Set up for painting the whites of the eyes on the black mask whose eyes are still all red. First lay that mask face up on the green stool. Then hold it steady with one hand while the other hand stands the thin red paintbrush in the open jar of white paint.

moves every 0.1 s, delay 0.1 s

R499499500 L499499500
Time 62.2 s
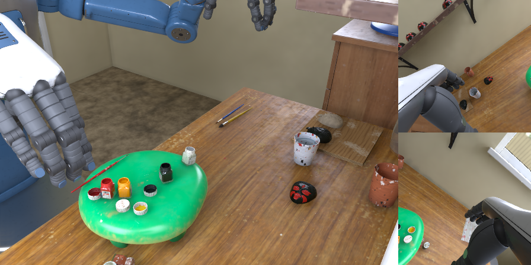C533 R442574367500600500581500441136t521485675i530648677m506649678r482650673l460647646e347599382 L522563499501600499419501559136t521515675i530352677m506351678r482350673l460353646e484590584

hold
Li501500500m501500500r500515502l500503502
Li503500500m502500500r501559491l502531509
Li503500500m503500500r502584458l509576494
Lr503570425l510586454
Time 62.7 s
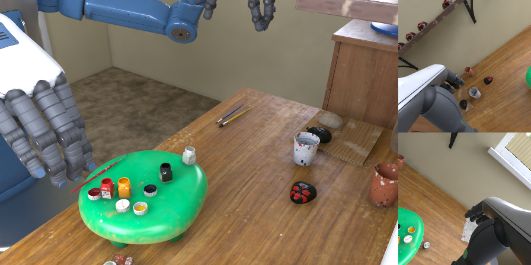C533 R442574367500600500581500441136t521485675i530648677m506649678r482650673l460647646e347598382 L522563499500600499419501559136t521515675i532352677m507351678r483392670l462374654e484590584

Lr502532435l506555436
Li501500500l501514452
Lr501500492l501499482
Lr501500497l501500496
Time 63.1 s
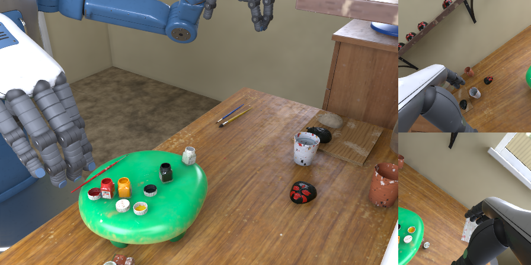C533 R442574367500600500581500441136t521485675i530648677m506649678r482650673l460647646e347598382 L522563499501600499419501559136t521516675i533352677m509351678r485443597l469446594e484590584

Ri499500500m500498500 Ll501500497
Ri497500500m500473498r500485502l500497502 Ll501500497
Ri494500500m501437479r501441491l502469509 Ll501500497
Ri493500499m502423446r502416458l509424494 Ll501500498
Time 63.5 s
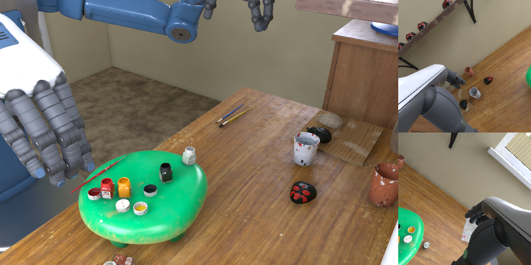C533 R442574367500600500581500441127t521485675i527648677m506617674r482626674l461638650e347598382 L522563499500600499419501559136t521516675i534352677m509351678r486443594l470446587e484590584

Rm503445439r503430424l510414454 Ll500499498
Rm502477457r501468434l506445436
Rm501495484r501494466l501486452 Ll500499499
Rm500498491r501500492l500501478
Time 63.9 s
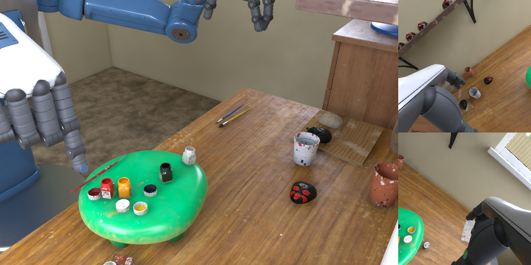C533 R442574367500600500581500441097t521484675i522643678m509562612r485557596l469554594e347598382 L522563499500600499419501559136t521516675i534352677m509351678r486443594l470445585e484590584

Ri500501500m500500493r501501497l501502491 Li500502501
R498500503t500503501i499498500 L500501499t500496501i500507501m500504500e500499503
R498502506t500507501i500495500e496500498 L503505495t500493502i500510501m500507500e501495509
R498506512t500510501i500491500e491500495 L508513489t500491501i500511500m500510500e501493513
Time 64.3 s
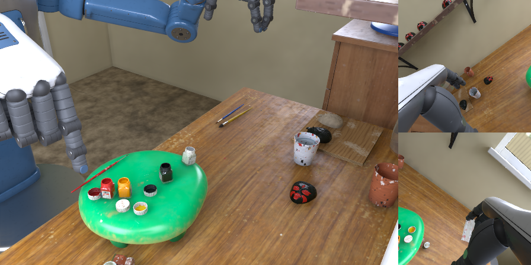C533 R442574368500600500581500441092t522487676i521640678m509562605r486557594l470556585e346599381 L523564498501600500419501559134t521512676i534359678m509355678r486443594l470444585e484589586

R498509517t500511501i500490500e488500494 L513522482t500490500i500510499m500511500e502491513
R498513523t500510500i500490500e485500493 L519529475t500489500i500510500m500511500e501493510
R497516527t500510500i500490500e482498491 L523535470t500490500i500510500m500511500e500502499
R497518530t500511500i500490500e481495490 L524538468t500490500i500510500m500510500
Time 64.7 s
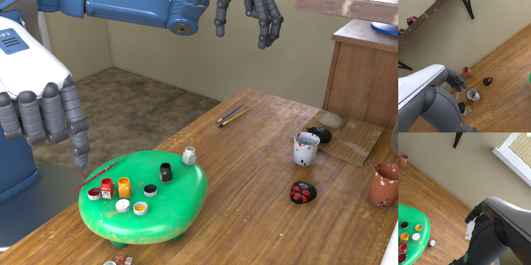C533 R442579375500600499581500441074t522500677i522629678m509562605r486557593l470556585e342598379 L529574490500600501419499559110t522500677i534371678m509367678r486443594l470444585e484586589

R497518530t500511500i500490500e482493490 L524540467t500489500i500510500m500510500
R497517530t500511500i500489500e483490490 L525539467t500489500i500505500m500511500
R497517530t500510500i500489494e484488490 L525540467t500496500i500504500m500505500
R497517531t500509498i500489487e486486491 L524539467t500497500m500504500
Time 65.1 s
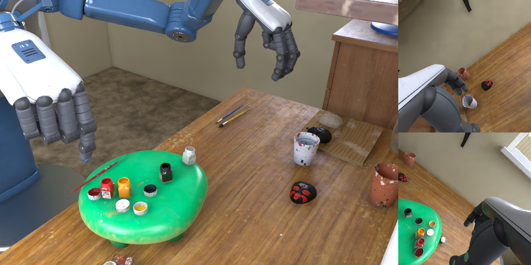C533 R441588390500600499581500441051t522515677i522612677m509562605r486557593l470556585e332594373 L541593474499600501420499559084t522487677i534382678m509381678r486443594l470444585e483591580

R496517531t500509493i501491482e490489494 L524538467499500498500t500501500i500501500m500501500e494517469
R497517531t500510486i502492485e494492496 L524538467t500494500i500503500m500504500r500499498l500500498e493516466
R497517530t501508485i502491492e498493498 L524540466t500499500i500500501m500501500r499500500l500500499
R497518530t500503492i502490497e502500501 L525540467t500498500i500501500m500501500
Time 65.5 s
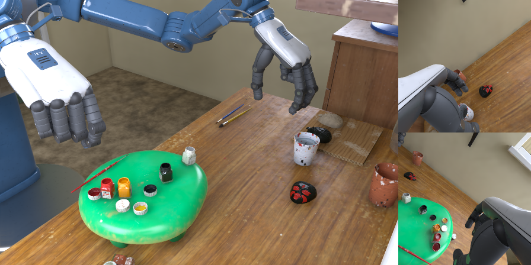C533 R440596402500600499581500441031t522528664i524600657m509562605r486557593l470556585e329589371 L552609460498600501420498560078t522484677i534384678m509384678r486443593l470444584e481596567

R497517530t501504491i501490499e506508504 L525539467i500499500m500499500r500500501l500500501
R497518530t501506494i500494500 L523539468
R498518529t501509495i500495500e510509506 L521540470499500497500
R499519527t501510498i500495500e506499502 L518541475
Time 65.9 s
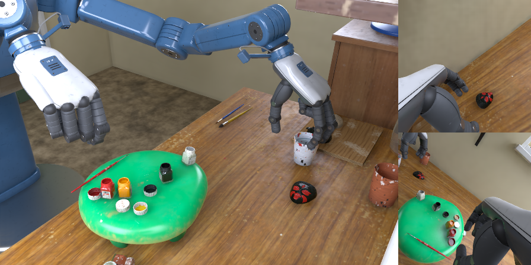C533 R439604414500600500581500441020t523535655i524591657m509562605r486557593l470556585e331592373 L562626447498600502420497560080t522484677i534383678m509383678r486443594l469444585e478596553

R500518521t501508499e503497500 L515541480
R500519515t501507500e502504502 L510537487
R501521510t500498500i500498499e501512504 L505531492
R502522508t500503498i501493497m500500497r500500497l501500497e500513504 L502521496
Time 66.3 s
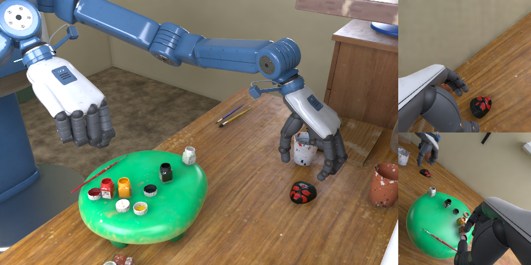C533 R440613421500600500581500441010t524543655i525587657m509561605r486557593l470556585e332593373 L567642441499600501420498560080t522484677i534383678m509383678r486443594l469444585e475598544

R503522507t500500499i500499500m500500501r500500501l501500500 L500513498
R503520506t500505500r500500501 L498506499
R502519504t500504500i500499500m500501501r500500501l500500501
R501515504t501508498i501492496m500500496r500500496l500500496
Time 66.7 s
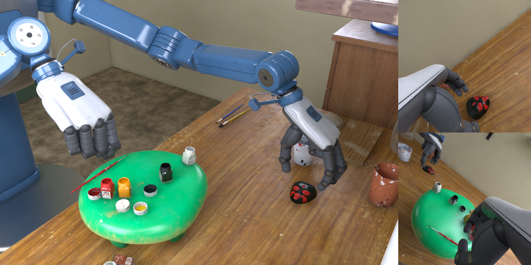C533 R441621423500600500581501441007t524545654i525586657m509561605r486557594l470556585e332597375 L568646440500600500420500560080t522484677i534383678m509383678r486443594l469444585e474600544

R501510503t500499501i500501500m500501500r500500501l500499500 L499498501
R501505502t500499501m500500502r500500502l500500501
R500502501
hold
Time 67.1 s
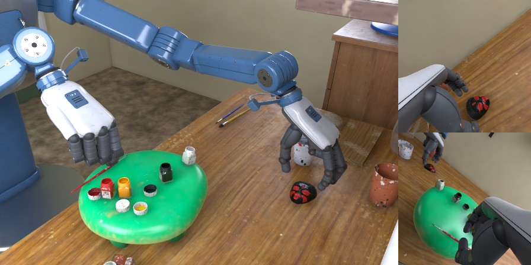C533 R442626424500600500581501441006t524547654i525586657m509562605r486557594l470555585e332600375 L568646440501600500420500560080t522484677i534383678m509383678r486443594l469444585e474600545

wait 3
R499498501 L498498501
L498497501
R499498501 L498497501
hold
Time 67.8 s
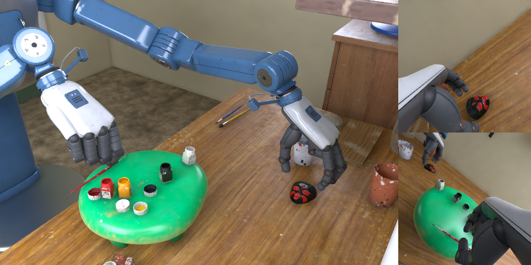C533 R442625424500600500581500441006t524547654i525586657m509562605r486557594l469556585e332600375 L567646440501600500420500560080t522484677i534383678m509383678r486443594l469444585e474600545

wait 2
R499500501 L499500500
R499501501 L500501500
R499503502 L500503500
R499504502 L500504500500500501500
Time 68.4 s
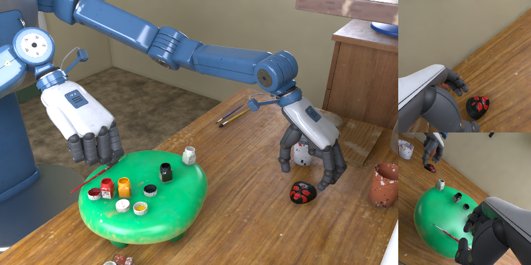C533 R442626424500600500581500441006t524547654i525586657m509562605r486557594l469556585e332600376 L568646440500600500420500560080t522484677i534383678m509383678r486443594l469444585e474600544

R499504502 L499504499
R499504502 L500503499
R499504502 L500503500
R499504502 L500503500
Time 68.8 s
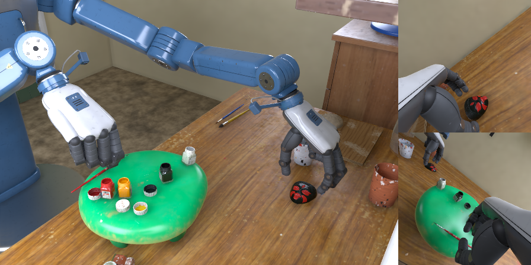C533 R442628425500600500581500441006t524547654i525586657m509562605r486557594l469556585e332601376 L568649439499600501420499560080t522484677i534383678m509383678r486443594l469444585e473600543

R499504502499501499500 L500504499
R499504502 L500504500
R499504501500500500500 L499504500
R499504500 L498504501
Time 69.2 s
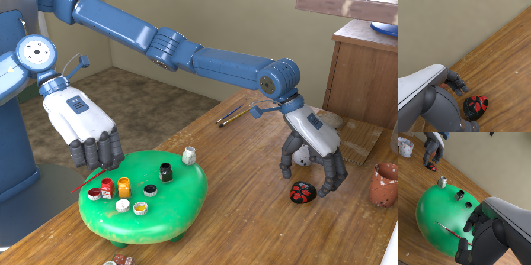C533 R442630425501600500580499440006t524547654i525586657m509562605r486557594l469556585e332602376 L569651439499600501420499560080t522484677i534383678m509383678r486443594l469444585e473600542

R499503500 L498504500
L499504501
R499499501 L499503501
L499504501
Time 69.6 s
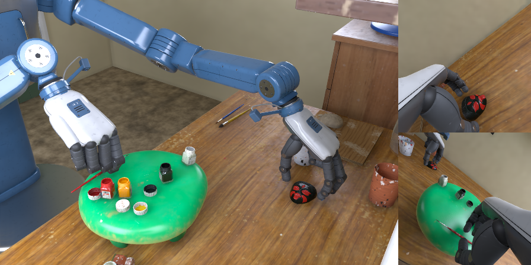C533 R442632425500600500581500441006t524547654i525586657m509562605r486557594l469556585e331603376 L568653439499600501420499560080t522484677i534383678m509383678r486443594l469444585e472601542

L499504501
L498504500
L498504501
L498504501
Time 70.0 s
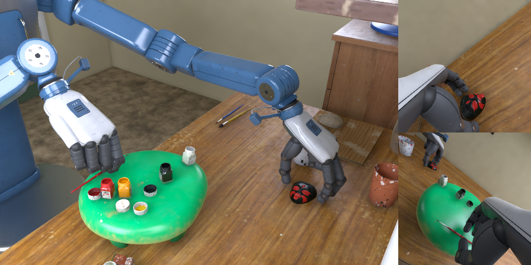C533 R441632425500600500581500441006t524547654i525586657m509562605r486557594l469556585e331603376 L568655438499600500420499560080t522484677i534383678m509383678r486443594l469444585e472602541

L498498501
L499498501i500499500
hold
hold
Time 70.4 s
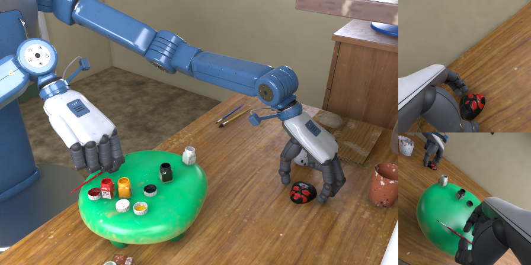C533 R441632425500600500581500441006t524547654i525586657m509562605r486557594l469556585e331603376 L569655438500600500420500560080t522484677i534383678m509383678r486443594l469444585e472602541

hold
Lm501500500
Lt500499500i500502500m501502500
R499501500 Lt500495500i500505500m500505500
R499504500
R499505501 Lt500496500i500505500m500505500
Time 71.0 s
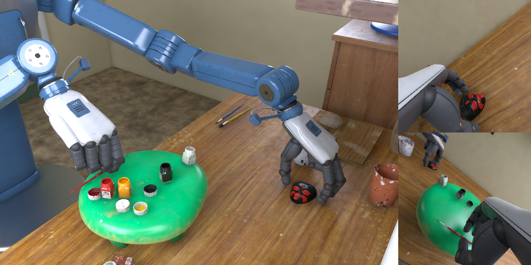C533 R441632425500600500581500441006t524547654i525586657m509562605r486557594l469556585e331604376 L569655438500600500420499560074t522482677i534386678m509386678r486443594l469444585e472602541

R499505501 Lt499496500i500505500m500505500
R499504501 Lt499496500i500505500m500505500
R499505500 Lt500496500i500505500m500505500
R499505500 Lt500496500i500505500m500505500
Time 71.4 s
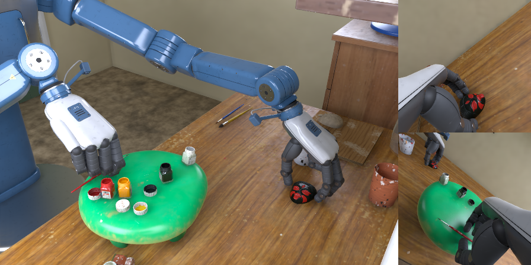C533 R441634426500600500581500441006t524547654i525586657m509562605r486557594l469556585e330605377 L569655438500600500420499560063t521477677i534392678m509392678r486443594l469444585e472602541

R499505500 Lt500496500i500505500m500505500
R499498501 Lt500495500i500505500m500499500
Lt500499500i500501500m500501500
Lt500496499i500501499m500502499r500500497l501500498
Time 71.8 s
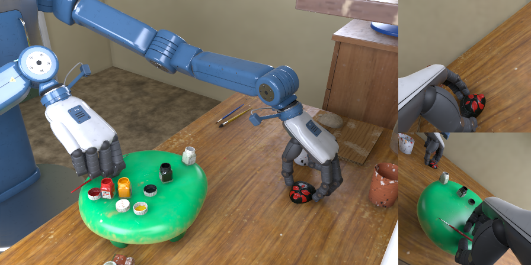C533 R442635425500600500581500441006t524547654i525586656m509562605r486557594l469556585e330605377 L569655438499600500420499560058t521474677i534396678m509395678r486443594l469444585e472602541

Lr500500496l501499496
Lt500495499i500503499m500503499r500500496
Li500503500r500500496l500500496
R500499500 Lt501485498i499508500m500507499r500499497l500500497
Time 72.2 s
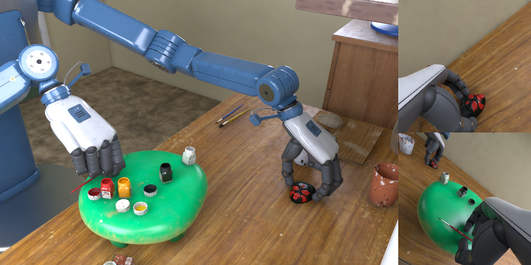C533 R441635425500600500581500441006t524547654i525586656m509562605r486557594l469556585e330605377 L569655438499600500420499560057t521474677i534396678m509396678r486443590l470443581e472602541

R501500499 Lt502474495i499512498m500512497r500499496l500499497
Rt500504500i500497500 Lt503471494i498514497m499514496r500499496l501499497
Rt500506500i500495500 Lt503471494i498514497m499514496r499499496l501499497
R499500500 Li498514497r499499496l500499497
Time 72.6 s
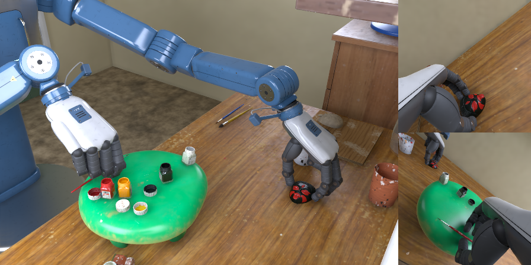C533 R442635425500600500581500441003t524549654i525585656m509562605r486557594l469556585e330605377 L569655438500600500420499560054t521472676i534398678m509397678r486442585l470443577e472602541

Ri501495500 Lr499499496l500499497
Rt500502500i501496500 Lr500499497l500499497
Rt500502500i500496500
Rt500503500i500496501 Lr500498498l500499499
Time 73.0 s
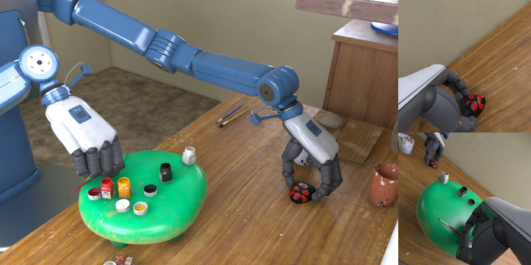C533 R442635425500600500581500441000t524553654i526579656m509561605r486557594l469556585e330605377 L569655438499600500420499560053t521472677i533398678m508397678r486441581l469441573e472602541

Rt500504500i500496501
Rt500504500i500496501
Rt500499500i500500501
R499501501t500501499i500498499m500500499r500500498l501500499
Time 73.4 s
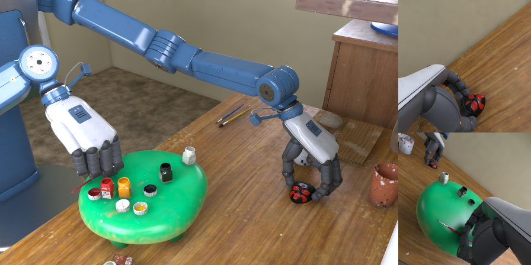C533 R442635425500600500581500441000t524556655i526576657m509561605r486557594l469556585e330605377 L569655438499600500420499560053t521472677i533398678m508397678r486440580l469440572e472602541

Rt501503498i501497498m500500496r500500496l501500496
Ri501496498m500500495r500500496
Rt500504498m500500495r500500496l501501496
Rm500500495r500500496l501501496
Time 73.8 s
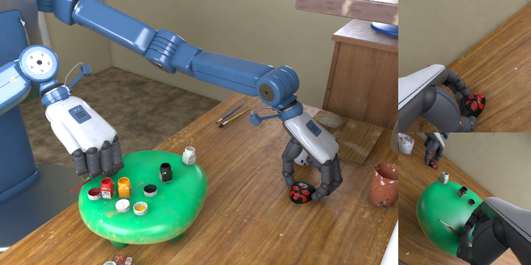C533 R442635425500600500581500441000t525555655i527576656m509562602r486557591l470556581e330605377 L569655438499600500420499560053t521472677i533398678m508397678r486439580l469440572e472602541

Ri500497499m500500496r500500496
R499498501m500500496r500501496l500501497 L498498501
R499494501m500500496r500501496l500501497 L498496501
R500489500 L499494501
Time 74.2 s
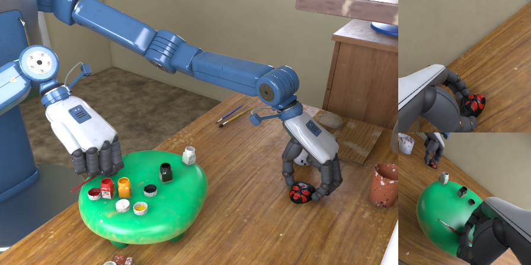C533 R442635425500600500581500441000t524555655i526576657m509562595r486558585l470557577e330605377 L568655438499600501420499560053t521472677i533398678m508397678r486439580l469440572e472602541

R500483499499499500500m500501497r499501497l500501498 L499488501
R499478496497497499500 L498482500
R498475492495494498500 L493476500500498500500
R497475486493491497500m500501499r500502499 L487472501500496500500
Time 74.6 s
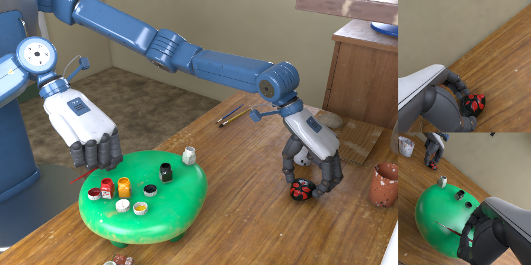C533 R442629424501600498582498442000t524556654i526576657m509563592r486558582l469558574e331602376 L568652438500600500420499560053t521472677i533398678m508398678r486439580l469440572e473601542

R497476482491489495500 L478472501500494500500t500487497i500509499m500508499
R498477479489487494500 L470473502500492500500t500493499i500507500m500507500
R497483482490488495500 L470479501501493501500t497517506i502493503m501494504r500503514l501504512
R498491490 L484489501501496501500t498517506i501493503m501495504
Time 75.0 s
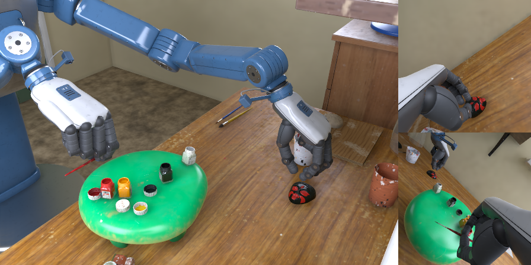C533 R442618415509598484590485459000t524556654i526576657m509563591r486560582l469559574e322595371 L558639439501600499414501551004t524441671i532416675m508415674r486440580l469441573e474604549

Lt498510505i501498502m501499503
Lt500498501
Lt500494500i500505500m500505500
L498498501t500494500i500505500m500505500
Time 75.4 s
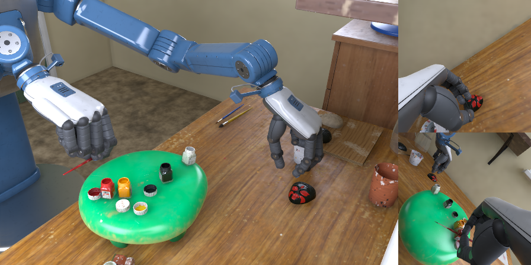C533 R442617413511598482591483462000t524556654i526576657m509564591r486560582l469559574e321595371 L556638439500600500413500549020t522454677i533412678m509413678r486442593l469444584e474604548

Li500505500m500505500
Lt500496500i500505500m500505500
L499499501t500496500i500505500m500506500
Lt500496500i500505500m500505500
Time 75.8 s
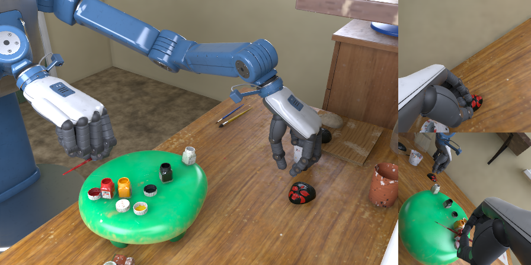C533 R441617413511598482591483462000t524556654i526576657m509564591r486560582l469559574e320595371 L556638439500600500413500550008t522448677i534418678m509419678r486442593l469444584e474604548

Lt500496500i500506500m500506500
Lt500501500i500501500m500498500
L500499501t500505500i500495500m500494500
L502499501500501500500t500509500i500489500m500489500
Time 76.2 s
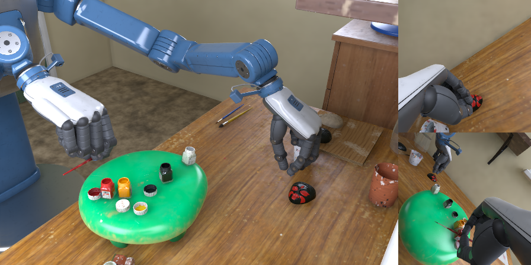C533 R442617413511598482591483462000t524556654i526576657m509564591r486560582l469559574e321595371 L556638439500600500413500550002t522446677i534423678m509422678r486442593l469444584e474604548

L503500500500502500500t500511500i500488500m500489500
L505501500500503500500t500511500i500489500m500489500
L506501501500503500500t500511500i500489500m500489500
L506501502499503500500t500511500i500489500m500489500
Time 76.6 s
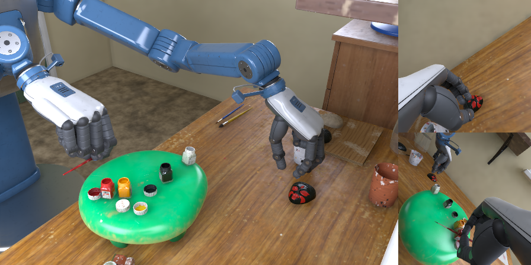C533 R442617413511598482591483462000t524556654i526576657m509564591r486560582l469559574e321595371 L557639438499600501415499552025t522457677i534410678m509410678r486442593l469444584e474603547

L505501501499503499500t500511500i500489500m500489500
L506502501499503499500t500512500i500489500m500489500
L506501500500503500500t500512500i500489500m500489500
L506501500500503500500t500512500i500489500m500489500
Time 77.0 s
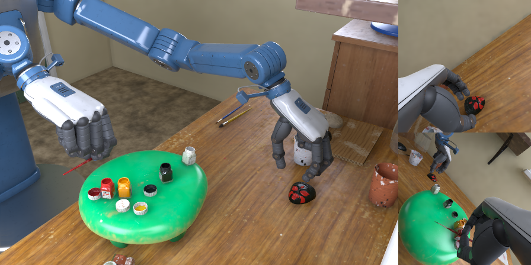C533 R442617414511598482591483462000t524556654i526576657m509564591r486560582l469559574e321595371 L560640439500600500417500556053t522470677i534396678m509396678r486442593l469444584e474602547

L505501500499503499500
L505502501499503499500
L505502501500503500500
L505501501500503500500
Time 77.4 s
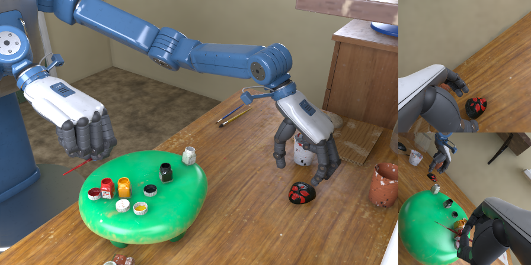C533 R442617414511598482591483462000t524556654i526576657m509564591r486560582l469559574e321595371 L564641438500600500420500560075t521482677i534385678m509385678r486442593l469444584e474600545

L505501500499503500500
L506501501499503499500
L505501501500503499500
L505501501500503500500
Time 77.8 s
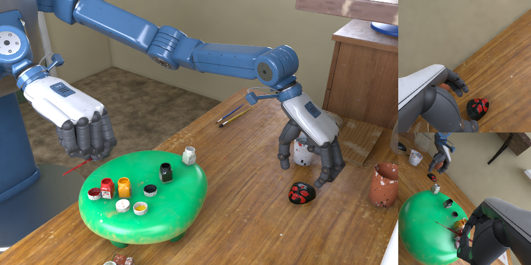C533 R442617413511598482591483462000t524556654i526576657m509564591r486560582l469559574e321595371 L566643438500600500423500564076t521482677i534385678m509385678r486442593l469444584e474599543

L504503500
L502505501
L500506501
L499506501
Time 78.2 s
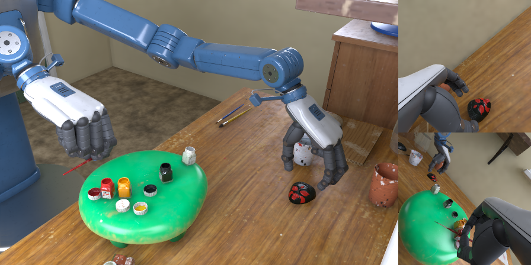C533 R442617413511598482591483462000t524556654i526576657m509564591r486560582l469559574e321595371 L568645438499600500424499566076t521482677i534385678m509385678r486442593l469444584e474598542

L499506501
L498506501
L499503501500501499500
hold
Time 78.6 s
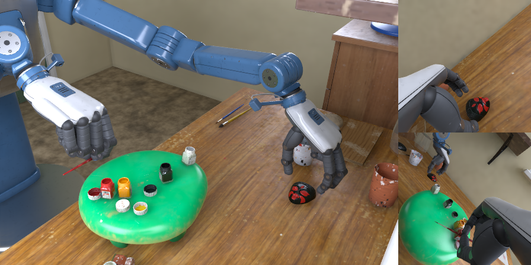C533 R442617413511598482591483462000t524556654i526576657m509564591r486560582l469559574e321595371 L568647438499600500424499565076t521482677i534385678m509385678r486442593l469444584e473599542

L499498501
hold
hold
L499500501
L499502501499499500500
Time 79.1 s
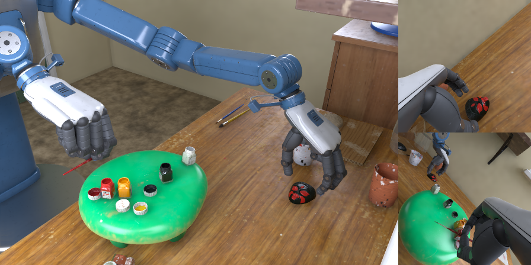C533 R442617413511598482591483462000t524556654i526576657m509564591r486560582l469559574e321595371 L568648438500600500425500566076t521482677i534385678m509385678r486442593l469444584e473600542

L498504501
L498504501
L498504501
L499504501
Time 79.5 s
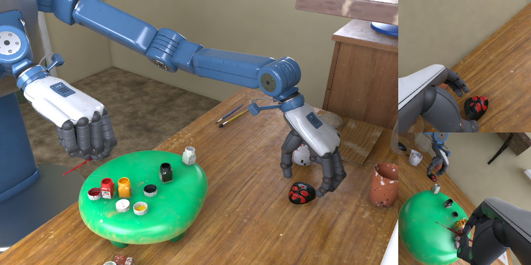C533 R442617413511598482591483462000t524556654i526576657m509564591r486560582l469559574e321595371 L568650438500600500424500565076t521482677i534385678m509385678r486442593l469444584e473601542

L499505501500499500500
L499504500
L498504500
L498504501
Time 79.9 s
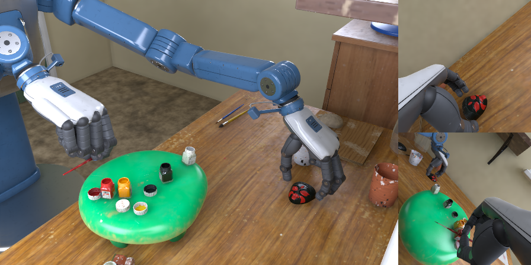C533 R442617413511598482591483462000t524556654i526576657m509564591r486560582l469559574e321595371 L568653438500600500424500565076t521482677i534385678m509385678r486442593l469444584e472602542

L498504501
L499504501
L499504501
L499504501
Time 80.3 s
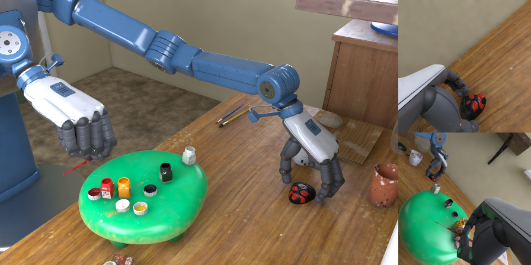C533 R442617413511598482591483462000t524556654i526576657m509564591r486560582l469559574e321595371 L568655438500600500424500565076t521482677i534385678m509385678r486442593l469444584e472602542

L498504501
L498505501
L499498501
L499498501
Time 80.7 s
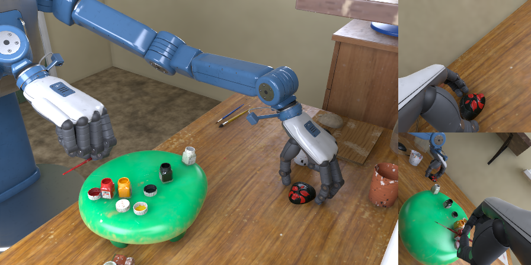C533 R441617414511598482591483462000t524556654i526576657m509564591r486560582l469559574e321595371 L568656438501600499424501565076t521482677i533385678m509385678r486442593l469444584e472603542

hold
hold
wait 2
Lt500495500i500502500m500502500
L498499501t500493500i500505500m500505500
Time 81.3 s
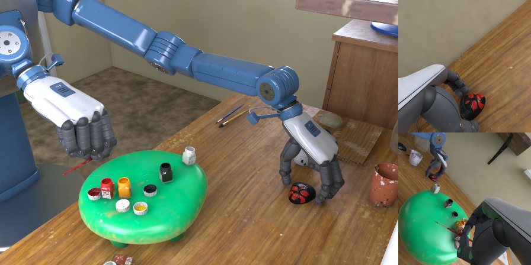C533 R442617413511598482591483462000t524556654i526576657m509564591r486560582l469559574e321595371 L568655438500600500424500565076t521482677i533385678m509385678r486442593l469444584e472603542

L498500501499500499500t500493500
Li500505500m500505500
L499499502t500496500i500505500m500505500
Li500505500m500505500
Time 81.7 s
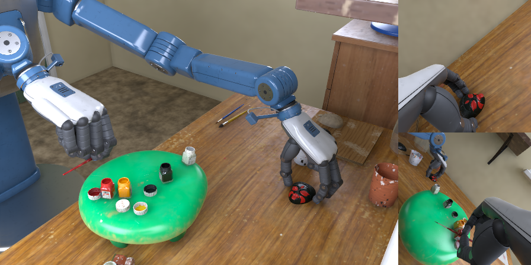C533 R442617414511598482591483462000t524556654i526576657m509564591r486560582l469559574e321595371 L568655438501600499424501565064t522476677i533391678m509390678r486442593l469444584e472604543

Lt500496500i500505500m500505500
Lt500496500i500505500m500505500
Lt500499500i500501500m500501500
Lt500493499i500503499m500502499r500500499l501500499
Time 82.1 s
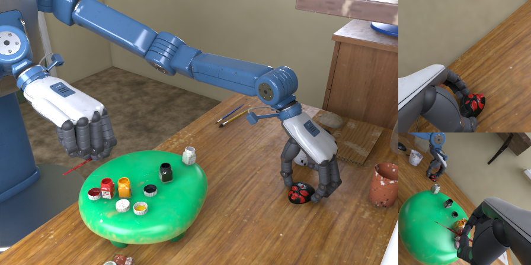C533 R442617413511598482591483462000t524556654i526576657m509564591r486560582l469559574e321595371 L568655438501600499424501565058t522474677i534396678m509395678r486442593l469444584e472604543

Lt500486498i499505499m500505498r500500496l501499496
Lt501483497i499507499m500507498
Lr500500496l501499496
Lt501483497i499509498m500508498r500500496l501499497
R501497500498498499500 Lr500499496l501499497
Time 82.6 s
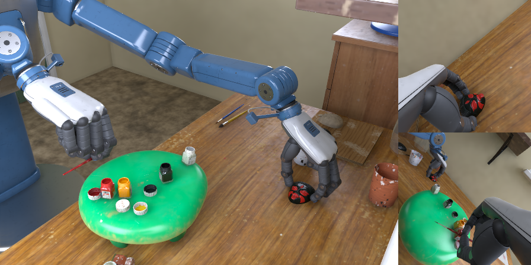C533 R442617414511598482591483462000t524556654i526576657m509564591r486560582l469559574e321595371 L568656438501600499424501565055t522472676i533396678m509395678r486442589l470443580e472604543

R503495499497496498500 L499498501r500499496l500499497
R506492497494493497500 L499495501r500499496l500499497
R509489496492491496500 L499492501
R511487495490488495500 L498485500r499499496l500499497
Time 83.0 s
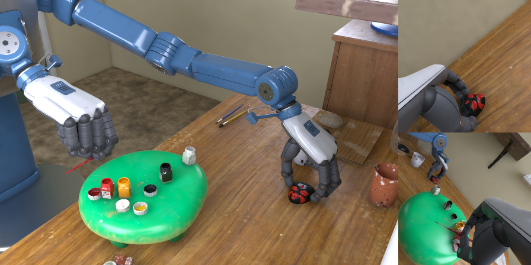C533 R443616412514597478593479468000t524556654i526576657m509564591r486560582l469559574e320594370 L568655438501600499424501565055t522472676i533396678m509396678r486442584l470442576e472604543

R513486495489486495500 L496479501
R513485493488486494500 L489472501500497500500
R513485493488486493500 L480469502500494500500i499508499r500498498l500500499
R513486492488486493500 L468468501500490500500
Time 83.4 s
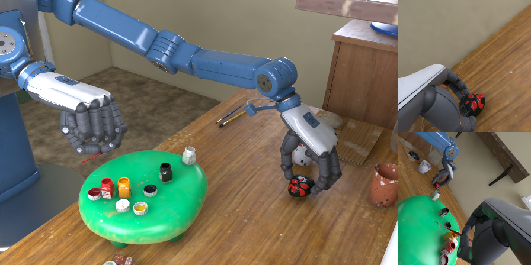C533 R450610409525591467595470490000t524556654i526576657m509564591r486560582l469559574e317592369 L566648438501600499423502563055t522472677i533396678m509396678r486441581l469441573e473603545

R513487492488485493500 L459468501501488501500
R514488492489485494500 L453469501501486501500
R515489491489485494500 L450469500501485501500
R516490490489485493500e490495498 L449470500502485502500
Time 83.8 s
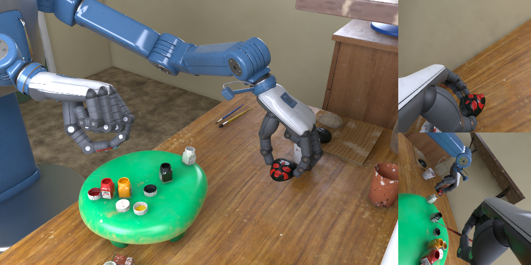C533 R456604405540582458592463515000t524556654i526576657m509564591r486560582l469559574e312590368 L551635439503600497413504549055t522472676i533396678m509396678r486439580l469441573e473608551

R515492490488485493500e489495497 L449469500502485503500e497496487
R515492490488485493500e491495498 L449469501502485503500
R516492490489485493500e493494498 L449469501503485502500
R517491489489486493500 L449471500503486502500
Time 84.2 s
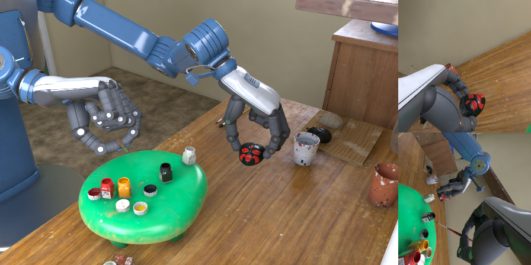C533 R465600400557569455581461544000t524556654i526576657m509564591r486560582l469559574e308586366 L527621439503600497403503526055t522472676i533396678m509396678r486439580l469441573e471610548

R516493490489486494500 L451474500503486502500
R512495492491489495500 L460482501502489502500
R509496494494491496500 L470489501502492502500e498491486
R507499497496493497500 L475493500502494502500e513468500
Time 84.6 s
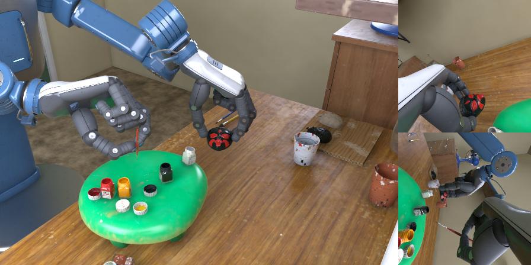C533 R472597396569558456569464562000t524556654i526576657m509563591r486560582l469559574e306581365 L509613440503600498400503508055t522472676i533396678m509396678r486439580l469441573e469609542

R508497497495493497500 L476492501502494502500e523448510
R509499496494493497500 L473492502501492502500e524437511
R511497494493491497500 L466494503501491502500e519434506
R512499493493490496500 L462495503501490502500e513432500
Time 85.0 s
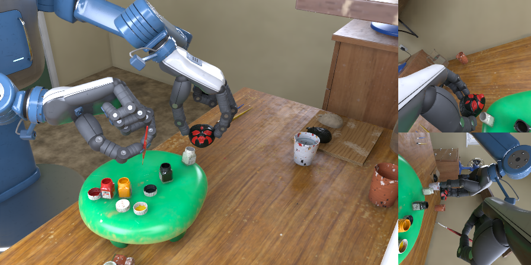C533 R475596395575552459562466571000t524556654i526576657m509564591r486560582l469559574e306578365 L499611439503600499400503499055t522472676i533396678m509396678r486439580l469441573e477593545

R511497493493491496500e509469499 L464496503501490502500e506442494
R510499495494492497500e511464500 L469497503501491503500e501455491
R510498496494492498500e514454502 L471498502501493503500e498463490
R509498496494493498500e517446504 L473498502501493502500e495467488
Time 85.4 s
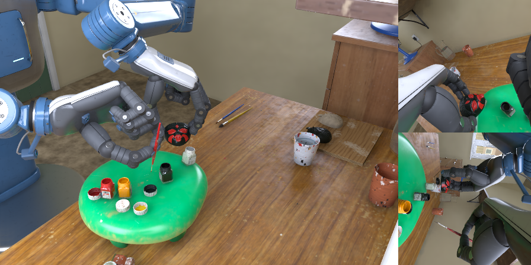C533 R481595392583544464551471581000t524556654i526576657m509564591r486560582l469559574e309567364 L484611440503600499401503485055t522472676i533396678m509396678r486439580l469441573e480569545

R510497494494493497500t501503499i501496498e522441508 L470500502501492502500e495469486
R512498493493491497500e527445511 L464504502501491502500e491471481
R511498494493491498500e526459511 L465509501501492501500e490475480
R508499496494494499500e521475509 L473516501501494501500e492483484
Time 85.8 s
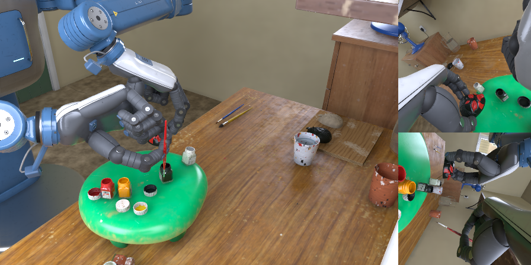C533 R486594388589535471538478590000t525556654i527575657m509563591r486560582l469559574e317543367 L469613441501600500404501472055t522472676i533396678m509396678r486439580l469441573e477554538

R505499499496497500500 L483519501e494488489
L491520502e496489494
R500499502 L495515502500499501500e496490494
L496510502e497491496
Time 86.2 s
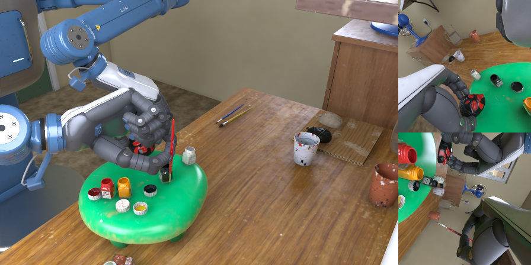C533 R488594387591533474533481592000t525556654i527575657m509563591r486560582l469559574e320539368 L463620441501600500405501468055t522472676i533396678m509396678r486439580l469441573e476549535

L498504501e498495497
hold
R500499502
hold
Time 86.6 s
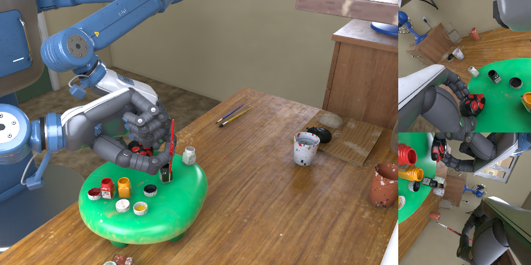C533 R488594387590534474534482592000t525556654i527575657m509563591r486560582l469559574e320539368 L463623441501600500405501468055t522472676i533396678m509396678r486439580l469441573e475546535

hold
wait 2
R500499503 L500499502
hold
hold
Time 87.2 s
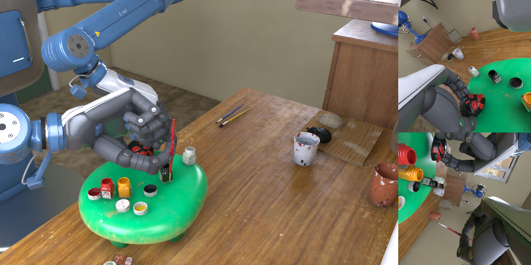C533 R488594388590534474534482592000t525556654i527575657m509563591r486560582l469559574e320540368 L463624441500600500405501468055t522472676i533396678m509396678r486439580l469441573e475547535

hold
hold
L499500500e498497497
L498501499e497493496
L498502498e496492494
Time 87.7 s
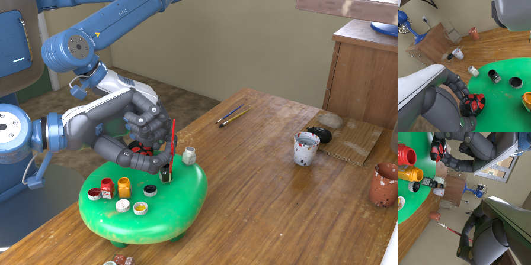C533 R488595388590534474534482592000t525556654i527575657m509563591r486560582l469559574e320540368 L462624441500600500405500468055t522472676i533396678m509396678r486439580l469441573e475546534

L498501498e496491495
L498502500e496492495
L499503501e497493497
L500503501e497493497
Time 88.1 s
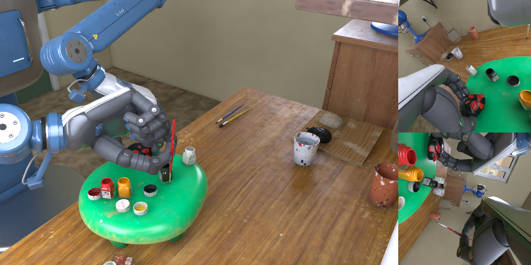C533 R488594387590534474534482592000t525556654i527575657m509563591r486560582l469559574e320540368 L462626440500600500405501468055t522472676i533396678m509396678r486439580l469441573e473541532

L500503501e497494497
R499498502 L499503502e498498497
L499503502
L500503501
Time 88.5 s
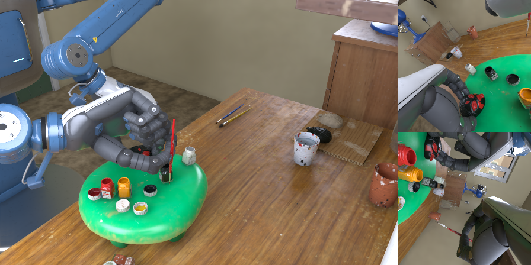C533 R488594388590534474534482592000t525556654i527575657m509563591r486560582l469559574e319540368 L462628440500600500405501468055t522472676i533396678m509396678r486439580l469441573e472539532

L500504501
L500498501
hold
L500499501
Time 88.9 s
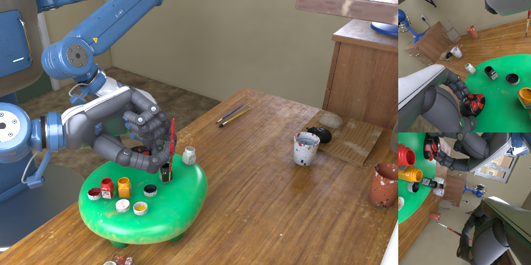C533 R488594388590534474534482592000t525556654i527575657m509563591r486560582l469559574e320540368 L462628440500600500405500468055t521472676i533396678m509396678r486439580l469441573e472539532

hold
hold
hold
R500498504500499500500 Lt502489499i500506499m499505499
R502499507500498500500 Lt500497500i500501500m500501500
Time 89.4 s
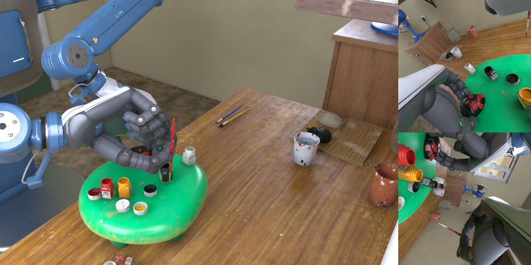C533 R488594388590534474533481592000t525556654i527575657m509563591r486560582l469559574e320539369 L462628440500600500405500468055t521472676i534396678m509395678r486439580l469441573e472539532

R504499511500496501500 Lt500501500i500499500m500499500
R506500515500495501500
R507499520500494501500 Lt500501500i500499500m500499500
R507501521501493502500 L500499501499500500500i500499500m500499500
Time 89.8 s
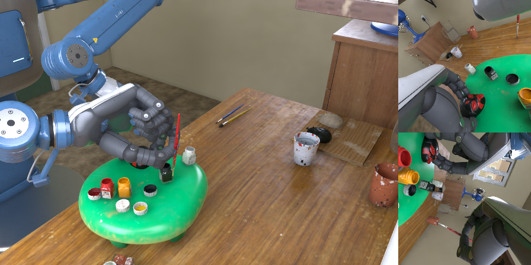C533 R490595394592535480527481594000t525556654i527575657m509563591r486560582l469559574e324536371 L462628440500600500405500468059t521474677i534394678m509394678r486439580l469441573e472539532

R508499522501492502500 L499499502496500499500t500503500i500496500m500496500
R509499522501492502500 L499499504492500497500t500504500m500496500
R509500523501492502500 L498498506487500495500t500503500i500497500r500501501l500501501
R509501523501492502500e524500509 L498497506483500494500t500501500r500500505l501503504
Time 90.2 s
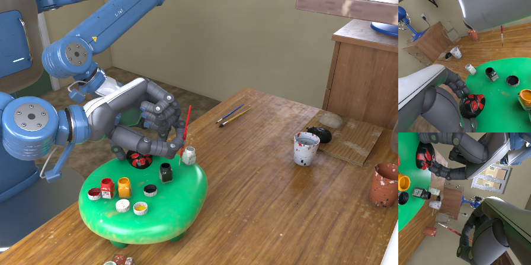C533 R494595403592537492516480597000t525556654i527575657m509563591r486560582l469559574e333531375 L462628440504599490405501468066t521478677i534391678m509390678r486440580l469441573e474539536

R509500522500493502500e523503508 L498497506481500494500r500502505l501503508
R508500522500493502500e522504508 L498498506481501494500r500504506l501500505
R509500522501492502500e522506508 L498499506481500494500r500502508l501500503
R509500522501492502500e524506509 L498499506481500494500l501500502
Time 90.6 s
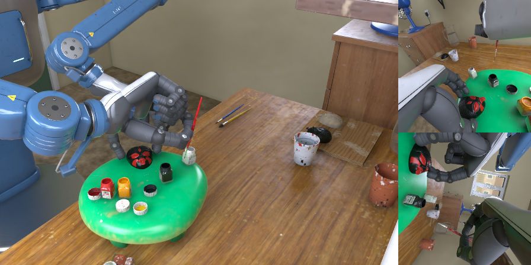C533 R498596412592540502506480598000t525556654i527575657m509563591r486560582l469559574e340532377 L461627441513592463405500468066t521478677i534390678m509390678r486443588l469443579e478541546

R509500522501492501500e525503511 L498500506481500494500r500499505l500500502
R508500523501492501500 L498500506481500494500t500498500i500502500m500502500r500500503l500501505e509525518
R508500522501492501500e524506511 L498500505481500493500t500495500i500505500m500505500e511542520
R509500521501492502500e522512509 L498501505482500493500t500495500i500505500m500505500e510554521
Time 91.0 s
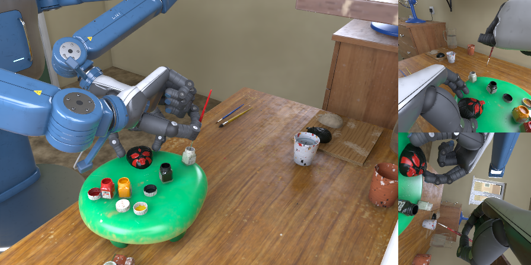C533 R501596421590541512496479598000t525556654i527575657m509563591r486560582l469559574e346531380 L461626441519579442405500468064t521477677i534391678m509391678r486443593l469444583e481546552

R508502520501493502500 L499501504484500495500t500495500i500505500m500505500e507553519
R507503519500494501500 L500500503488499496500t500496500i500505500m500501500l501500500
R504504516500495500500 L499500502t500496500i500505500m500499500e501527507
R501505512501496500500 L499499501497500499500t500496500i500505500
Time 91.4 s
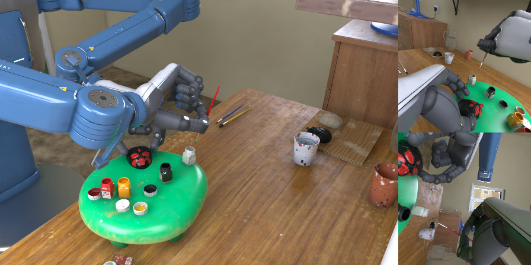C533 R505598429588543521487478597000t525556654i527575657m509563591r486560582l469559574e354534384 L461625442524565428405500468053t521471677i534398678m509395678r486443594l470445585e484564559

R499506506 Lt500496500i500505500
R497505503 Lt500495500i500505500
R497502502500500500500 Lt500501500i500505500
Li500505500
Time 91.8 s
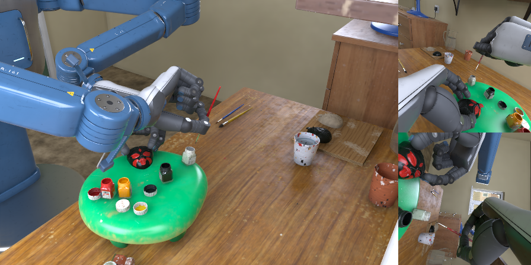C533 R504601432587543524485477596000t525556654i527575657m509563591r486560582l469559574e356536384 L461625442524564427405500468046t522467677i534405678m509393678r486443594l470445585e484568561

Li500505500
Li500506500
L499499500i500506500
Li500506500
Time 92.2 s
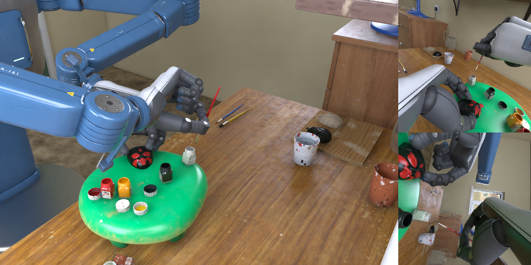C533 R504601432587543524485477596000t525556654i527575657m509563591r486560582l469559574e356536384 L462626442524564427405500468046t521469677i534411678m509393678r486443594l470445585e484568561

R499499499 L498499499i500506500
R499499499 L498500498i500507500
Li500507500
Li499508499
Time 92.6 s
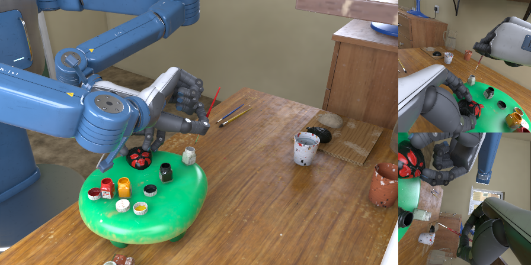C533 R504601432587543524485477596000t525556654i527575657m509563591r486560582l469559574e356536384 L461626441525564427405500468043t522470677i534417679m509393678r486443594l470445585e484568560

Li499509499
Lt500494499i499504498m500502499
R498499500500502500500 Lt500490499i498505498m500504499r500500496l500499497
R496499501499505499500 Ll501500496
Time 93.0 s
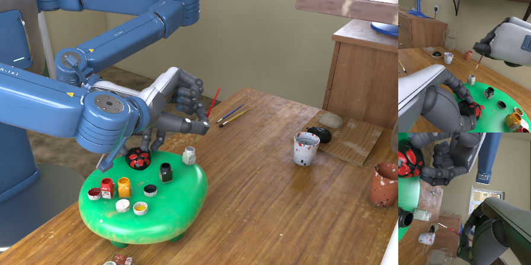C533 R504601432587543524485477596000t525556654i527575657m509563591r486560582l469559574e356536384 L461625441525564427405500468041t522470677i535421679m509395678r486443594l470445585e484568560

R493498501499510497500 L499500501r500500496l501499496
R490498501499514495500 Li499506498r500500496l501499496
R489499501498517495500 Li499507498r500500496
R488499501498517495500 Li499506498r500499496l500499497
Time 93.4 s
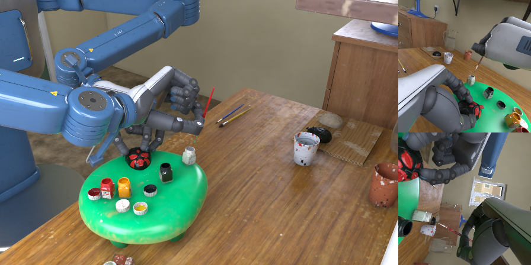C533 R502601431592539505503479598000t525556654i527575657m509563591r486560582l469559574e345540377 L461625441524564427405500468037t522467677i534421679m509397677r486443587l470443579e484568560

R489499502498516495500 Lr500499496l500499497
R491500501499513496500
R493500502499511496500 Lr499499497l500499497
R493499501499510496500
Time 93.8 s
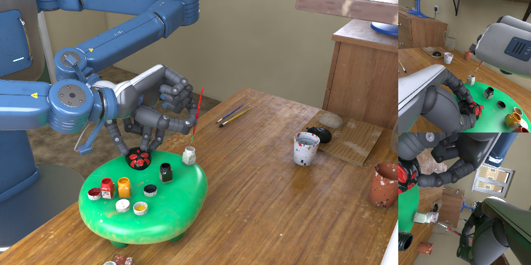C533 R498600430593535486522481596000t525556654i527575657m509563591r486560582l469559574e336558371 L461625441524564427405500468037t522467677i535421679m509397677r486442583l470442575e484568560

R493500501499510496500
R494498499499508496500e492556501 Lr500498499
hold
R499499499500502498500
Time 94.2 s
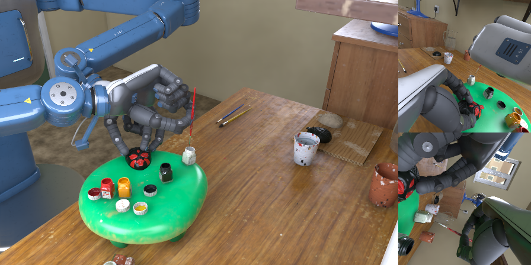C533 R496600429592532476531482593000t525556654i527575657m509563591r486560582l469559574e332575370 L461625441525564427405500468037t522467677i535421679m509397677r486441582l469441574e484568560

hold
R499500502500500500500
R499498502
hold
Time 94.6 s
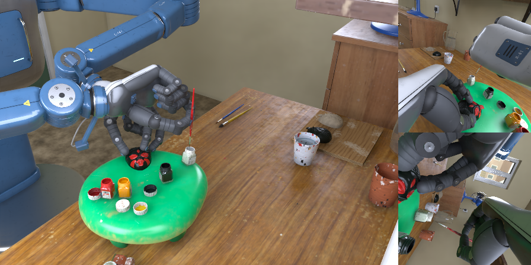C533 R496600429592531475532481593000t525556654i527575657m509563591r486560582l469559574e331579370 L461625441525564427405500468037t522467677i535421679m509397677r486440581l469441574e484568560

hold
hold
R500499502
R501499502
hold
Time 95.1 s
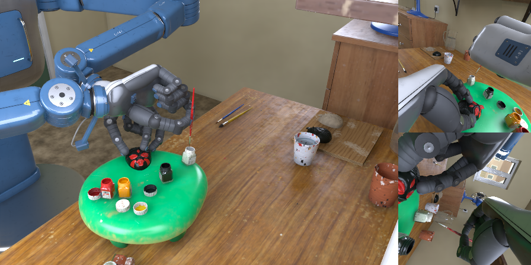C533 R496600429592531475532481593000t525556654i527575657m509563591r486560582l469559574e332579370 L461625441525564427405500468037t522467677i535421679m509397677r486440581l469441574e484568560

hold
hold
R499501502
R499504503
R499507505
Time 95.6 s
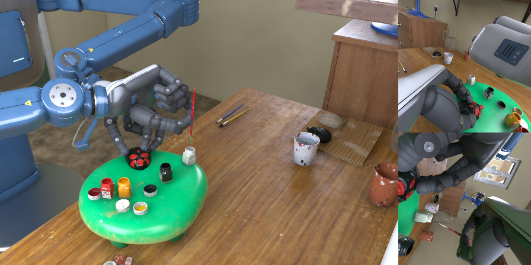C533 R497601430592531475532481593000t525556654i527575657m509563591r486560582l469559574e332580371 L461625441525564427405500468037t522467677i535421679m509397677r486440581l469441574e484568560

R499509505500500499500
R498511504
R498512503
R498512503
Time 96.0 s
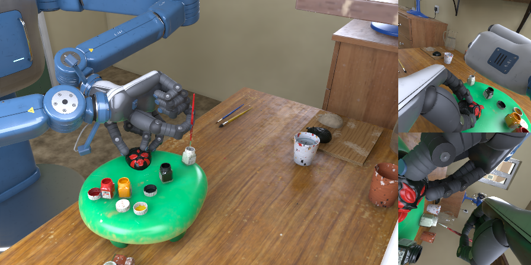C533 R496606431592531475532481593000t525556654i527575657m509563591r486560582l469559574e332586372 L461625441525564427405500468037t522467677i535421679m509397677r486440581l469441574e484568560

R499510503
R499509502
R499507502
R498506501
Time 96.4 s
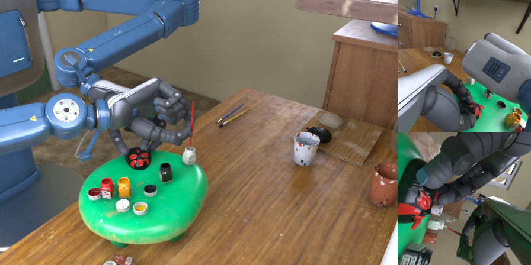C533 R496610432592530475532481593000t525556654i527575657m509563591r486560582l469559574e331590372 L461625441525564427405500468037t522467677i535421679m509397677r486440581l469441574e484568560

R498504501
R499501501
hold
hold
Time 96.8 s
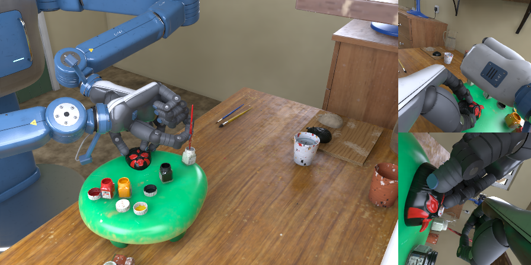C533 R496611432592530475531481593000t525556654i527575657m509563591r486560582l469559574e331591373 L461625441525564427405500468037t522467677i535421679m509397677r486440581l469441574e484568560

hold
hold
hold
hold
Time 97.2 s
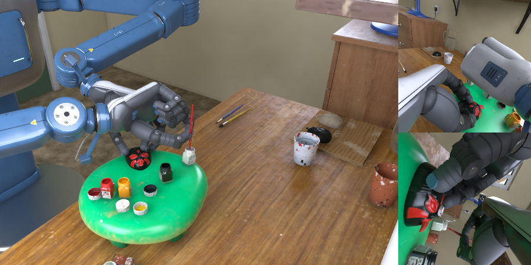C533 R496611432592530475531481593000t525556654i527575657m509563591r486560582l469559574e331591373 L461625441525564427405500468037t522467677i535421679m509397677r486440581l469441574e484568560

hold
hold
hold
hold
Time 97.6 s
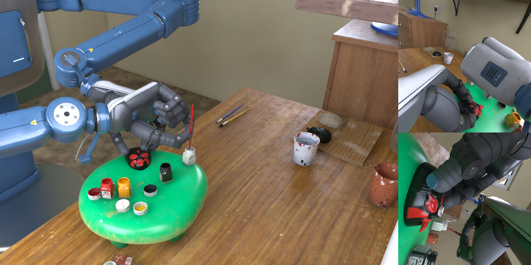C533 R496611432592530475531481593000t525556654i527575657m509563591r486560582l469559574e331591373 L461625441525564427405500468037t522467677i535421679m509397677r486440581l469441574e484568560

hold
hold
hold
hold
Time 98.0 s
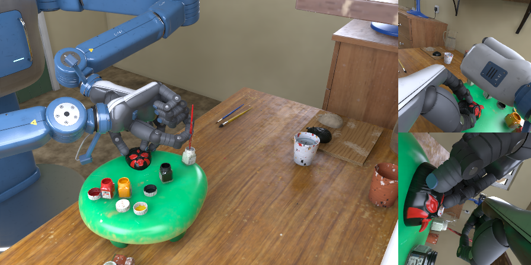C533 R496611432592530475531481593000t525556654i527575657m509563591r486560582l469559574e331591373 L461625441525564427405500468037t522467677i535421679m509397677r486440581l469441574e484568560

hold
hold
hold
hold
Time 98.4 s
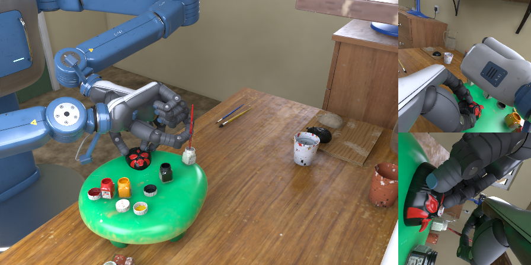C533 R496611432592530475531481593000t525556654i527575657m509563591r486560582l469559574e331591373 L461625441525564427405500468037t522467677i535421679m509397677r486440581l469441574e484568560

hold
hold
Rt500502500i500498499
Rt500501500i500499500
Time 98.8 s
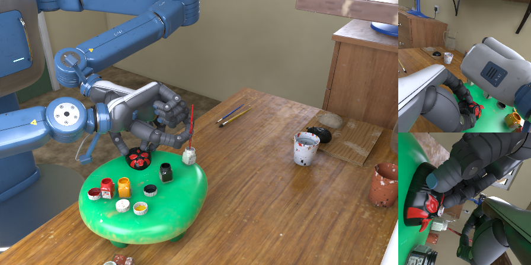C533 R496611432592530475531481593000t525556655i527575657m509563591r486560582l469559574e331591373 L461625441525564427405500468037t522467677i535421679m509397677r486440581l469441574e484568560

Rt500499500i500501500
hold
Rt500498500i500502500m500500501r500500501l500500501
Rt500495500i499506500m500497505r500500504l500500503
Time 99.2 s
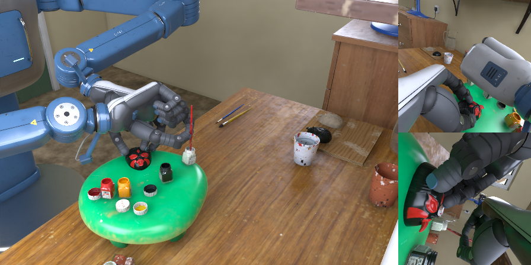C533 R496611432592530475531481593000t525555655i527576657m509563591r486560582l469559574e331591373 L461625441525564427405500468037t522467677i535421679m509397677r486440581l469441574e484568560

Rt500492500i499509500m500497506r500499505l500500505
Rt500489501i498511500m500500504r500499506l501497507
Rt500489500i499511500m500500503r499500505l501498505
Ri499507500m499501508r500500503l500500502
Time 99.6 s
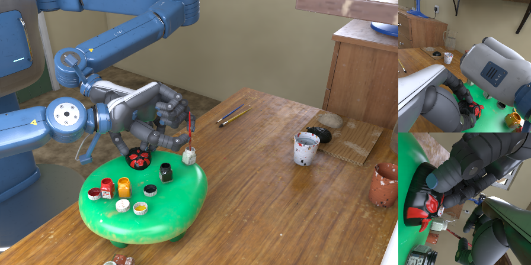C533 R496611432592530475531481593008t524545655i525587657m509562597r486559588l469557581e331591373 L461625441525564427405500468037t522467677i535421679m509397677r486440581l469441574e484568560

Rt500497500r500500503l500500502
Rm500501506
Rt500501500r500499502l501498503
Rm500500501r500499502l501499501
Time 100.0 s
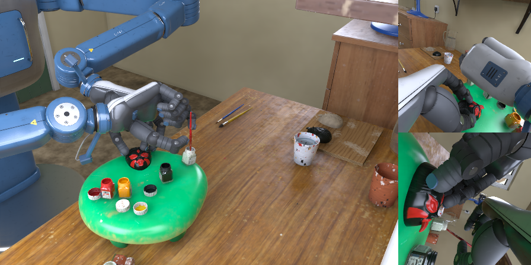C533 R496611432592530475532481593015t524540655i525592657m509562605r486559592l469556584e331591373 L461625441525564427405500468037t522467677i535421679m509397677r486440581l469441574e484568560

R499499501
R498498501r500499501
R495496502r500499501
R492494503
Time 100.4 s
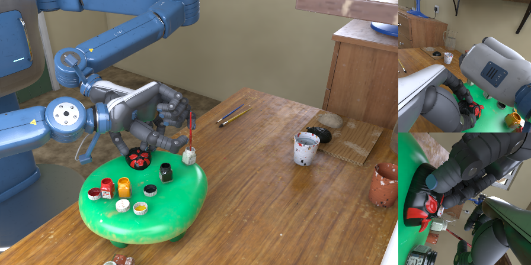C533 R495611432592530475531481593015t524541655i525592657m509562605r486557593l470555584e331591372 L461625441525564427405500468037t522467677i535421679m509397677r486440581l469441574e484568560

R489492503 Lt500496499i499503499
R487490501 Lt500499500i500501500
R483488500 Lt500501500i500499500m500499500
R479484496
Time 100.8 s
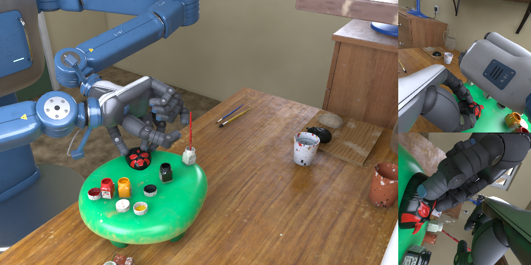C533 R490607433592530475532481593015t524541655i525592657m509562605r486557594l470555584e326590371 L461625441525564427405500468038t522468677i535421679m509397677r486440581l469441574e484568560

R476481492 Lt500501500i500498500m500498500
R474479488 Lt500501500i500498500m500498500
R472478487 L500499501t500505500i500495500m500496500
R471476486 L499497502t499508499i500488500m500492500r500501502l501502503e499505500
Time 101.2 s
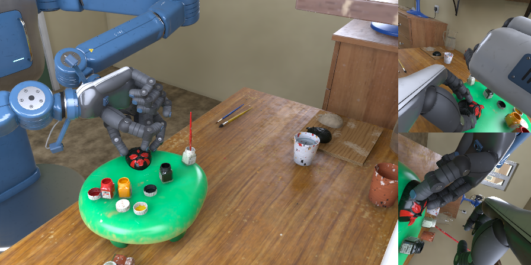C533 R479599428592530475532481593015t524541655i525592657m509562605r486557594l470555584e315582366 L461625441524564427405500468042t522470677i535418679m509394677r486440581l469441574e484568560

R472477487 L499493504t499510499i500482499m500489500l501503504e499506502
R475480488 L498488507501500500500t500509500i498483499m500488501r500502509l501502508
R479484490 L497483512502500500500t500507500i499483499m500490500l500501506
R485489493 L496479519504500501500t500503500i499486500m500495500l500500505
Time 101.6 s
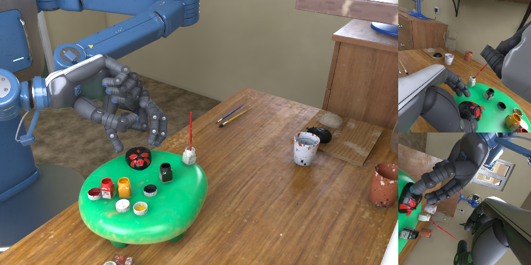C533 R468591423592530475531481593015t524541655i525592657m509562605r486557594l470555584e303572364 L460621444525565428405501468071t521481677i533397678m509380678r486442589l470444581e485568562

R492493496 L495476526507500503500t500499500m500499500r500500503e503481516
R497496500e500494499 L495475533510500504500m500502500r500500503l501500502e503476519
L495474535511500504500t500498500m500503500e502475521
L495478533512500504500m500503500r500501502
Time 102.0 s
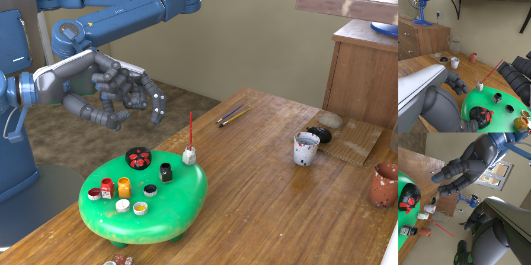C533 R466590421592531475531481593015t524541655i525592657m509562605r486557594l470555584e301570364 L458612457521574437405500468075t521480676i533388678m509380678r486442593l470444584e486559570

L496480527510500503500t500499500m500503500
L496488520507500502500m500503500
L498492512505500502500m500503500
L499496505m500503500
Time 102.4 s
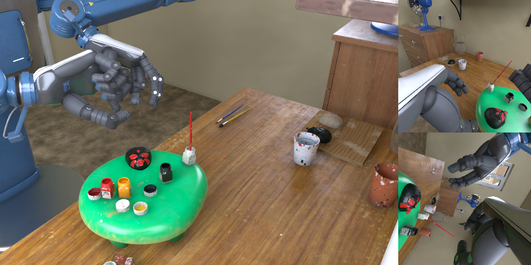C533 R466589421592530475532481593015t524541655i525592657m509562605r486557594l470555584e301569364 L457607466519581445405500468072t521480676i533388678m509384678r486443594l470444584e486554575

Lm500503500
Lm500503500
R499499501
hold
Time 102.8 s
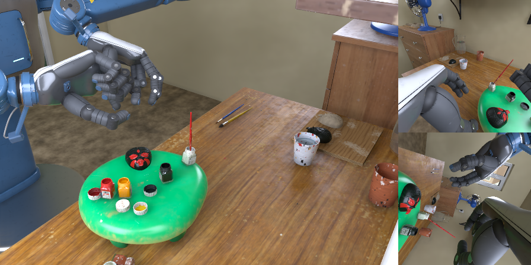C533 R466589421592530475532481593015t524541655i525592657m509562605r486557594l470555584e301569364 L457607466518582446405500468071t521479676i533388678m509387678r486443594l470444584e486554575

hold
L500499502
hold
R499499501 L500499502
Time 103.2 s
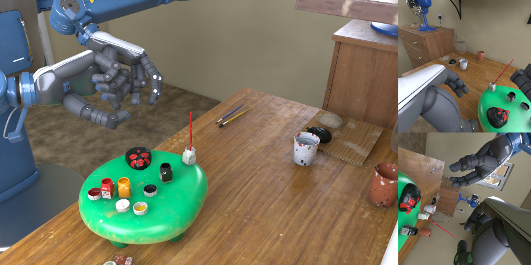C533 R466589421592530475532481593015t524541655i525592657m509562605r486557594l470555584e301569363 L457607466518582446405500468070t521479676i533388678m509387678r486443594l470444584e486554575

hold
hold
hold
hold
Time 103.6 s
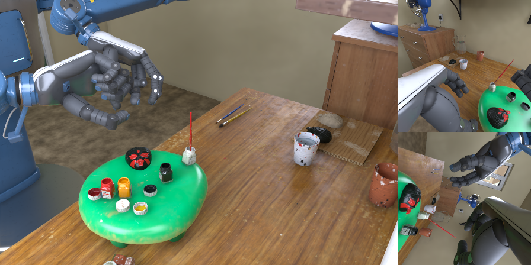C533 R466589421592530475532481593015t524541655i525592657m509562605r486557594l470555584e301569363 L457607466518582446405500468070t521479676i533388678m509387678r486443594l470444584e486554575

hold
hold
hold
hold
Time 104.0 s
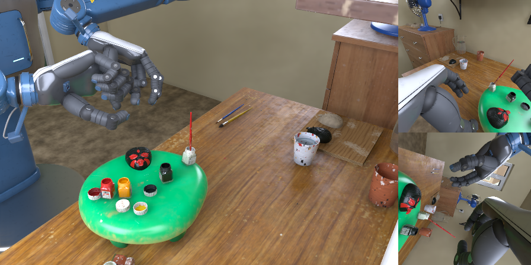C533 R466589421592530475532481593015t524541655i525592657m509562605r486557594l470555584e301569363 L457607466518582446405500468070t521479676i533388678m509387678r486443594l470444584e486554575

hold
hold
hold
hold
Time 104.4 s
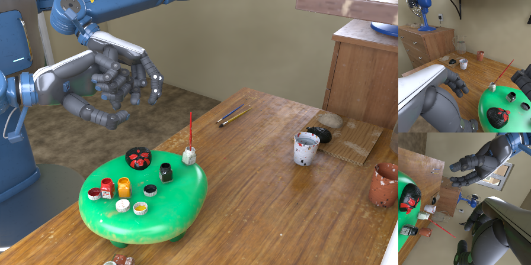C533 R466589421592530475532481593015t524541655i525592657m509562605r486557594l470555584e301569363 L457607466518582446405500468070t521479676i533388678m509387678r486443594l470444584e486554575

hold
hold
hold
hold
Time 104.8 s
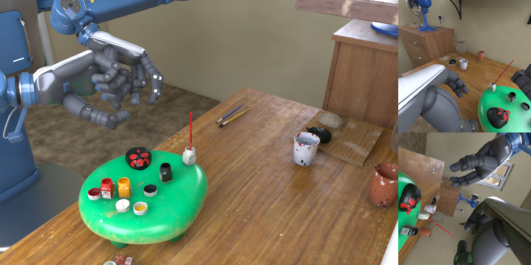C533 R466589421592530475532481593015t524541655i525592657m509562605r486557594l470555584e301569363 L457607466518582446405500468070t521479676i533388678m509387678r486443594l470444584e486554575

done
